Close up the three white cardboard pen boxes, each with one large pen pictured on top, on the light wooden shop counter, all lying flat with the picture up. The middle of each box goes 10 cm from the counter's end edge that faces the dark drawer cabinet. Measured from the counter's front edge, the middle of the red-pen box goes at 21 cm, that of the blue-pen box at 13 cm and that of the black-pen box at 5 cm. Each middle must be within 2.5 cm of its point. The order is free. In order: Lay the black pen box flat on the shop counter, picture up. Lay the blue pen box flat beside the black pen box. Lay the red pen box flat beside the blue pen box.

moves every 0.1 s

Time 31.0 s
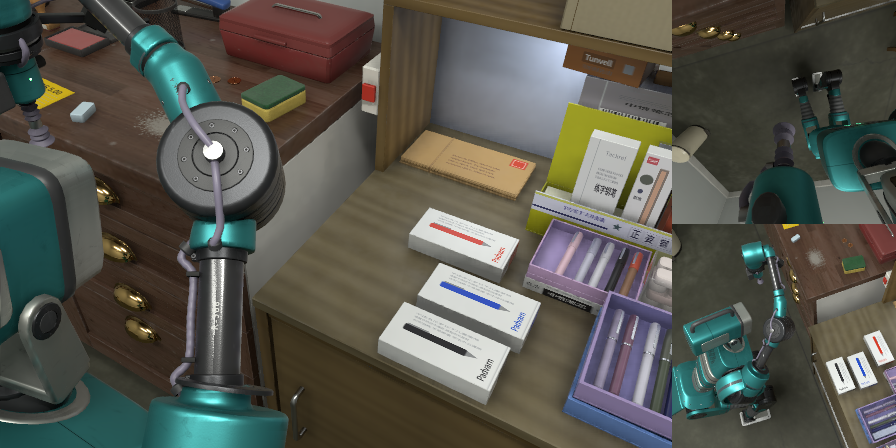C541 R427583384500600500586500448040e480570353

hold
R506503499500501500500
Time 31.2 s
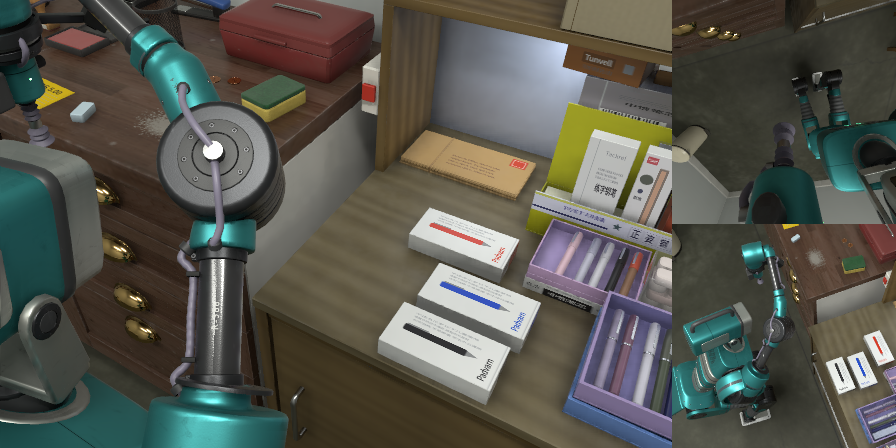C541 R427583384500600500586500448040e480570353

R515506498500503500500
R527510498500505500500
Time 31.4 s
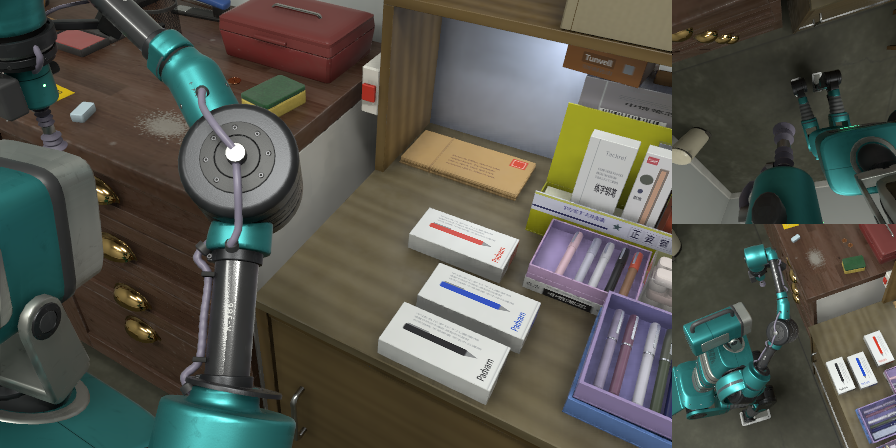C541 R431585384500600500584500446040e484571353

R537515497500507500500
R544518496500509500500
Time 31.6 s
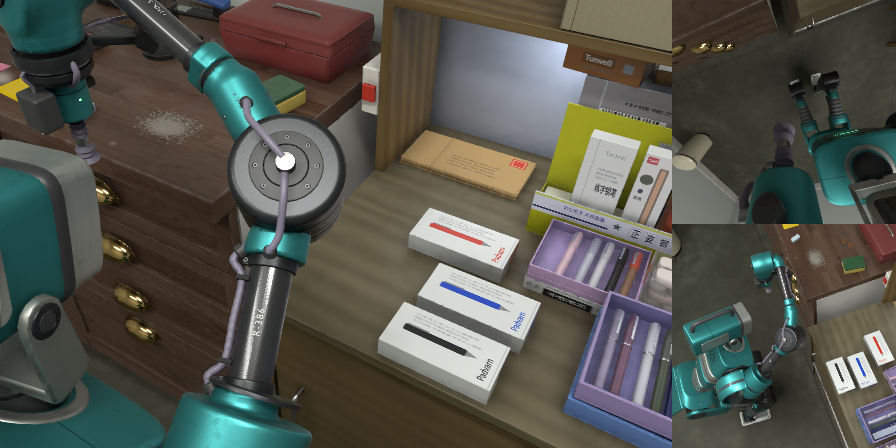C541 R440589383500600501581500441040e493573353

R548520495500510500500
R549520494499510500500
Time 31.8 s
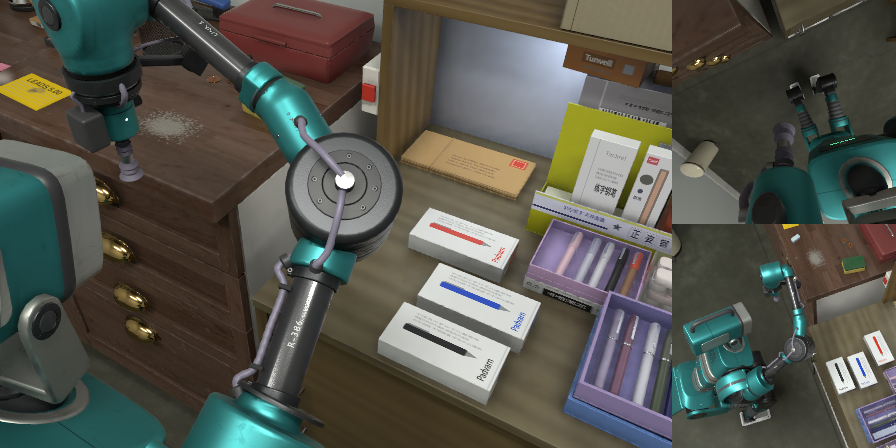C541 R451594382500600501576501435040e504576351

R549520495499509500500
R549521496500509500500e542510478
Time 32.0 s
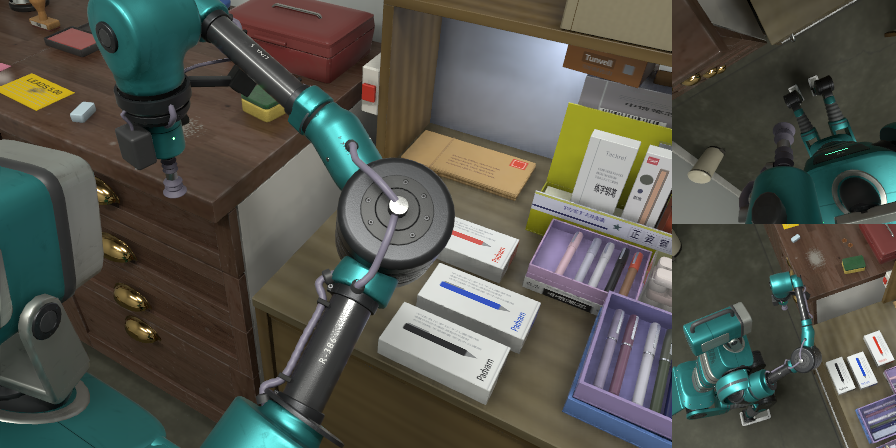C541 R462598381500600500571501430040e514581348

R548521495500510499500e540506472
R548521494499510499500e536510473
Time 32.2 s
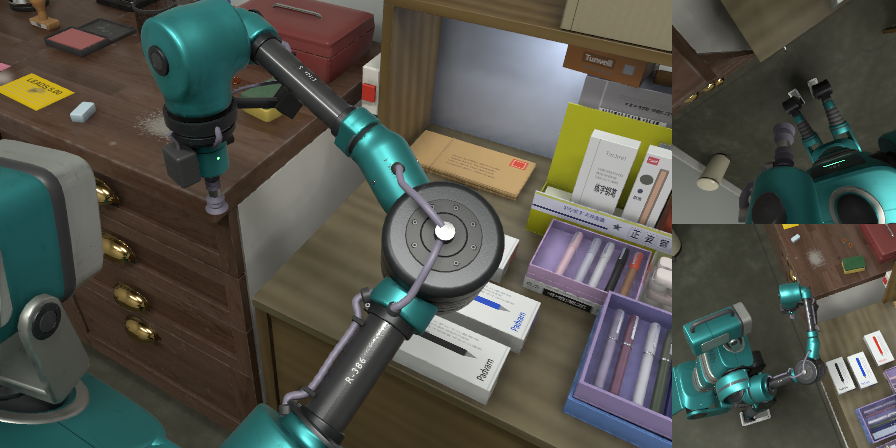C541 R473603380500600501565500424040e523582342

R548522495499510500500
R548522495500510500500
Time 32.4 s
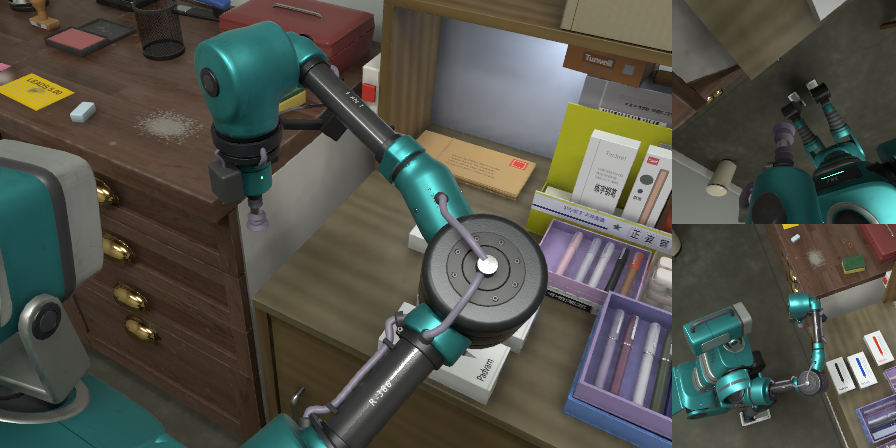C541 R483608379500600500559500419040e531586337

R548522495500509500500
R548523495500509500500
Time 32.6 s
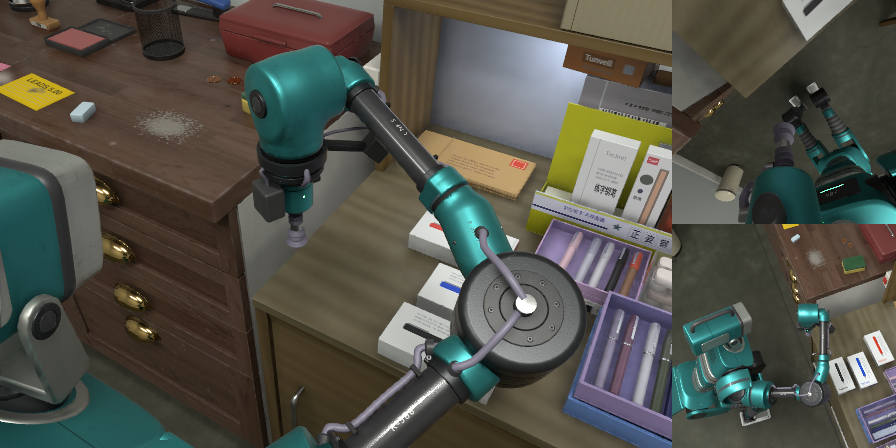C541 R494613378499600500553501416040e537590331

R547524495500510500500
R547524495500510499500
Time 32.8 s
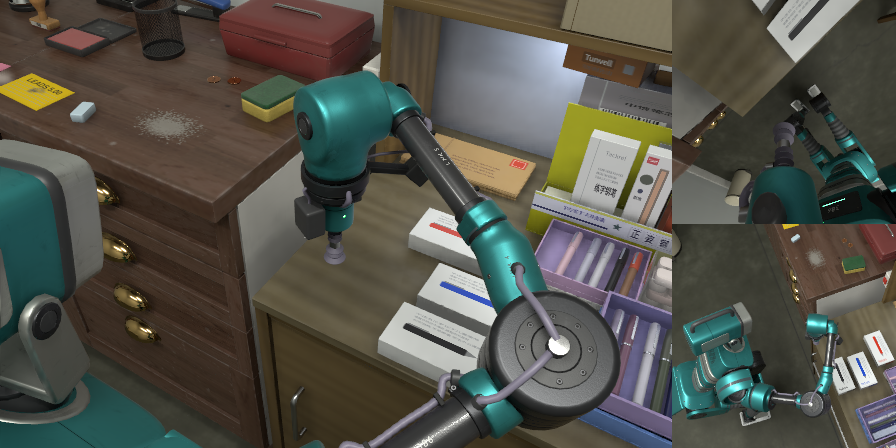C541 R505618377499600500547501412040e543595324

R547525496499510499500e516514472
R546526496499510500500
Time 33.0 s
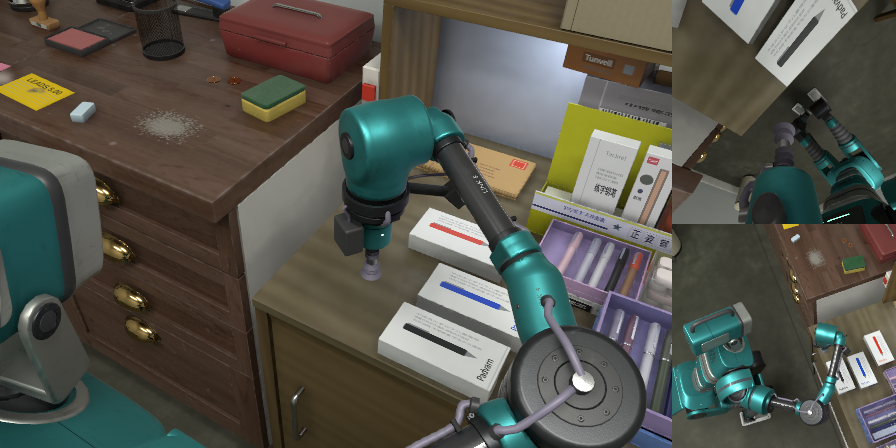C541 R515624376500600500540500408040e546598318

R545527495500509500500
R542529495501509499500
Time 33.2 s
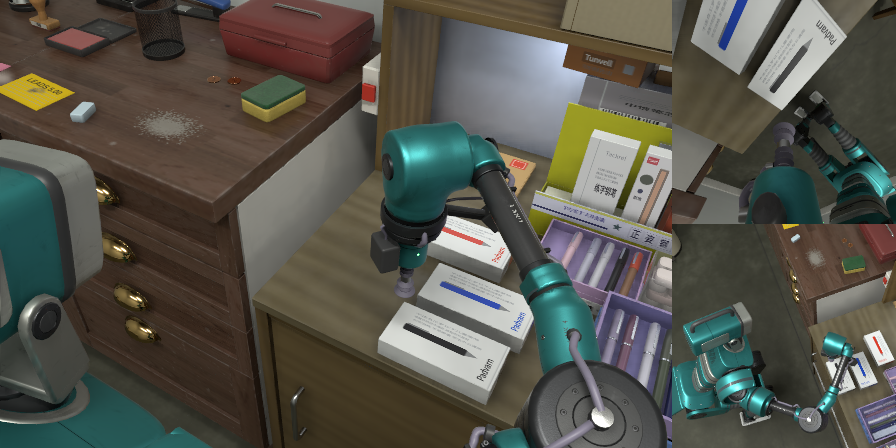C541 R525630375500600500533500406040e549602313

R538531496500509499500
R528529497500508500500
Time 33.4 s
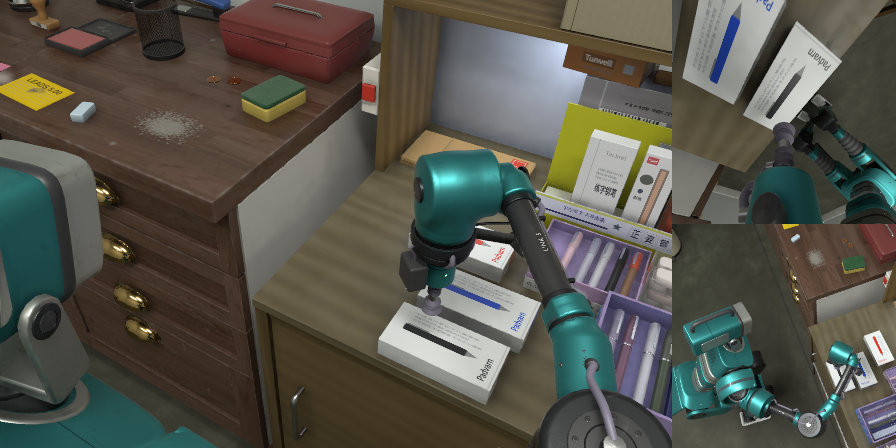C541 R533637374500600500527500404040e551605309

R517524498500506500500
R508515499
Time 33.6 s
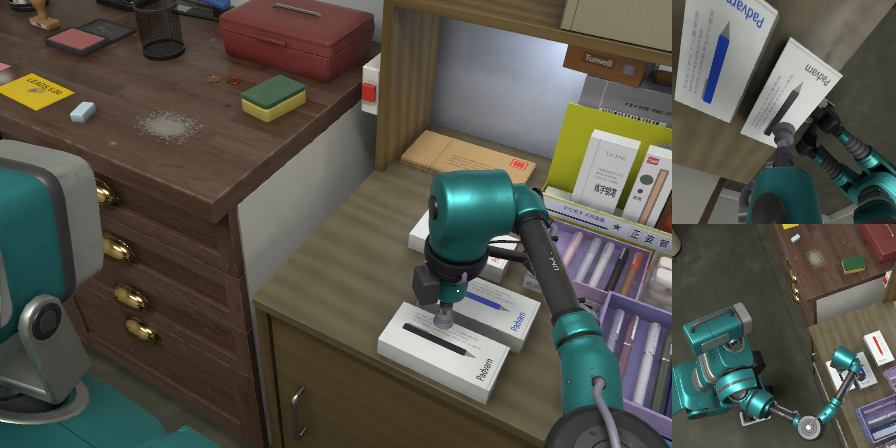C541 R536642374500600500523500403040e551608307

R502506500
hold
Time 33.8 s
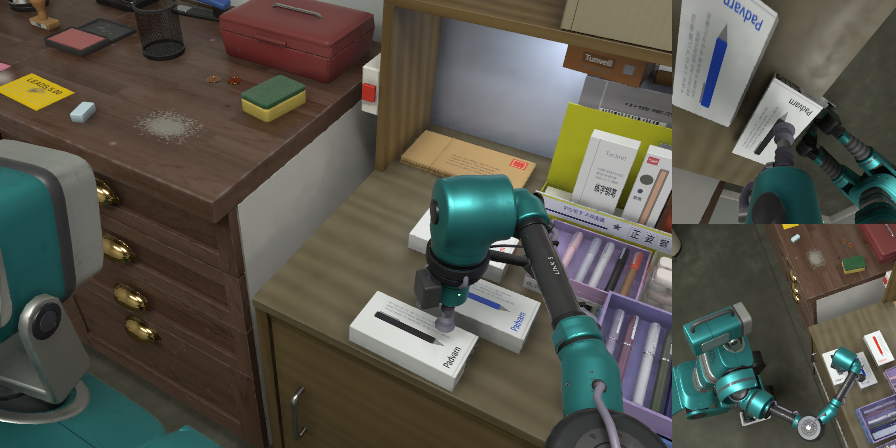C541 R536643374500600500523500403040e551608307

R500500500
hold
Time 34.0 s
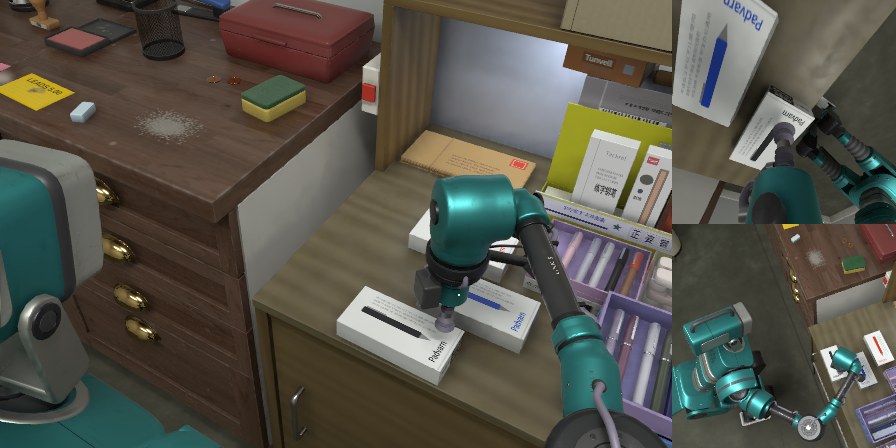C541 R536643374500600500523500403040e551608307

R499500501500501500500
R494499504
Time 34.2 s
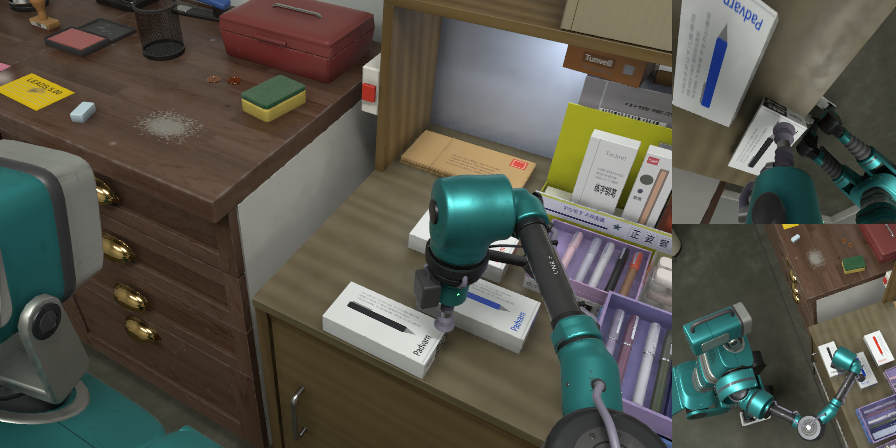C541 R536643374500600500522500403040e551608307

R487497507
R480497511
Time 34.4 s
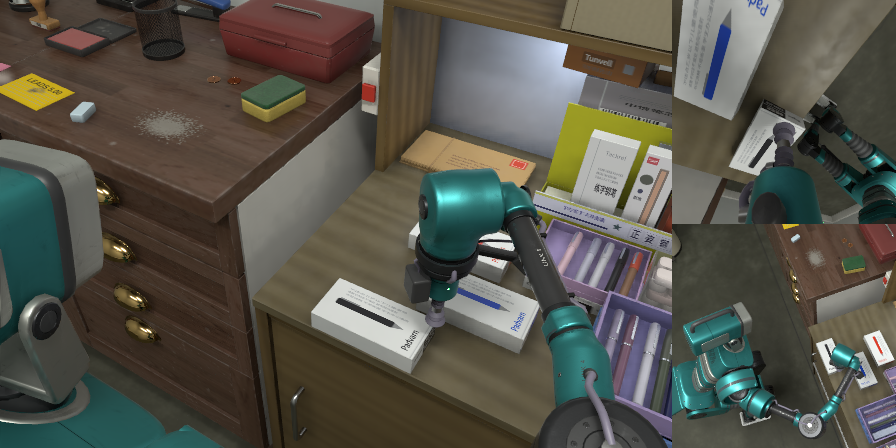C541 R532642376500600500522500403040e551608309

R476497514e495493517
R478501512e495495516
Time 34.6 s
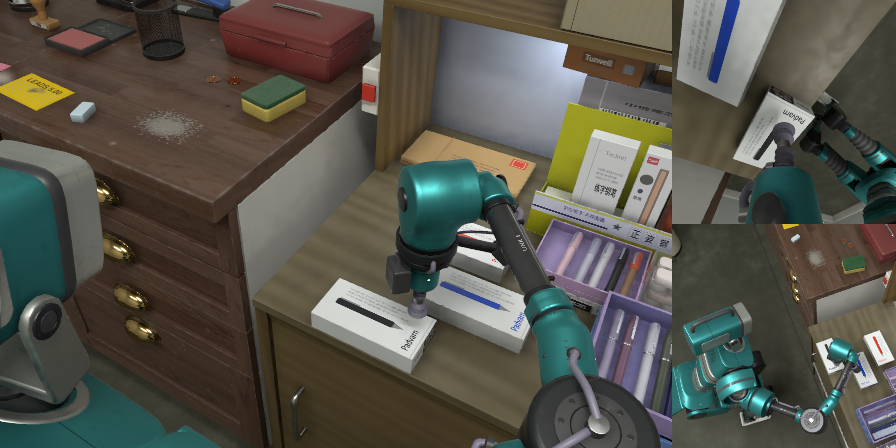C541 R527642379500600500522500403040e550607313

R484504509
R492504505
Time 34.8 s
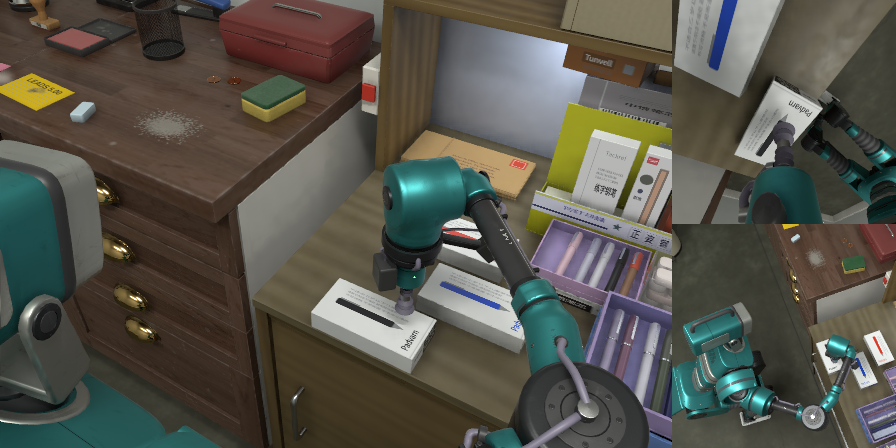C541 R524643381500600500522500403040e549607316

hold
R499500500
hold
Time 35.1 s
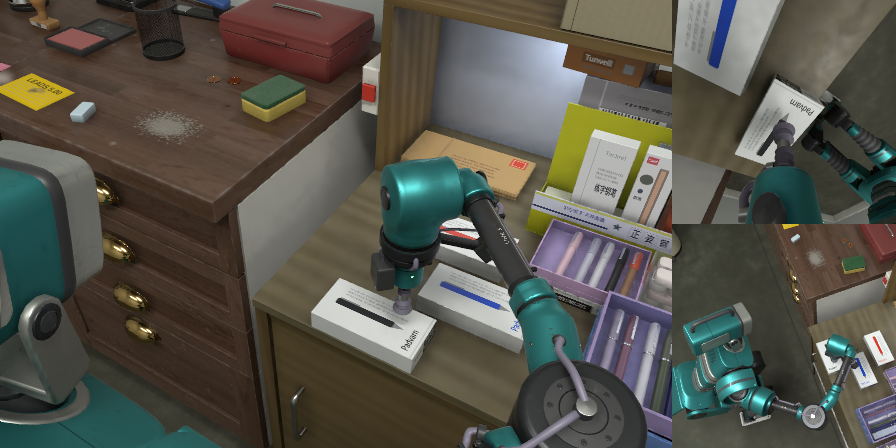C541 R523643381500600500522500403040e549607316

R499500500500500500460
R495501502
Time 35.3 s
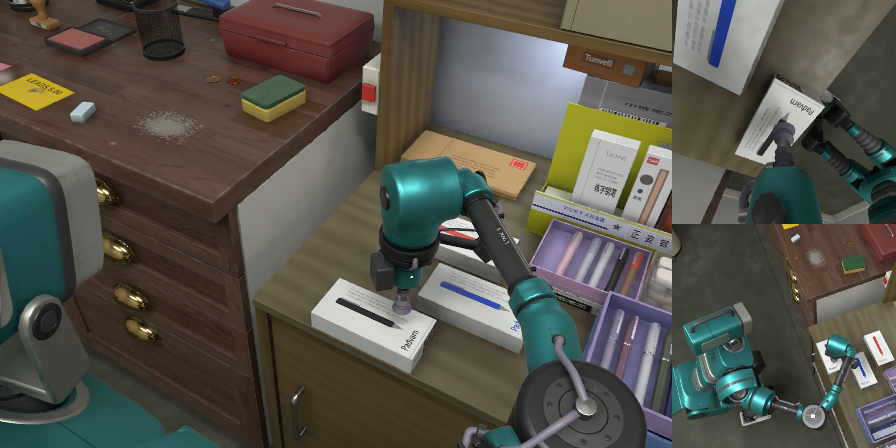C541 R523643381500600500522500403040e549607316

R489502506
R485503508
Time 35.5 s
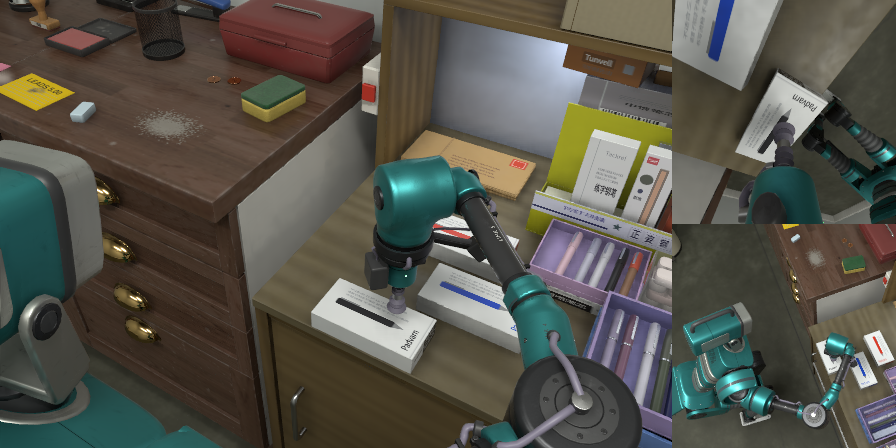C541 R521643382500600500522500403000e548607318

R484505508
R487509506
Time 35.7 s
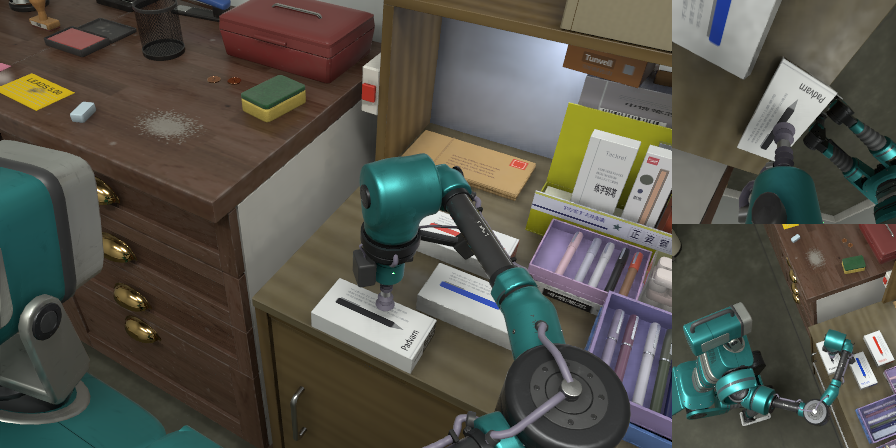C541 R517644384500600500522500402000e547607321

R491513504
R495514502
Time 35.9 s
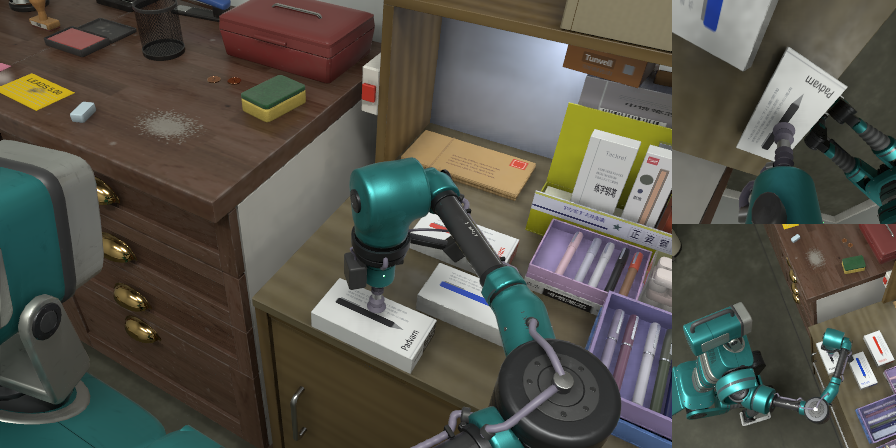C541 R515647385500600500522500403000e546609323

R499512500
R500510500
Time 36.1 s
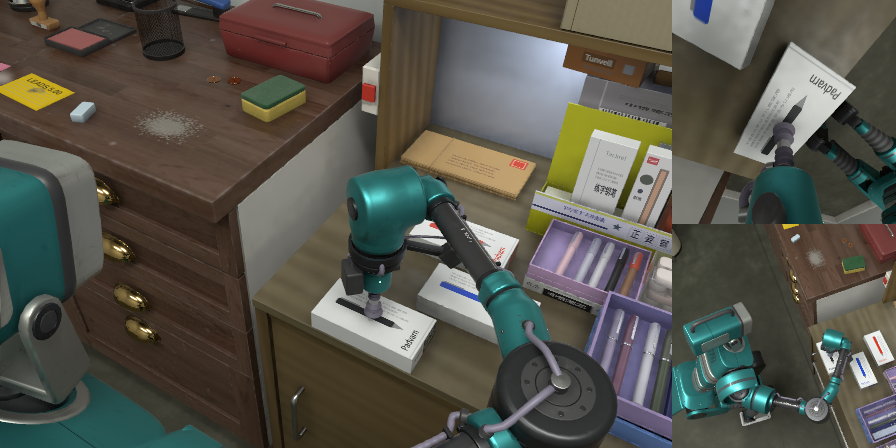C541 R515650385500600500522500403000e546610323

R500508500
R500505500
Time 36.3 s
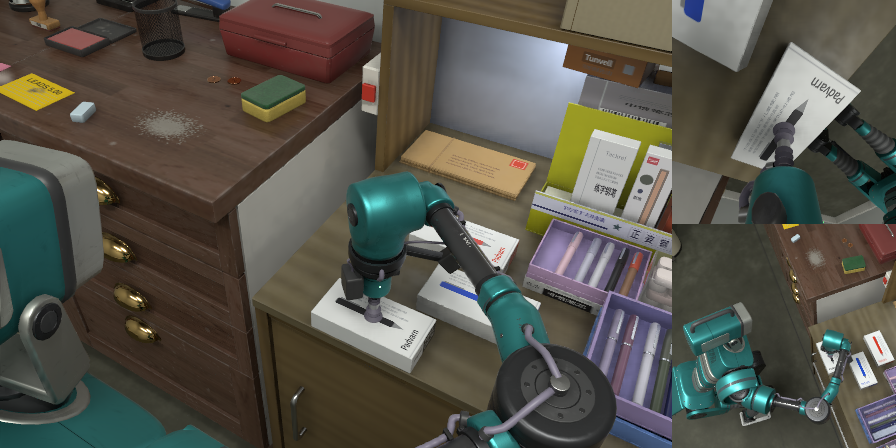C541 R515652385500600500522500403000e546611323

hold
hold
R500494500
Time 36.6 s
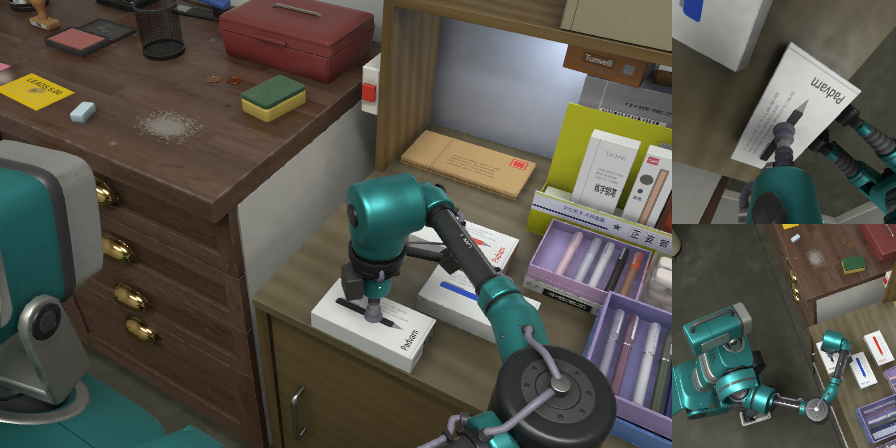C541 R515652385500600500522500403000e546611323

R497485502
R489478509
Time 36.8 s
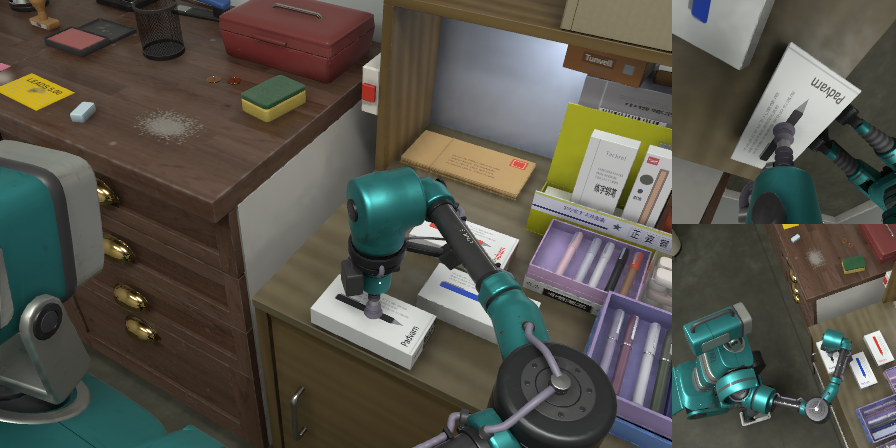C541 R514649385500600500522500403000e546610323

R480477515
R474481521
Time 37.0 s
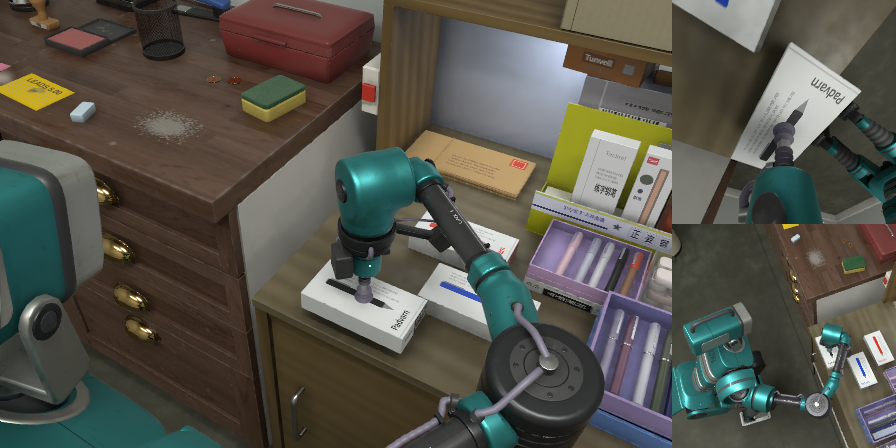C541 R510644388500600500522500402000e544607328

R472488522
R476497518
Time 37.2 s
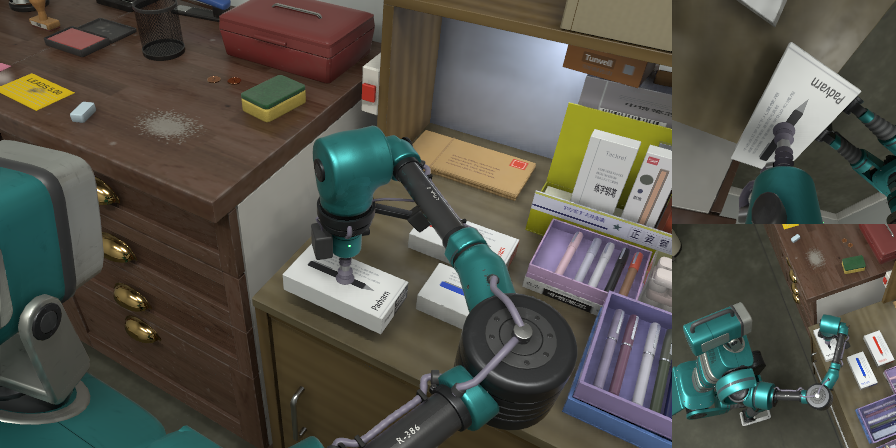C541 R504641393500600499522499402000e539606334

R484502512
R493502506e495497506
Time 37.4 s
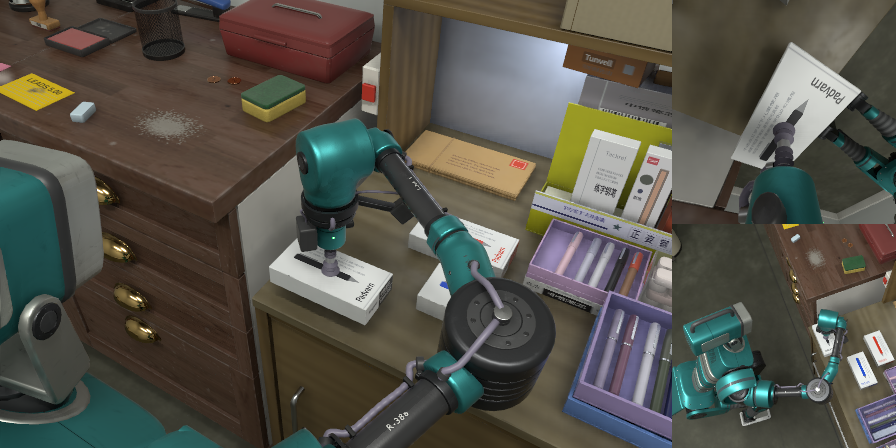C541 R500641396500600499522499402000e537606338

R497501502
hold
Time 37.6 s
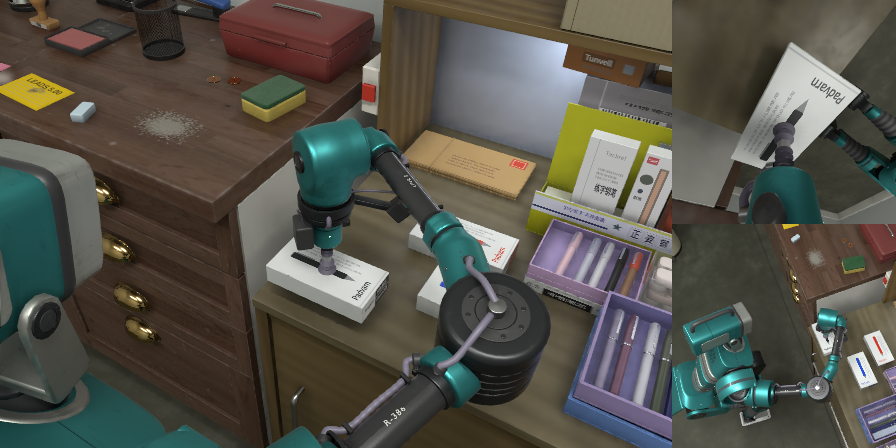C541 R499642397500600500522500402000e536605338

hold
R501506500
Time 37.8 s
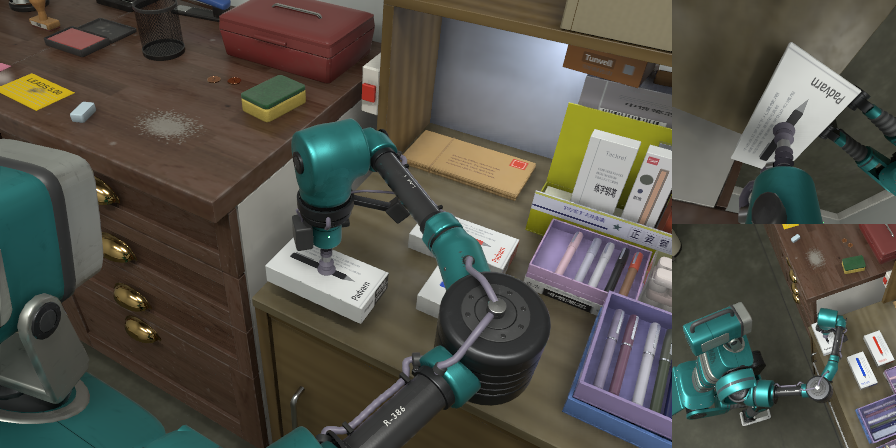C541 R499642397500600500522500403000e536605338

R501513500
R500515500
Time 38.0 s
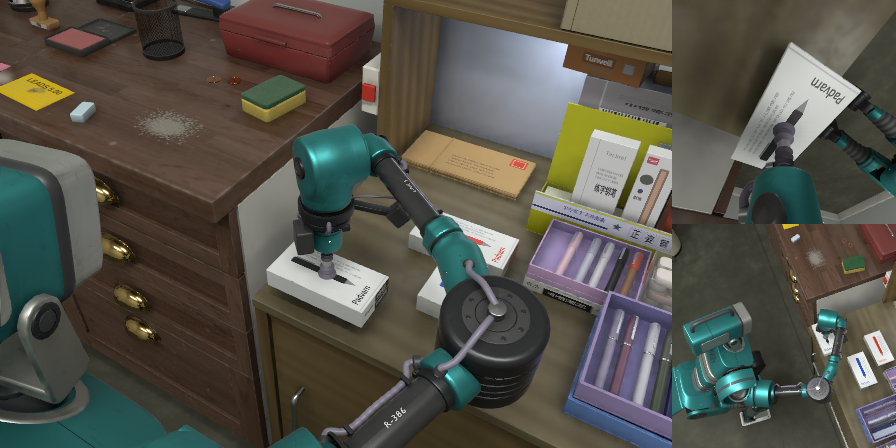C541 R499644397500600500522500403000e537606338

R500515500
R500513499
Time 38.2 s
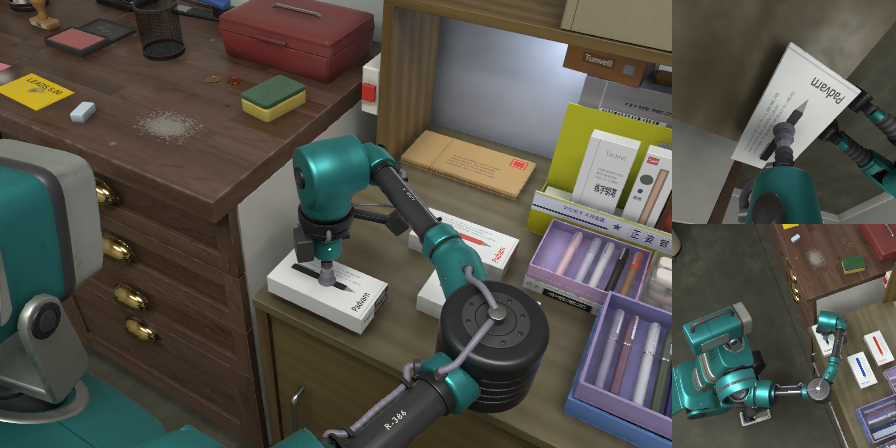C541 R499648397500600500522500403000e537608338

R500511500
R500508500
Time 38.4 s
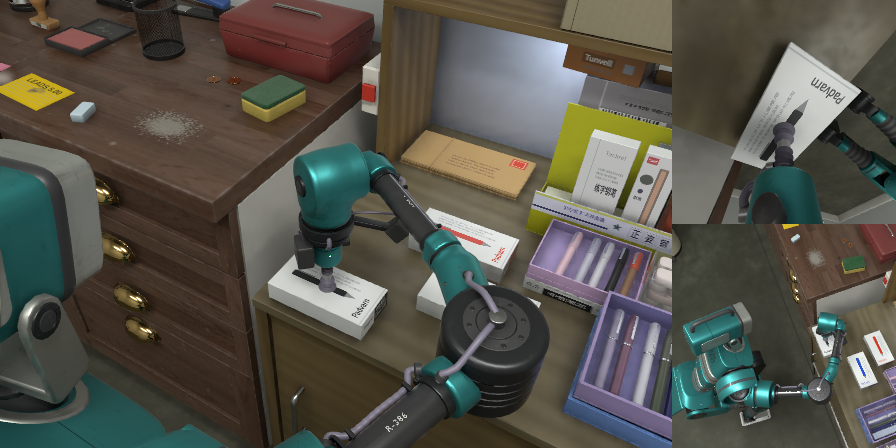C541 R499650397500600500522500403000e537609338

R500506500500500500530
R500503500
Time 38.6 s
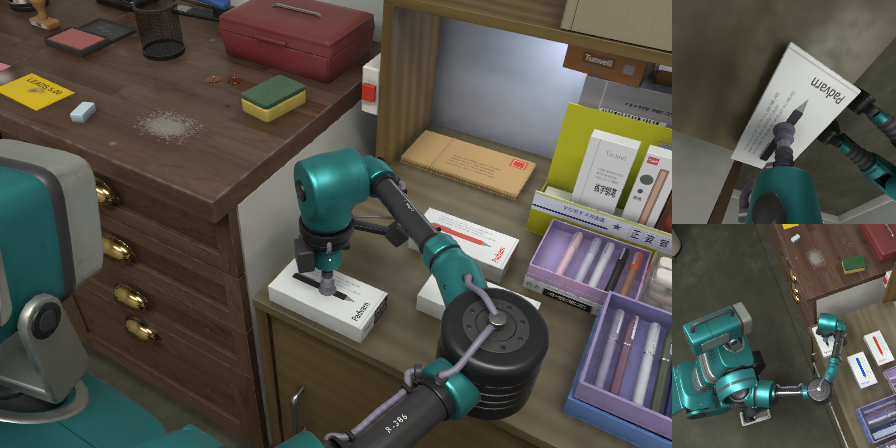C541 R499652397500600500522500403000e537610338

hold
hold
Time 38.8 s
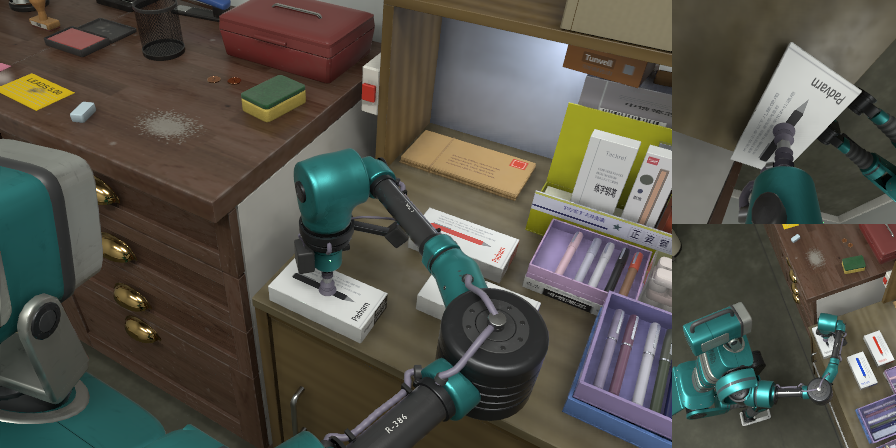C541 R499652397500600500522500403040e537610338

hold
hold
R501492500
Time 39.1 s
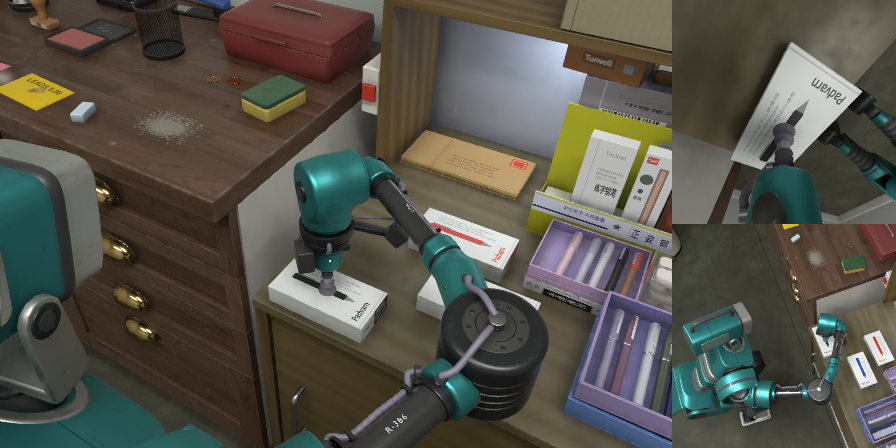C541 R499652397500600500522500403040e537610338

R503482500
R513476499
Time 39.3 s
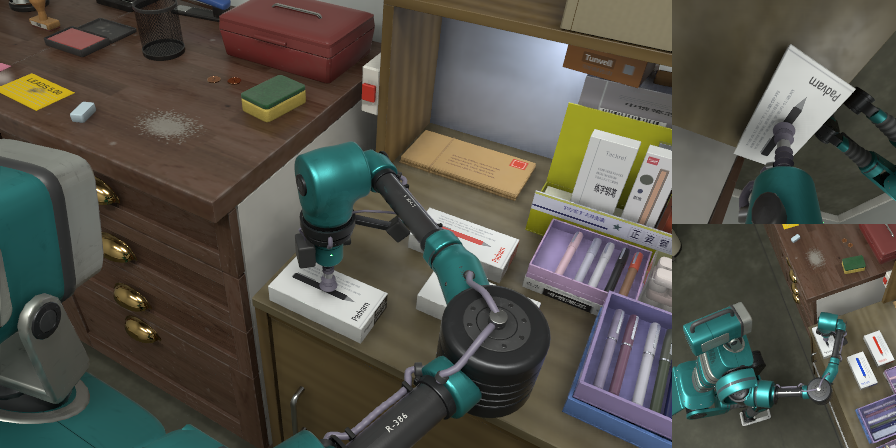C541 R500648397500600500522500402040e537608338

R526475498
R537480496
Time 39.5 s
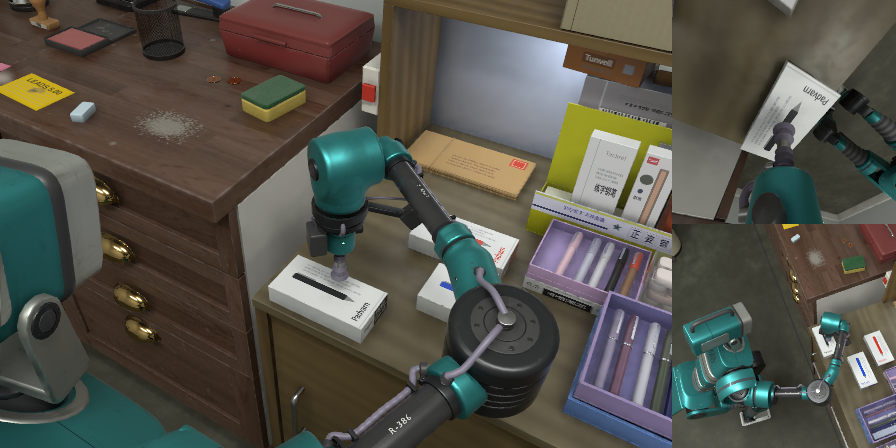C541 R505643396500600500522500403040e539606335

R544487496
R548492496
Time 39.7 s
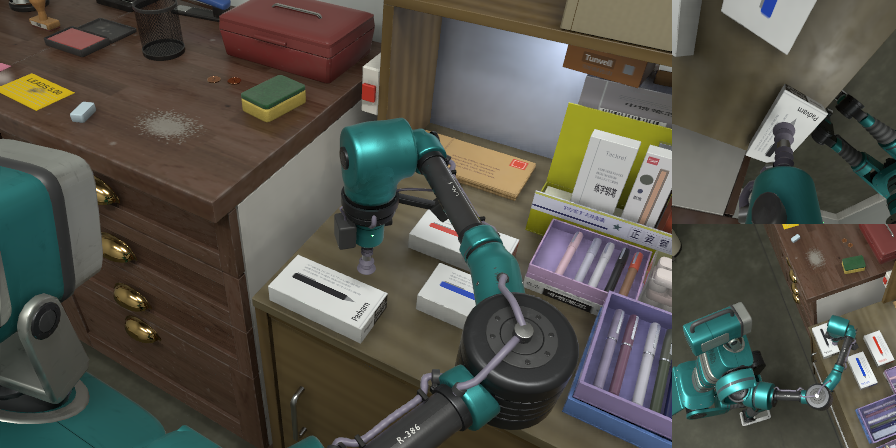C541 R515639395500600500522500403040e541605332

R549495496
R549499496
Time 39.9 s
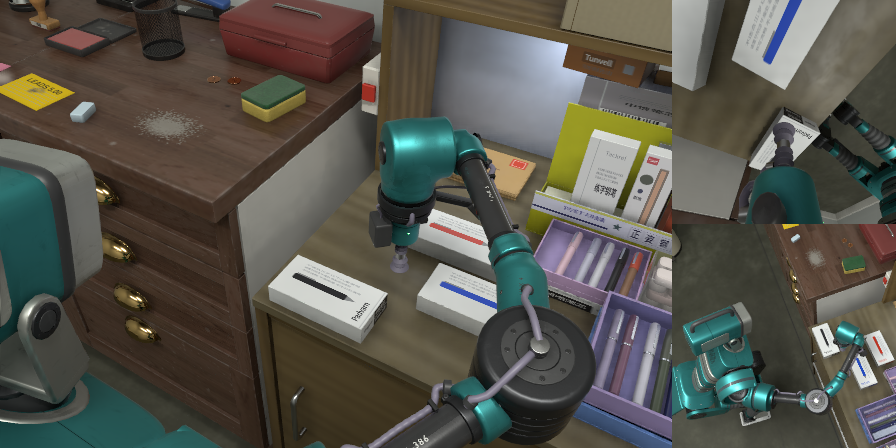C541 R526638395500600500522500403040e543605328

R549502496
R546504496
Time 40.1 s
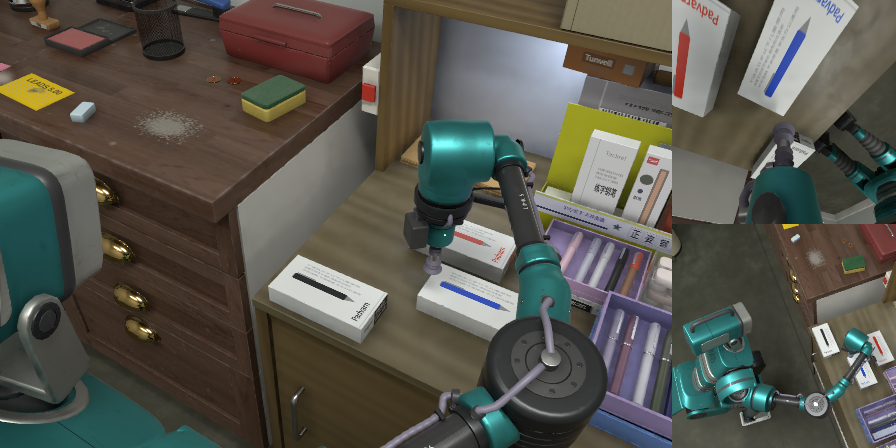C541 R537639394500600500522500403040e545605326

R540506496
R530510497
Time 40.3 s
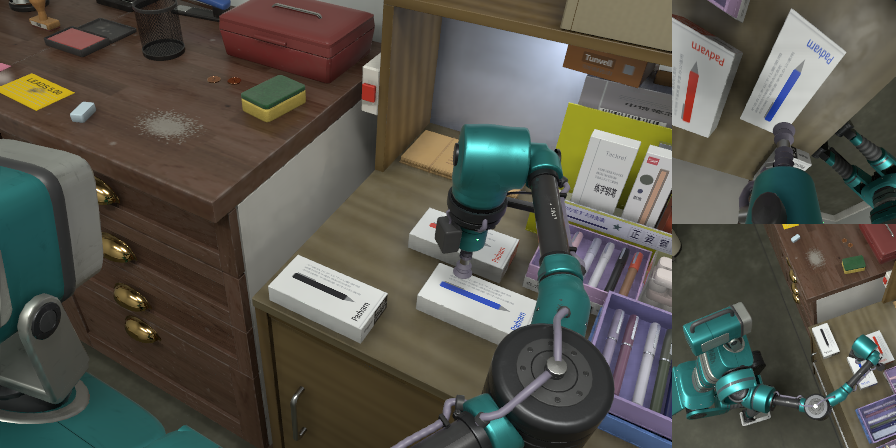C541 R546640393500600500522500403040e545606324

R519511499
R509507500
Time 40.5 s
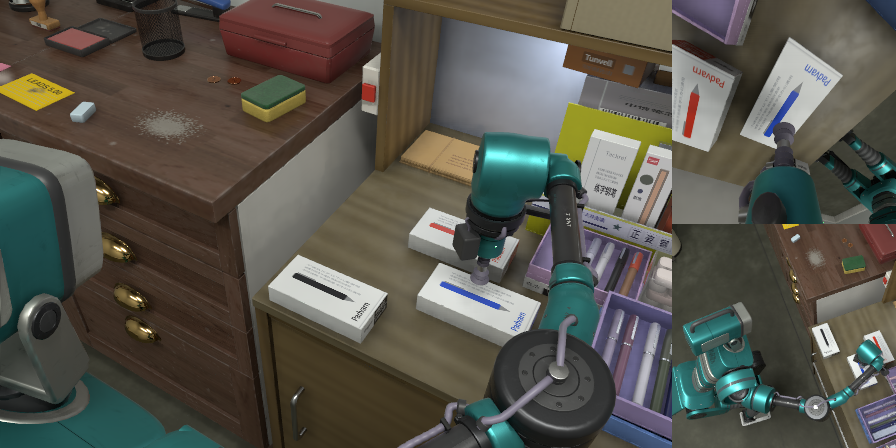C541 R551642393500600500522500403040e546607324

hold
hold
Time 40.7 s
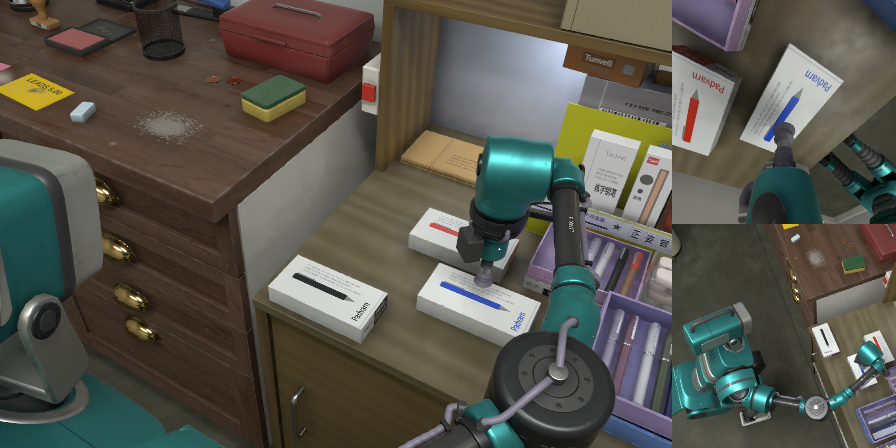C541 R551643393500600500522500403040e546607324

hold
R500507500500500500460
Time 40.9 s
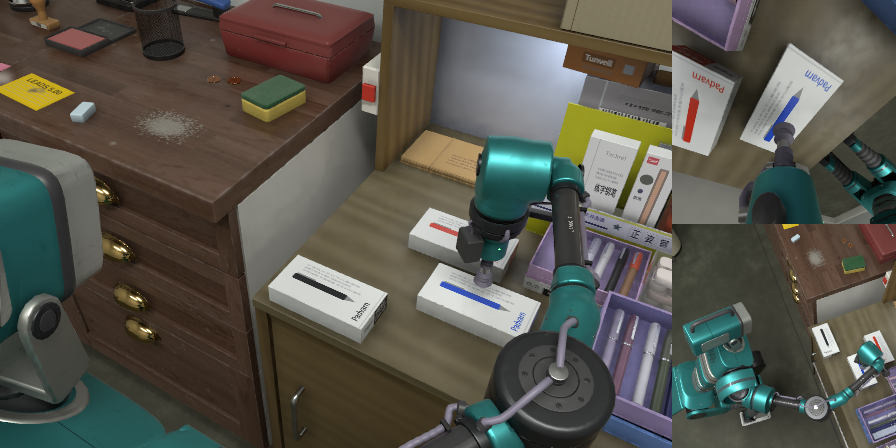C541 R551643393500600500522500403040e546607324

R500515499
R500517500
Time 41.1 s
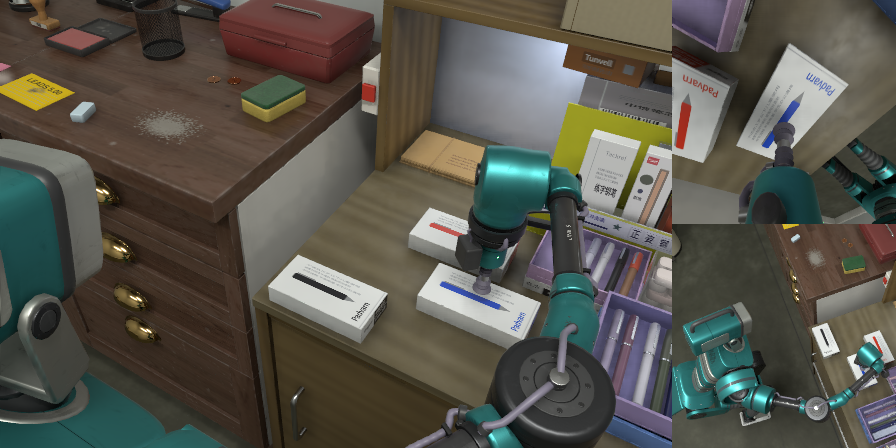C541 R551647393500600500522500402000e546609323

R500515500
R499513500
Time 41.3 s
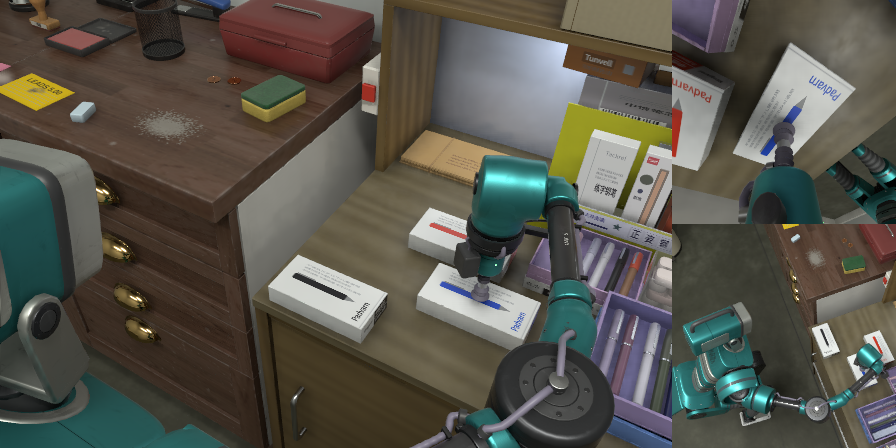C541 R551650393500600500522500403000e546611323

R500509500
R500505500
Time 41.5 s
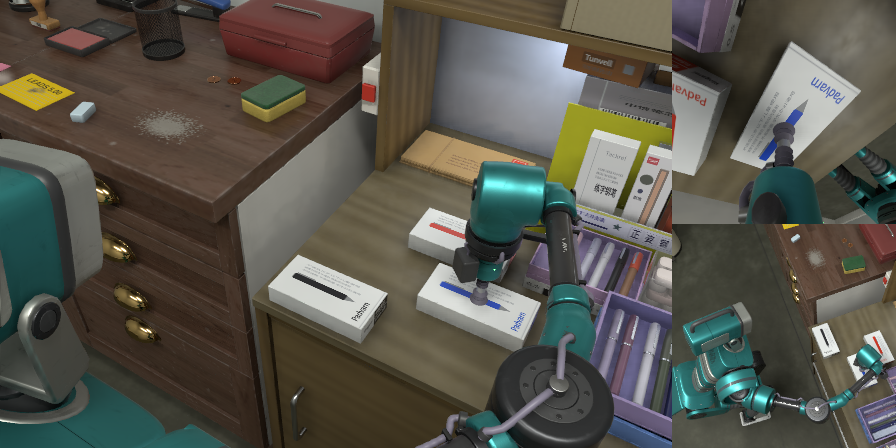C541 R551652393500600500522500403000e546612323

hold
hold
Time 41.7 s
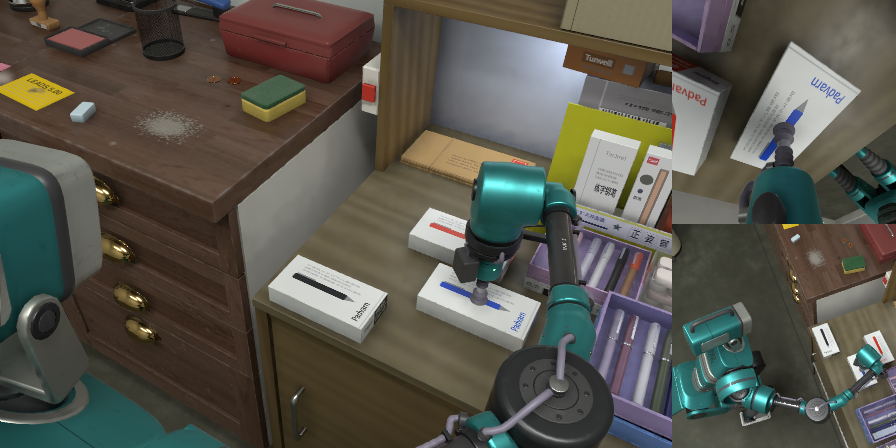C541 R551652393500600500522500403000e546612323

R500495500e500495500
R498487501e499491501
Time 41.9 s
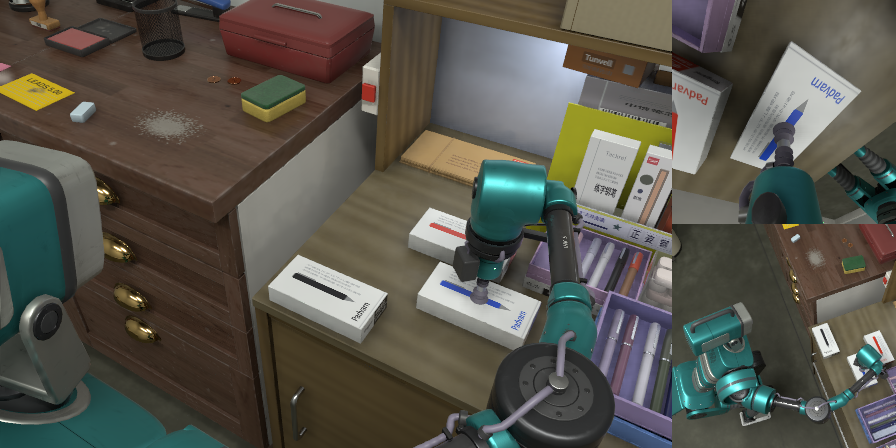C541 R551650393500600500522500403000e546611323

R492478504e497489504
R484475508e494486510
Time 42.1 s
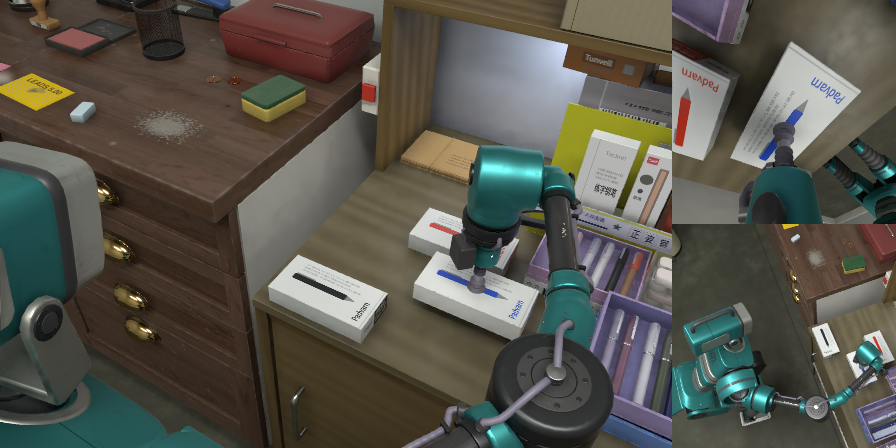C541 R549645394500600500522500403000e546608324

R474478515e491490514
R464484519e488492521
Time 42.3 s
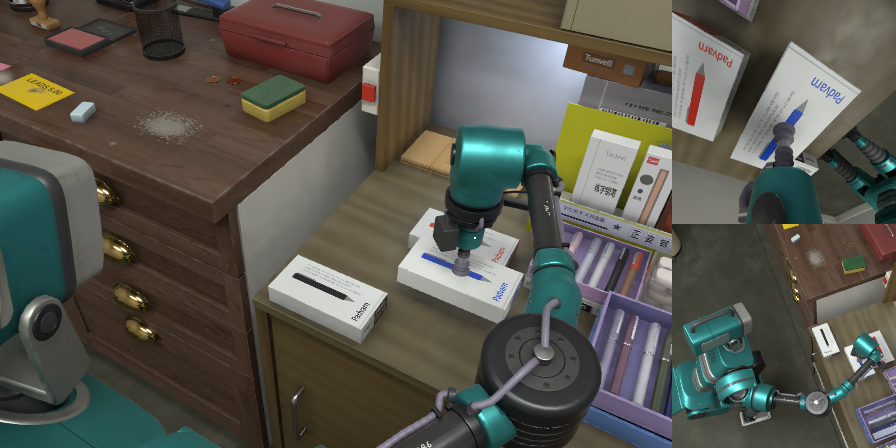C541 R542641397500600500522500403000e544606327

R459490522
R457493523
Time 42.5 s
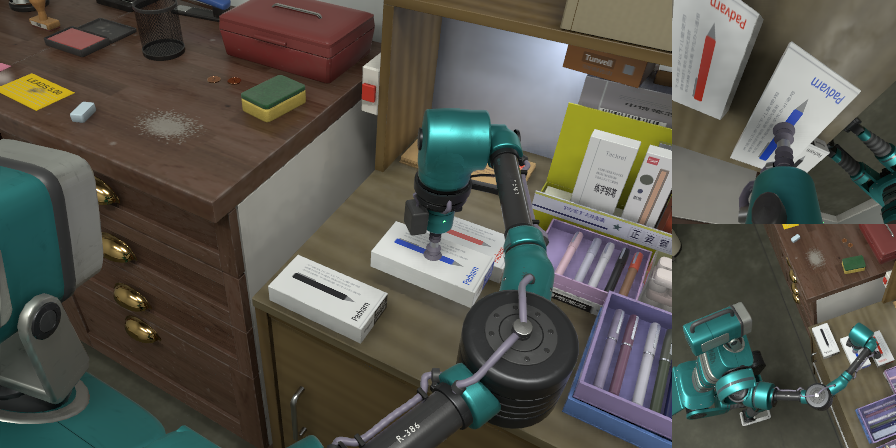C541 R533639402500600500522500403000e540604332

R457499522
R459500522
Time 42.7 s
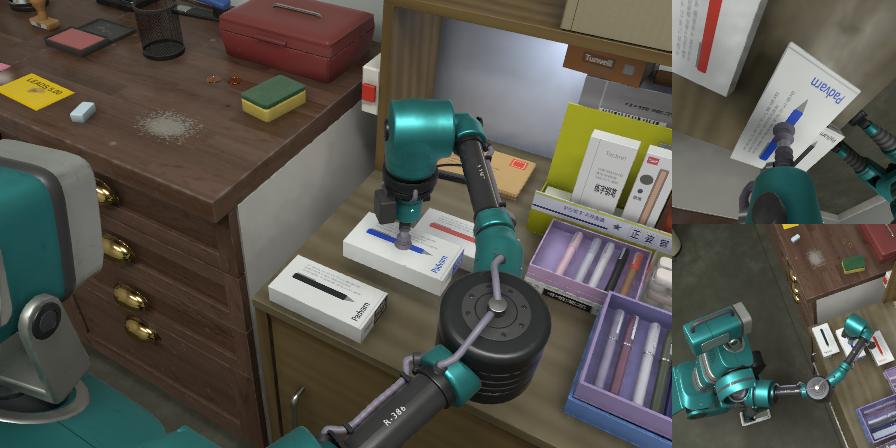C541 R523639407500600499522499403000e536604338

R463502520
R469504516
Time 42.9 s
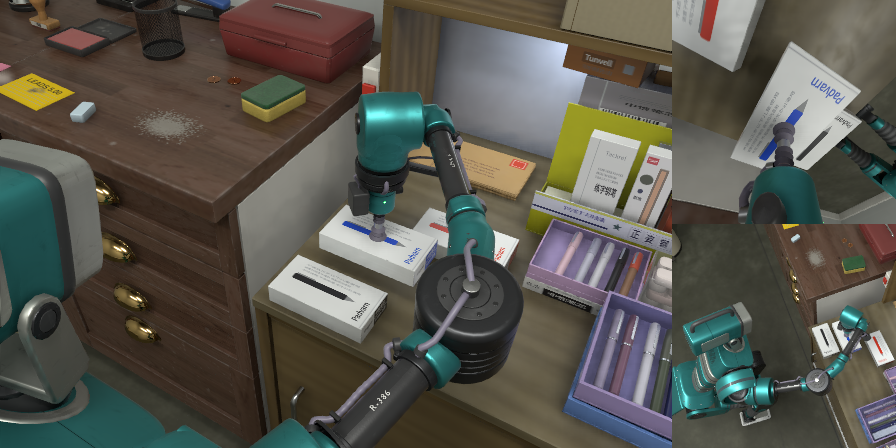C541 R515639411500600499522499403000e532604343

R478506511
R486507508
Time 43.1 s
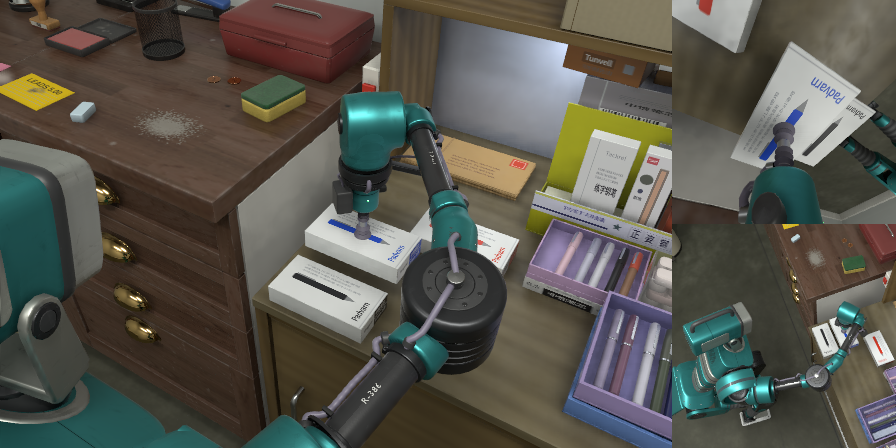C541 R511641413500600499522499403000e529605346

R493505504
hold
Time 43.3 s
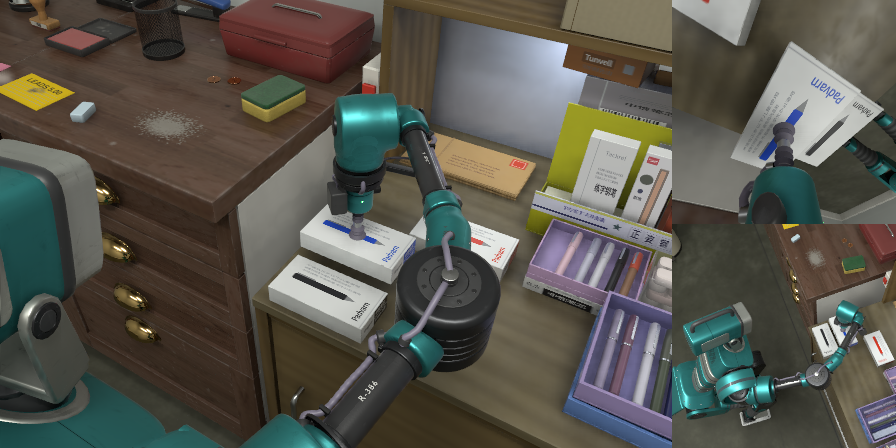C541 R510642414500600500522500403000e528605347

hold
hold
R500506500
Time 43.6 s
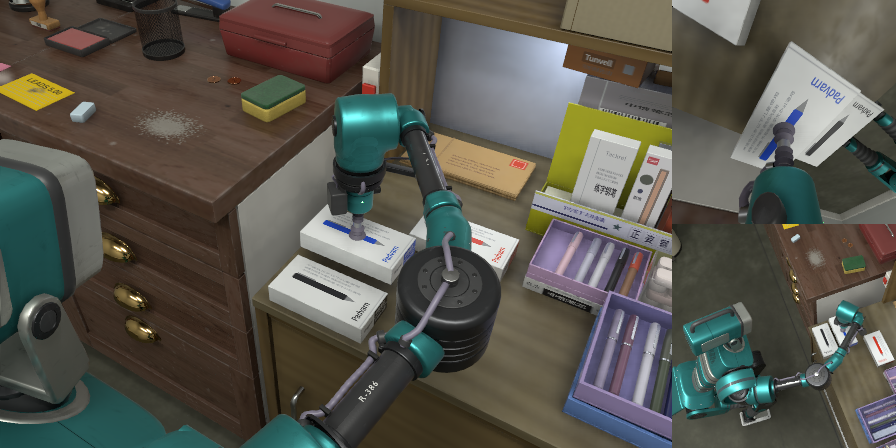C541 R510642414500600500522500403000e528605347

R500513500
R500515500
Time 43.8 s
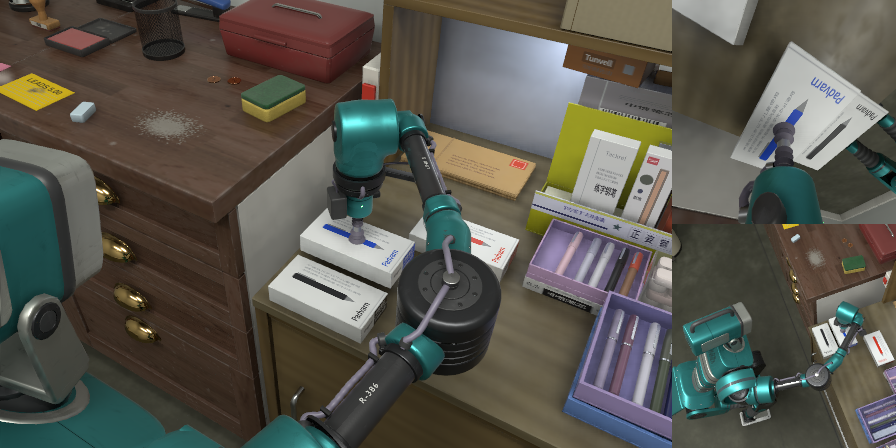C541 R510644414500600500522500403000e528607347

R500514500
R501513500
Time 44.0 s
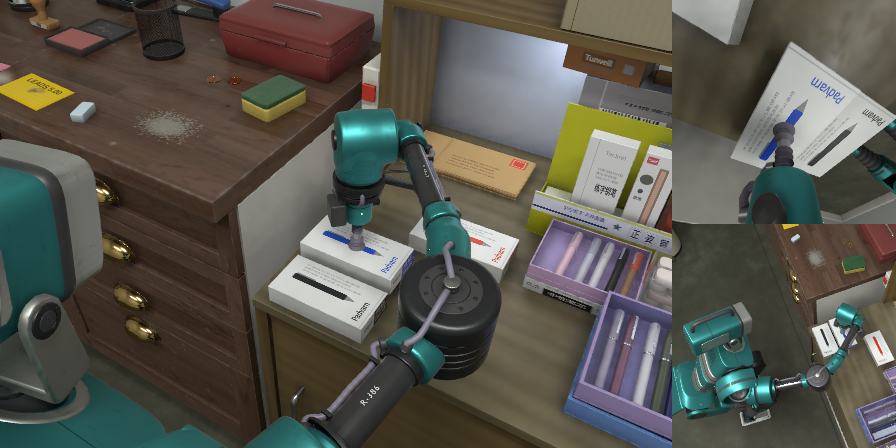C541 R510648414500600500522500403000e529608347

R501511500
R500508500
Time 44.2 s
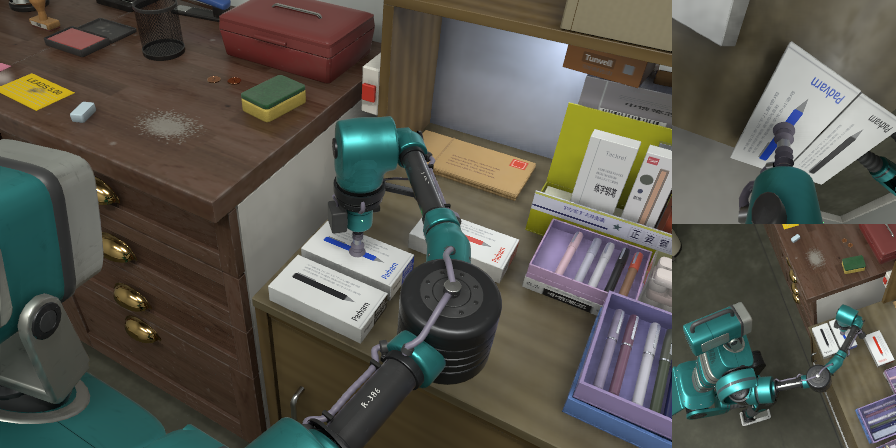C541 R510650414500600500522500403000e529610347

R499506500501500500530
R500504500
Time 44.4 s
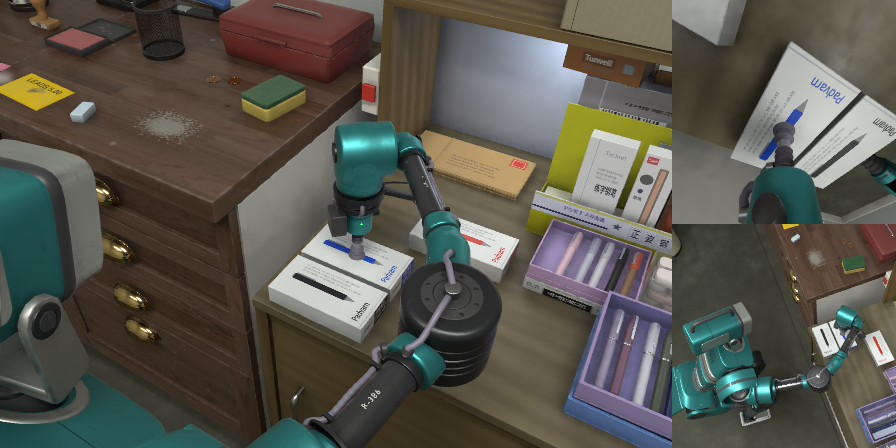C541 R510652414500600500522500403000e529610347

hold
hold
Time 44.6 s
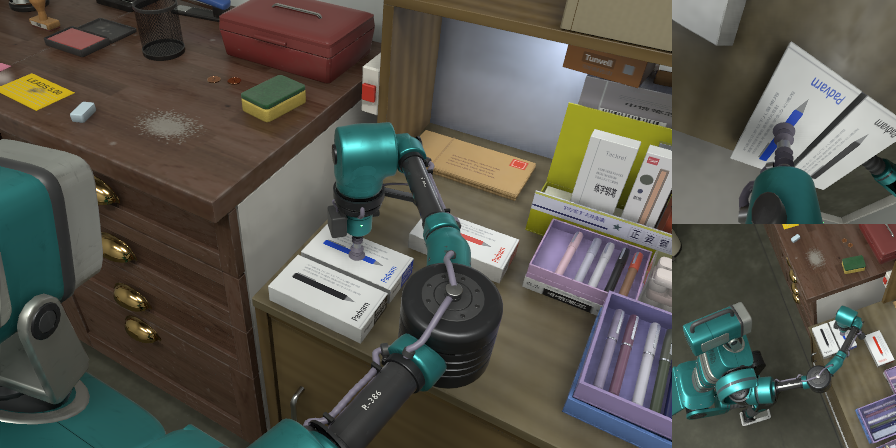C541 R510652414500600500522500403040e529611347

hold
hold
R500491500
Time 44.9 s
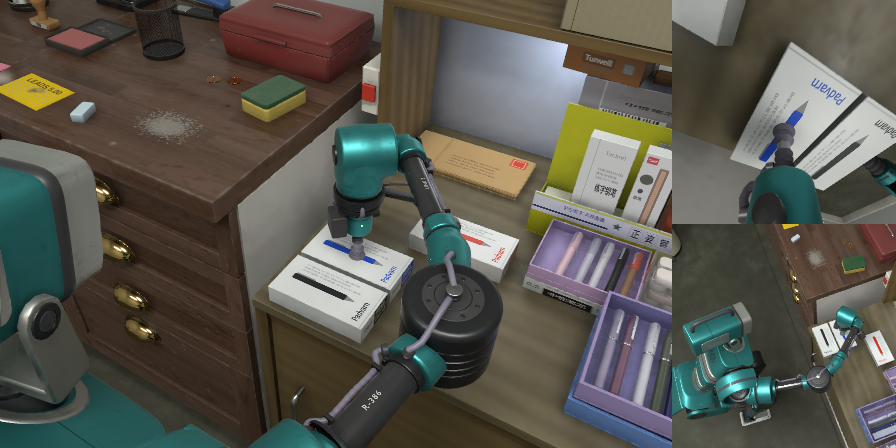C541 R510652414500600500522500403040e529611347

R502482500
R511476501501500499500
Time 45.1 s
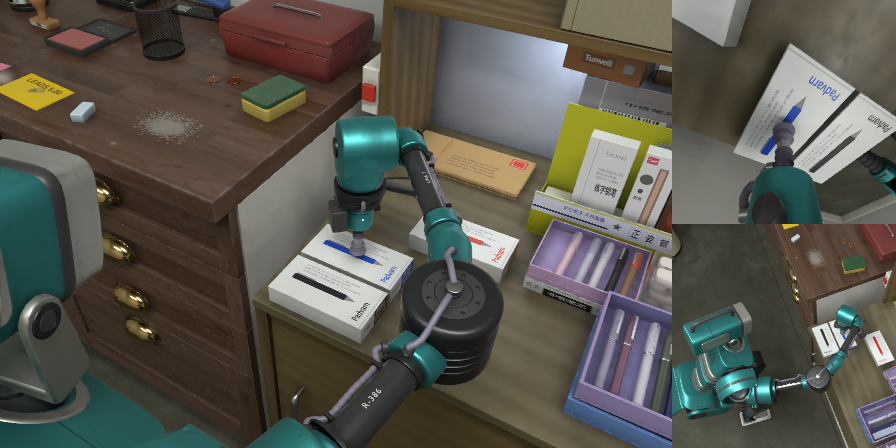C541 R510648414500600500522500403040e529609347

R522474502502500498500
R534478503502500498500
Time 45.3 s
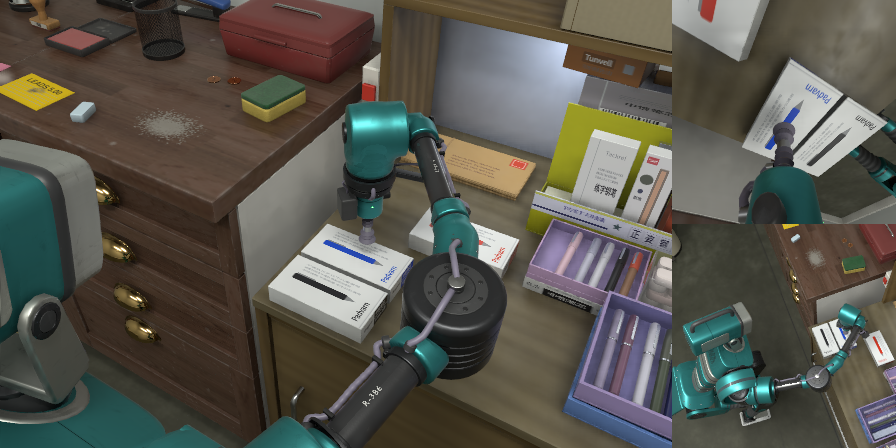C541 R515642415501600502522502403040e530606346

R542485505502500499500
R546493506502500499500
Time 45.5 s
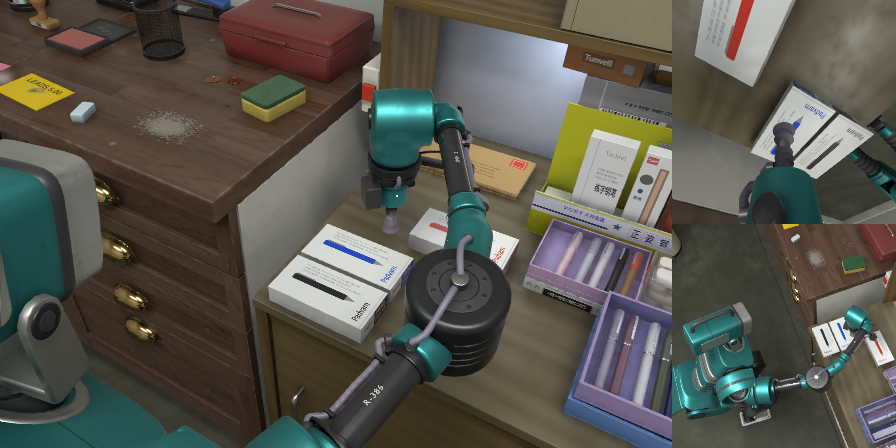C541 R524639416502600503522503403040e530604345

R547498506502500498500
R544503505502500498500
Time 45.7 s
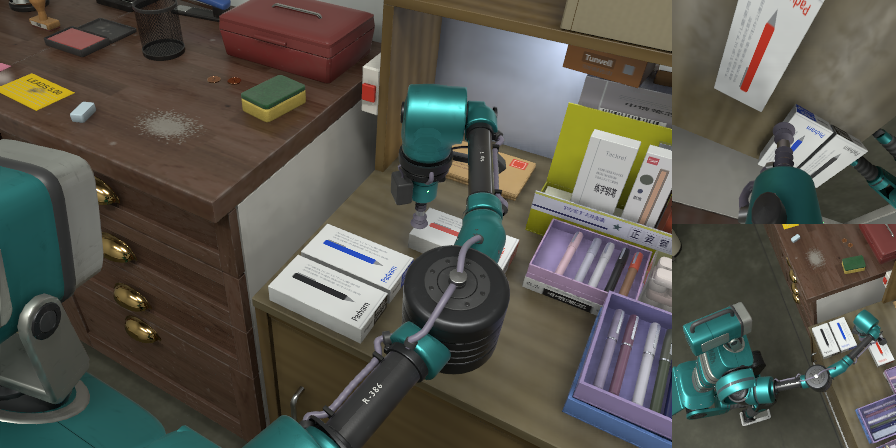C541 R535638417503600505522504403040e529604346

R538507505
R528510505501500499500
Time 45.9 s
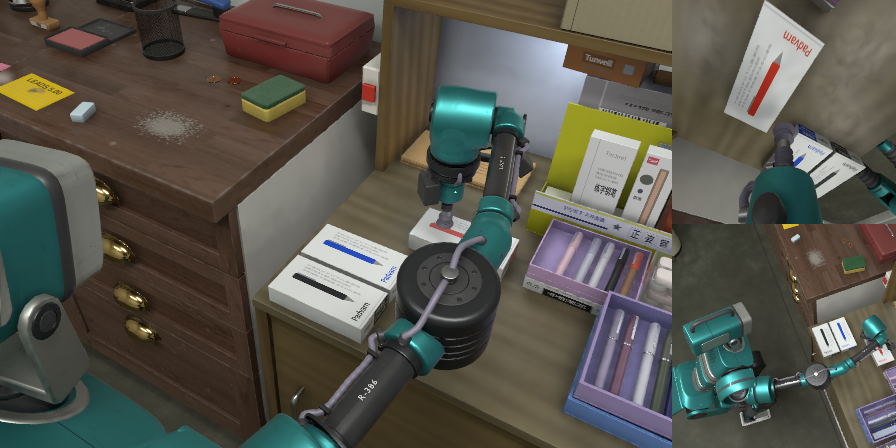C541 R543640418503600506522505403040e527604348

R517511504
R508508502
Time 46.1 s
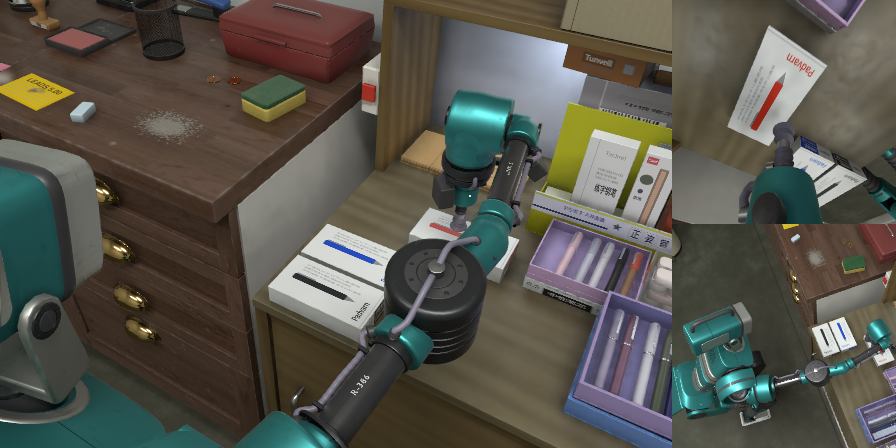C541 R547642419503600506522505403040e525605350

hold
hold
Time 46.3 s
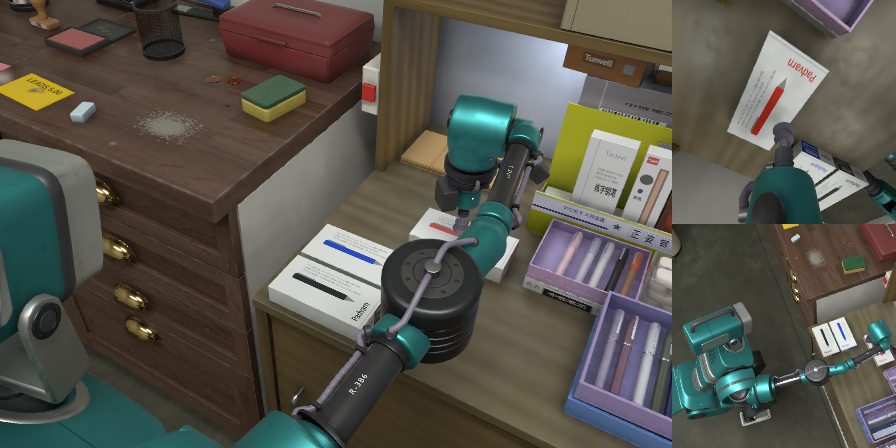C541 R548643419504600506522505403040e525606350

hold
R502506502500500500460
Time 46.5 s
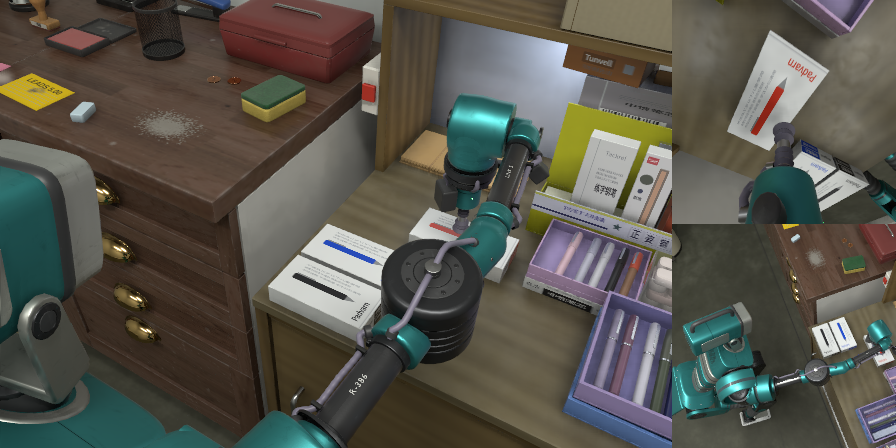C541 R548643419504600506522505403040e525606350

R503511504
R501513503
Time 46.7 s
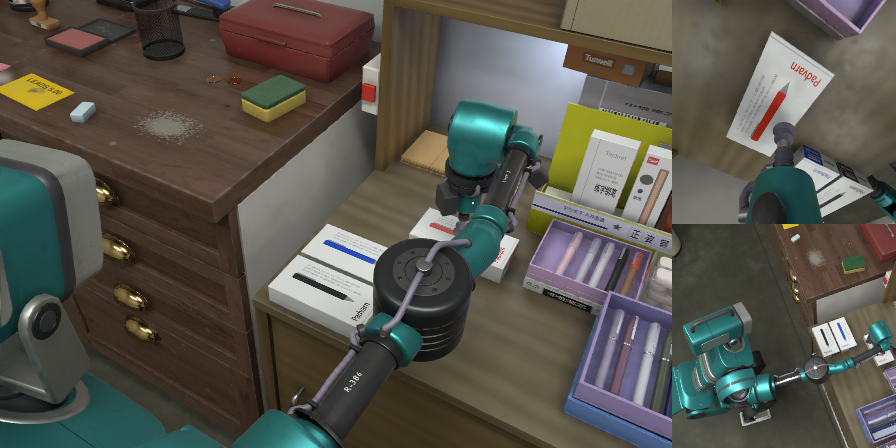C541 R549646420504600506522505403040e523607352

R500513502
R501513501
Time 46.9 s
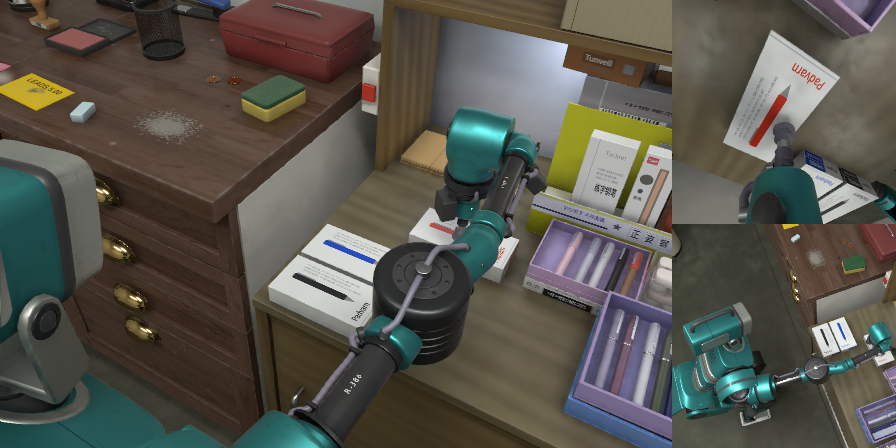C541 R549649420504600506522505403040e523609352

R501511501
R501508500
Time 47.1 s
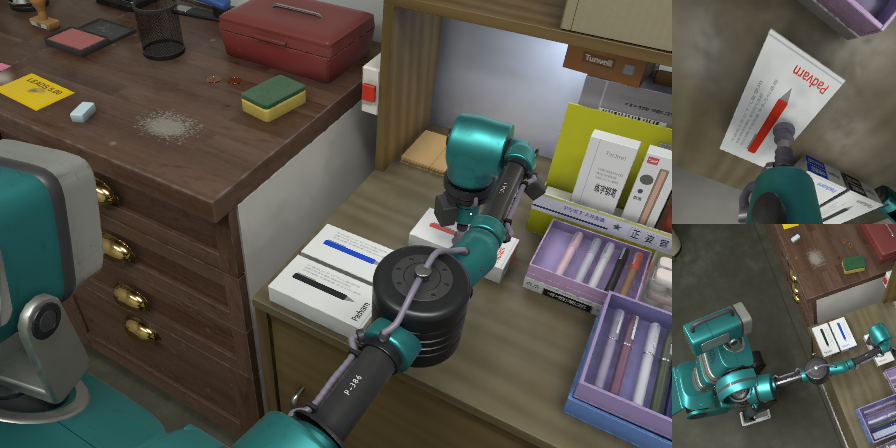C541 R549651421504600506522505403000e523610352

R500506500
hold
hold
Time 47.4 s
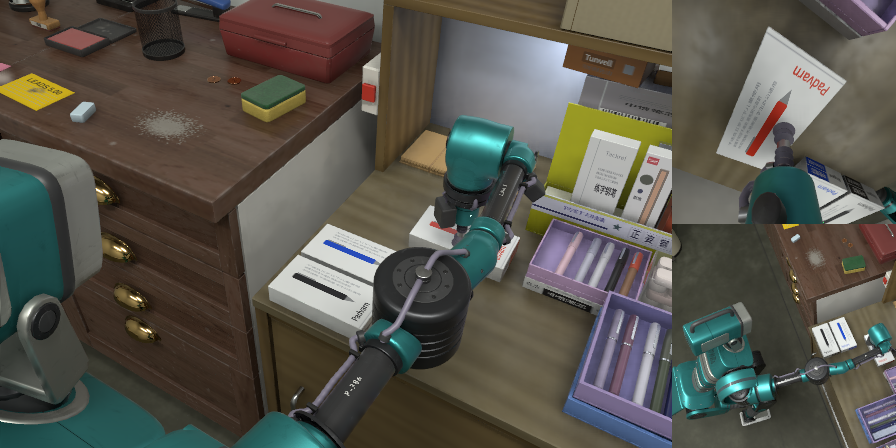C541 R549651421504600507522506403000e523610352

R499495499
R496486499
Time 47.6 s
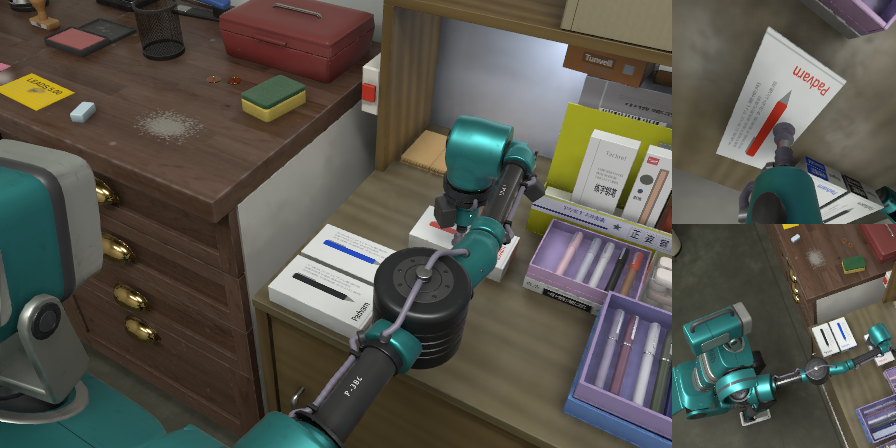C541 R549651420504600506522505403000e523610352

R486477501499500500500
R475474505499500501500
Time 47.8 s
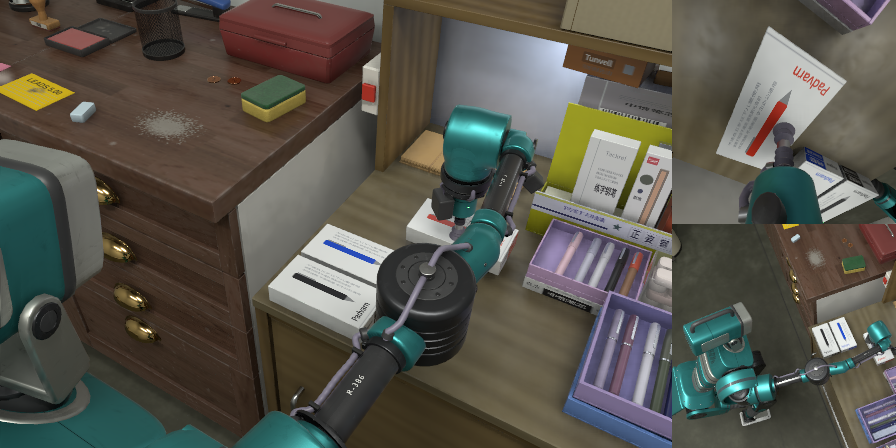C541 R546646421504600506522505403000e523607352

R462480509498500502500
R454488512497500502500
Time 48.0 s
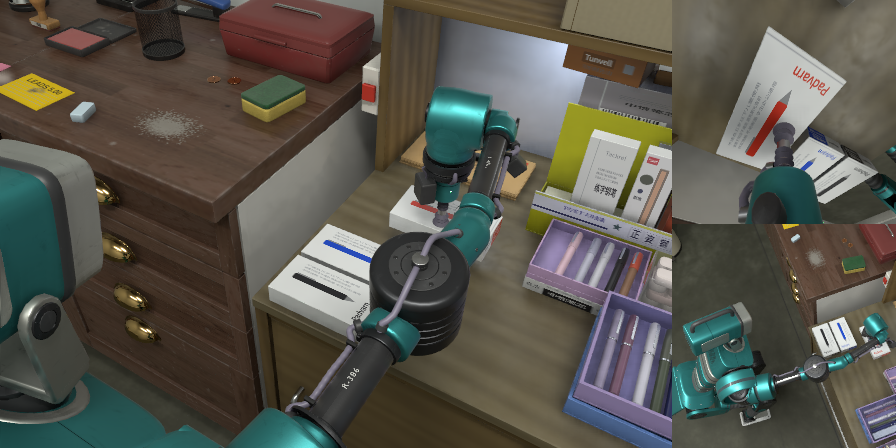C541 R538641422503600505522504403000e521605353

R454495512497500501500
R460498511498500501500
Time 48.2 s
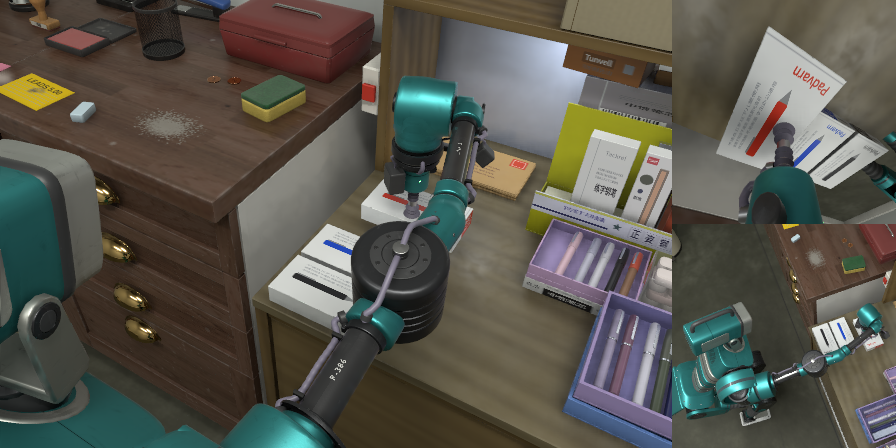C541 R528640425502600502522502403000e517604355

R470502508498500502500
R480505506
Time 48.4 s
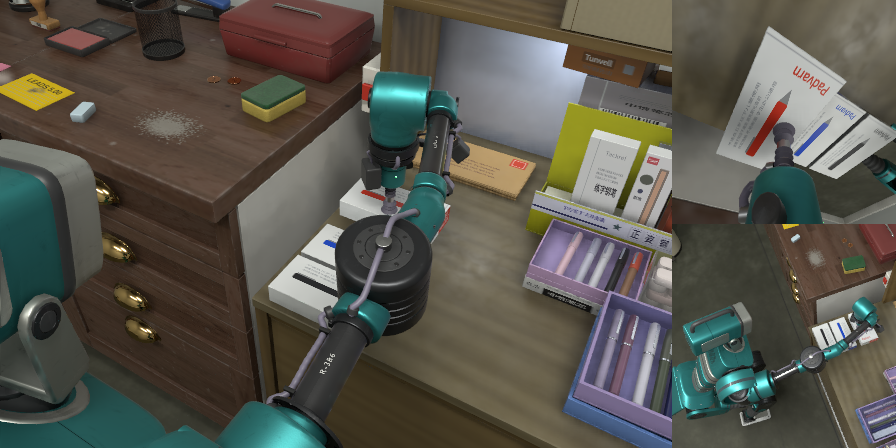C541 R521640427501600500522500402000e513605358

R491504503
hold
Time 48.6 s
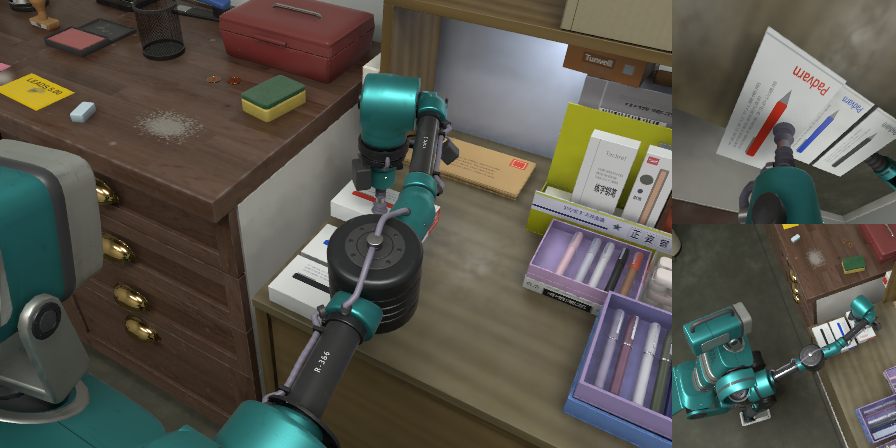C541 R518641428500600500522500403000e512605358

R500500500
hold
R500501500
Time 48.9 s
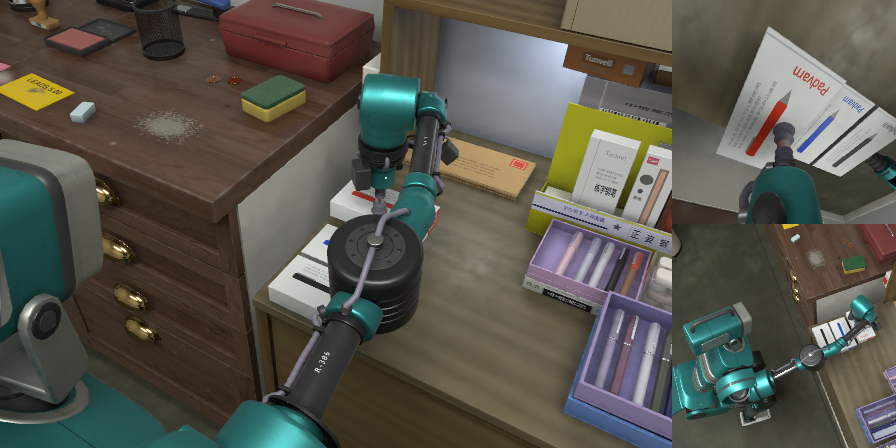C541 R518642428500600500522500403000e512605358

R500507500
R500513500
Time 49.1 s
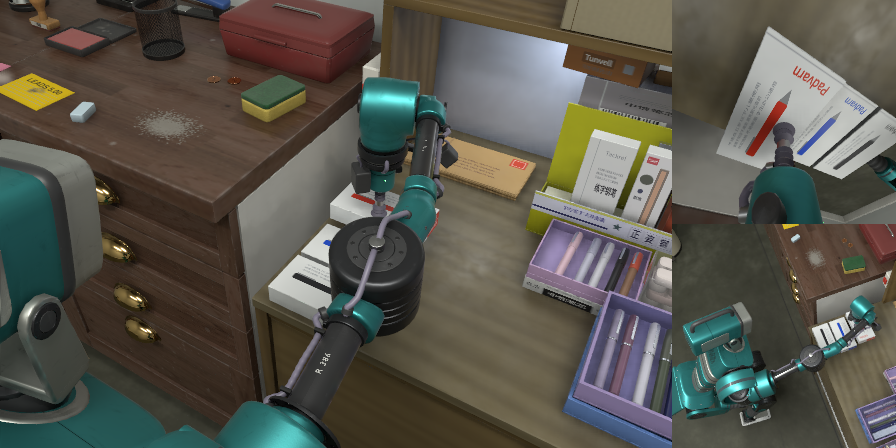C541 R518644428500600500522500403000e513606358

R500515500
R500514500
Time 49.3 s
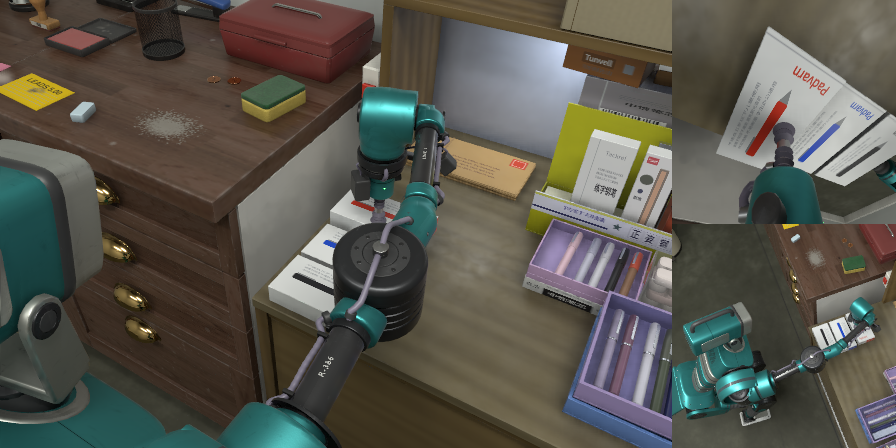C541 R518647428500600500522500402000e513608358

R500513500
R500511500
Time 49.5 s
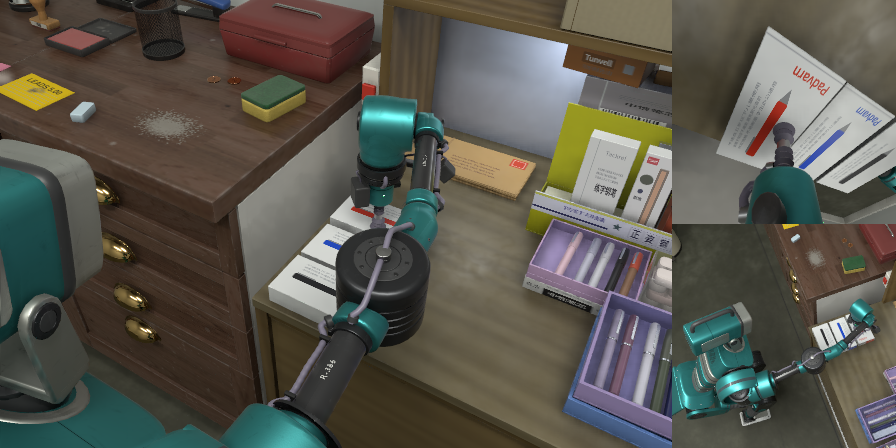C541 R518650428500600500522500403000e514609358

R500508500
R500507500500500500530
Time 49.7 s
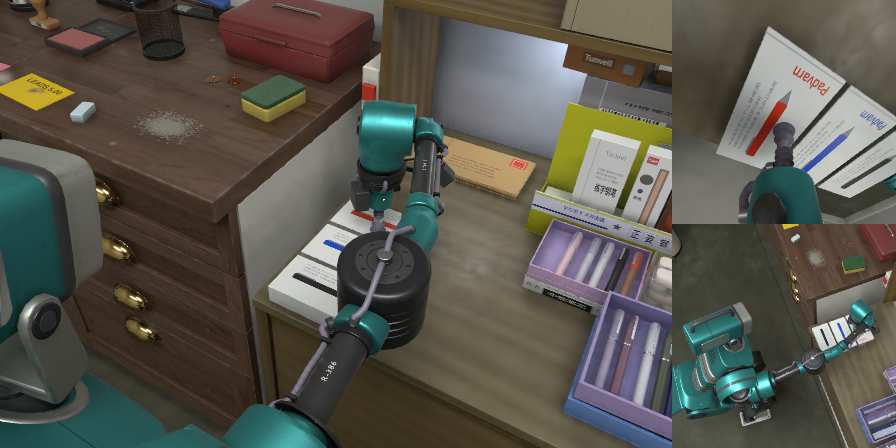C541 R518652428500600500522500403000e514610358

hold
hold
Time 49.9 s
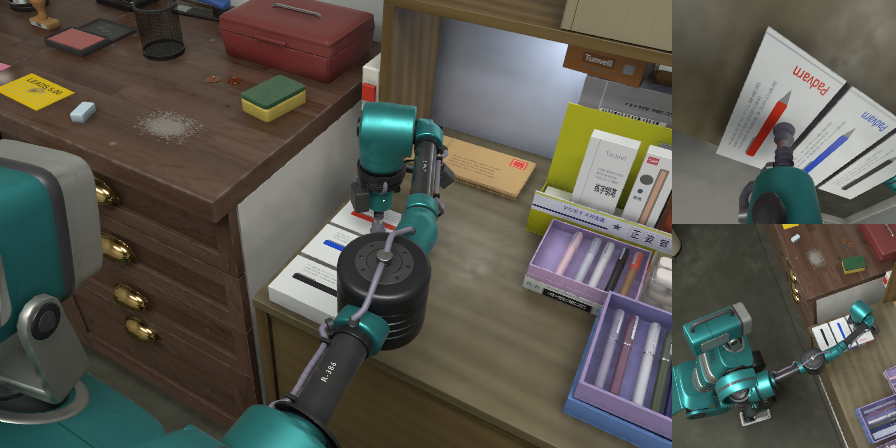C541 R518652428500600500522500403040e514610358

hold
hold
hold
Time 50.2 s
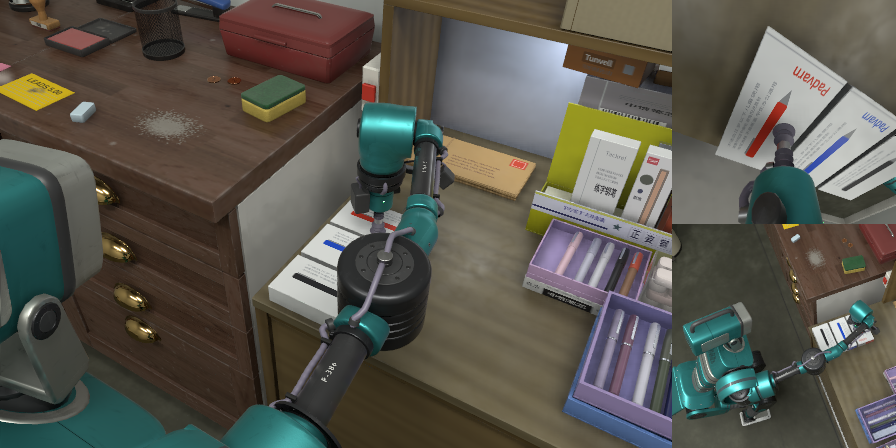C541 R518652428500600500522500403040e514611358

R500491499
R500479498
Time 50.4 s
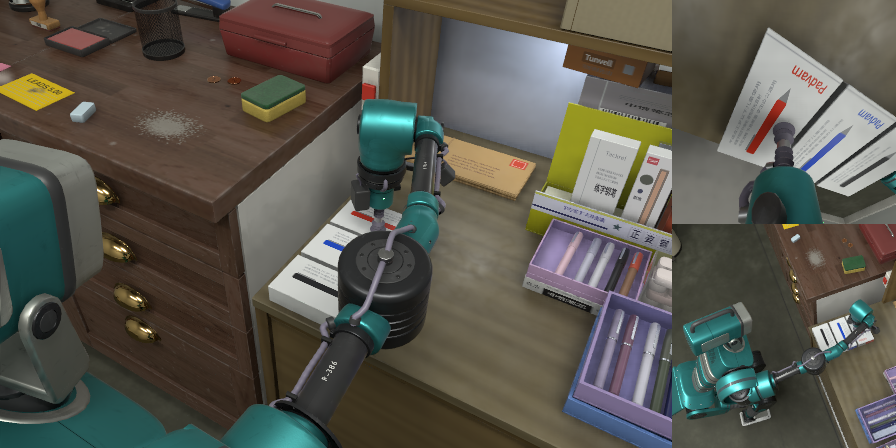C541 R518649427500600500522500403040e514610358

R498467495
R496459491
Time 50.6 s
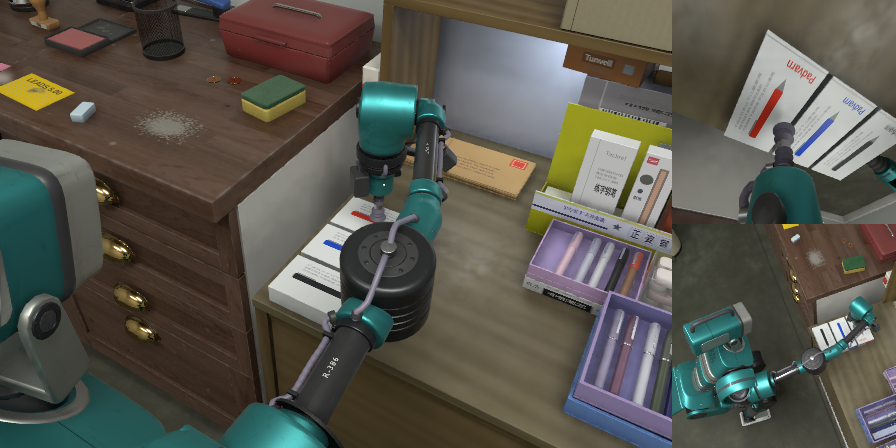C541 R518641426500600500522500403040e515606357

R495458485
R494461480
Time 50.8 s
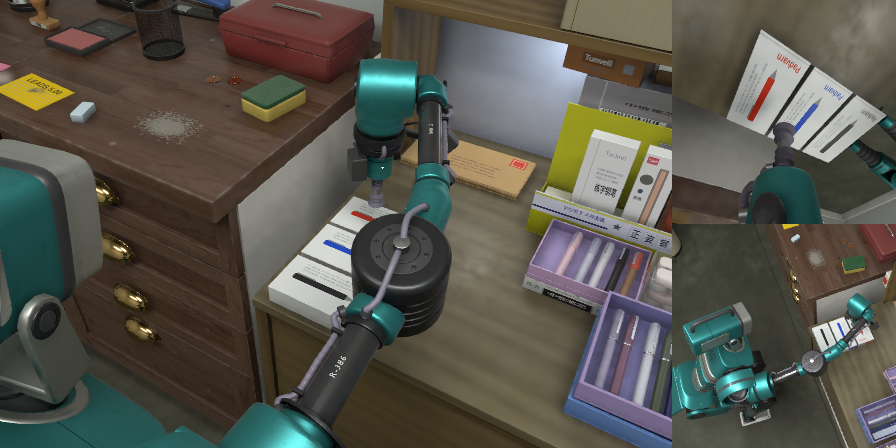C541 R517632422500600501522500403040e518602354

R494470480
R495481484
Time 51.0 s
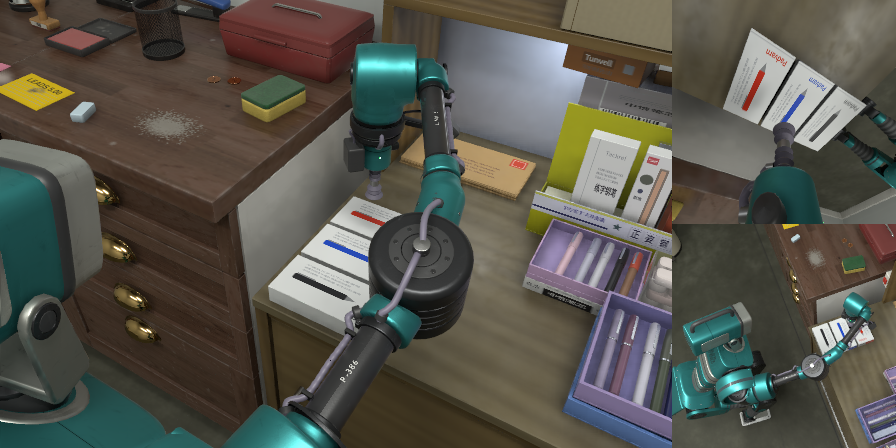C541 R515626418501600501522501403040e522598351

R497491492
R499497497
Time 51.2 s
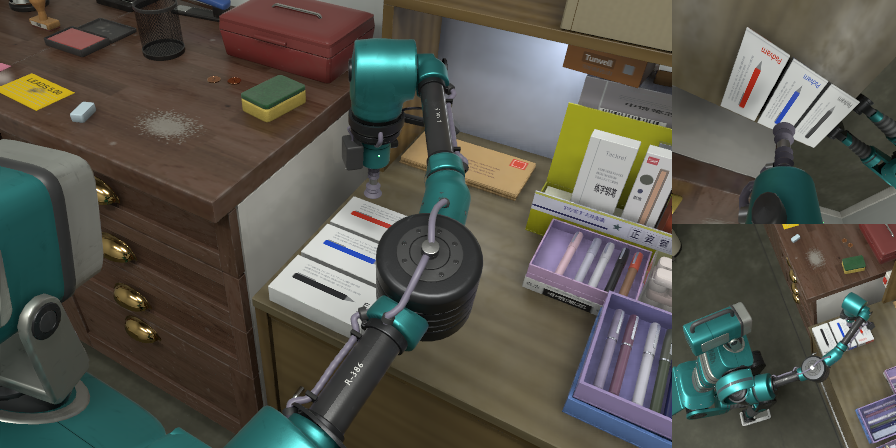C541 R515625417500600500522500402040e523597349

hold
hold
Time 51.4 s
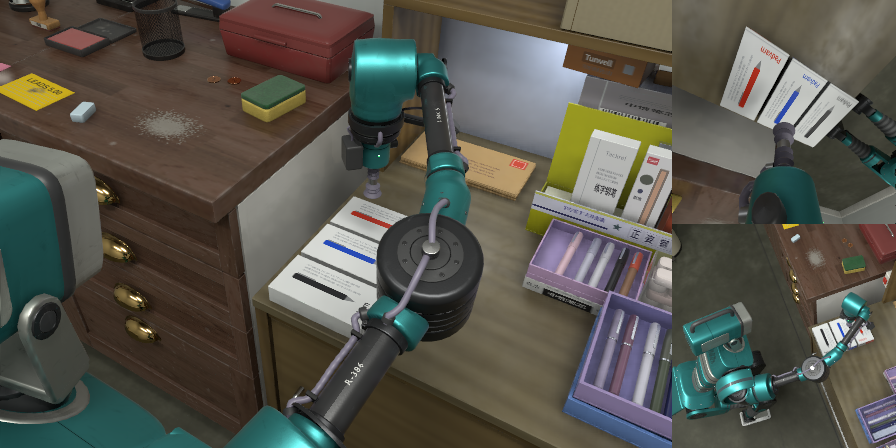C541 R515625417500600500522500402040e523597349

hold
hold
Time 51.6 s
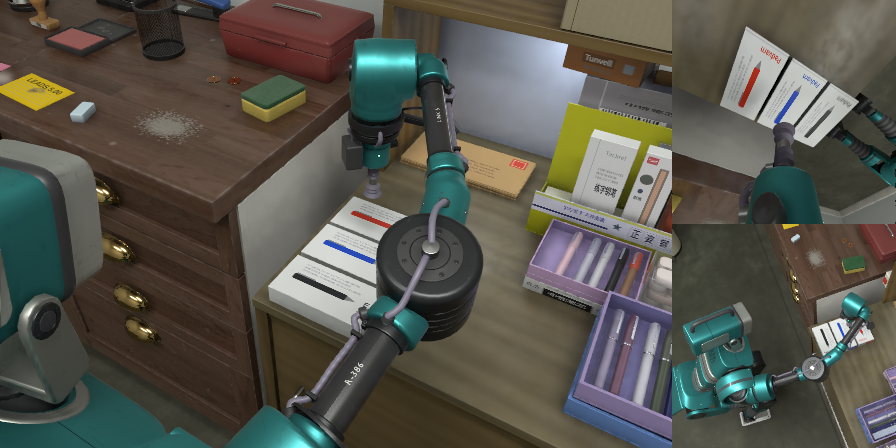C541 R515625417500600500522500402040e523597349

hold
hold
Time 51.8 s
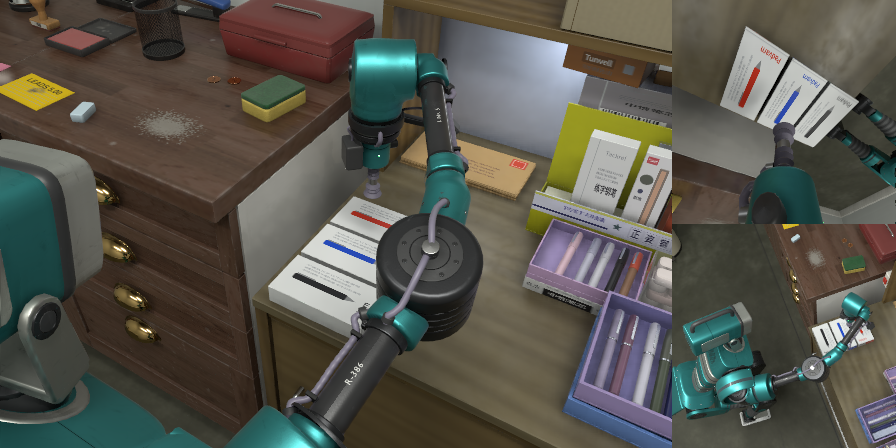C541 R515625417500600500522500403040e523597349

hold
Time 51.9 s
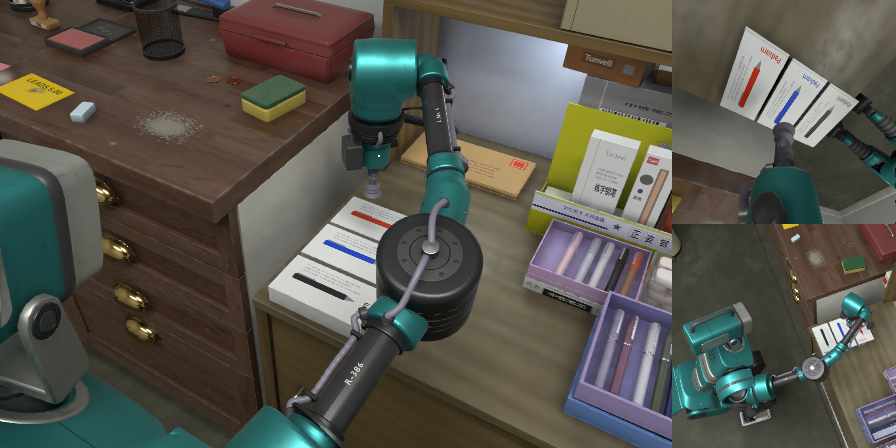C541 R515625417500600500522500403040e523597349

hold
hold
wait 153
done
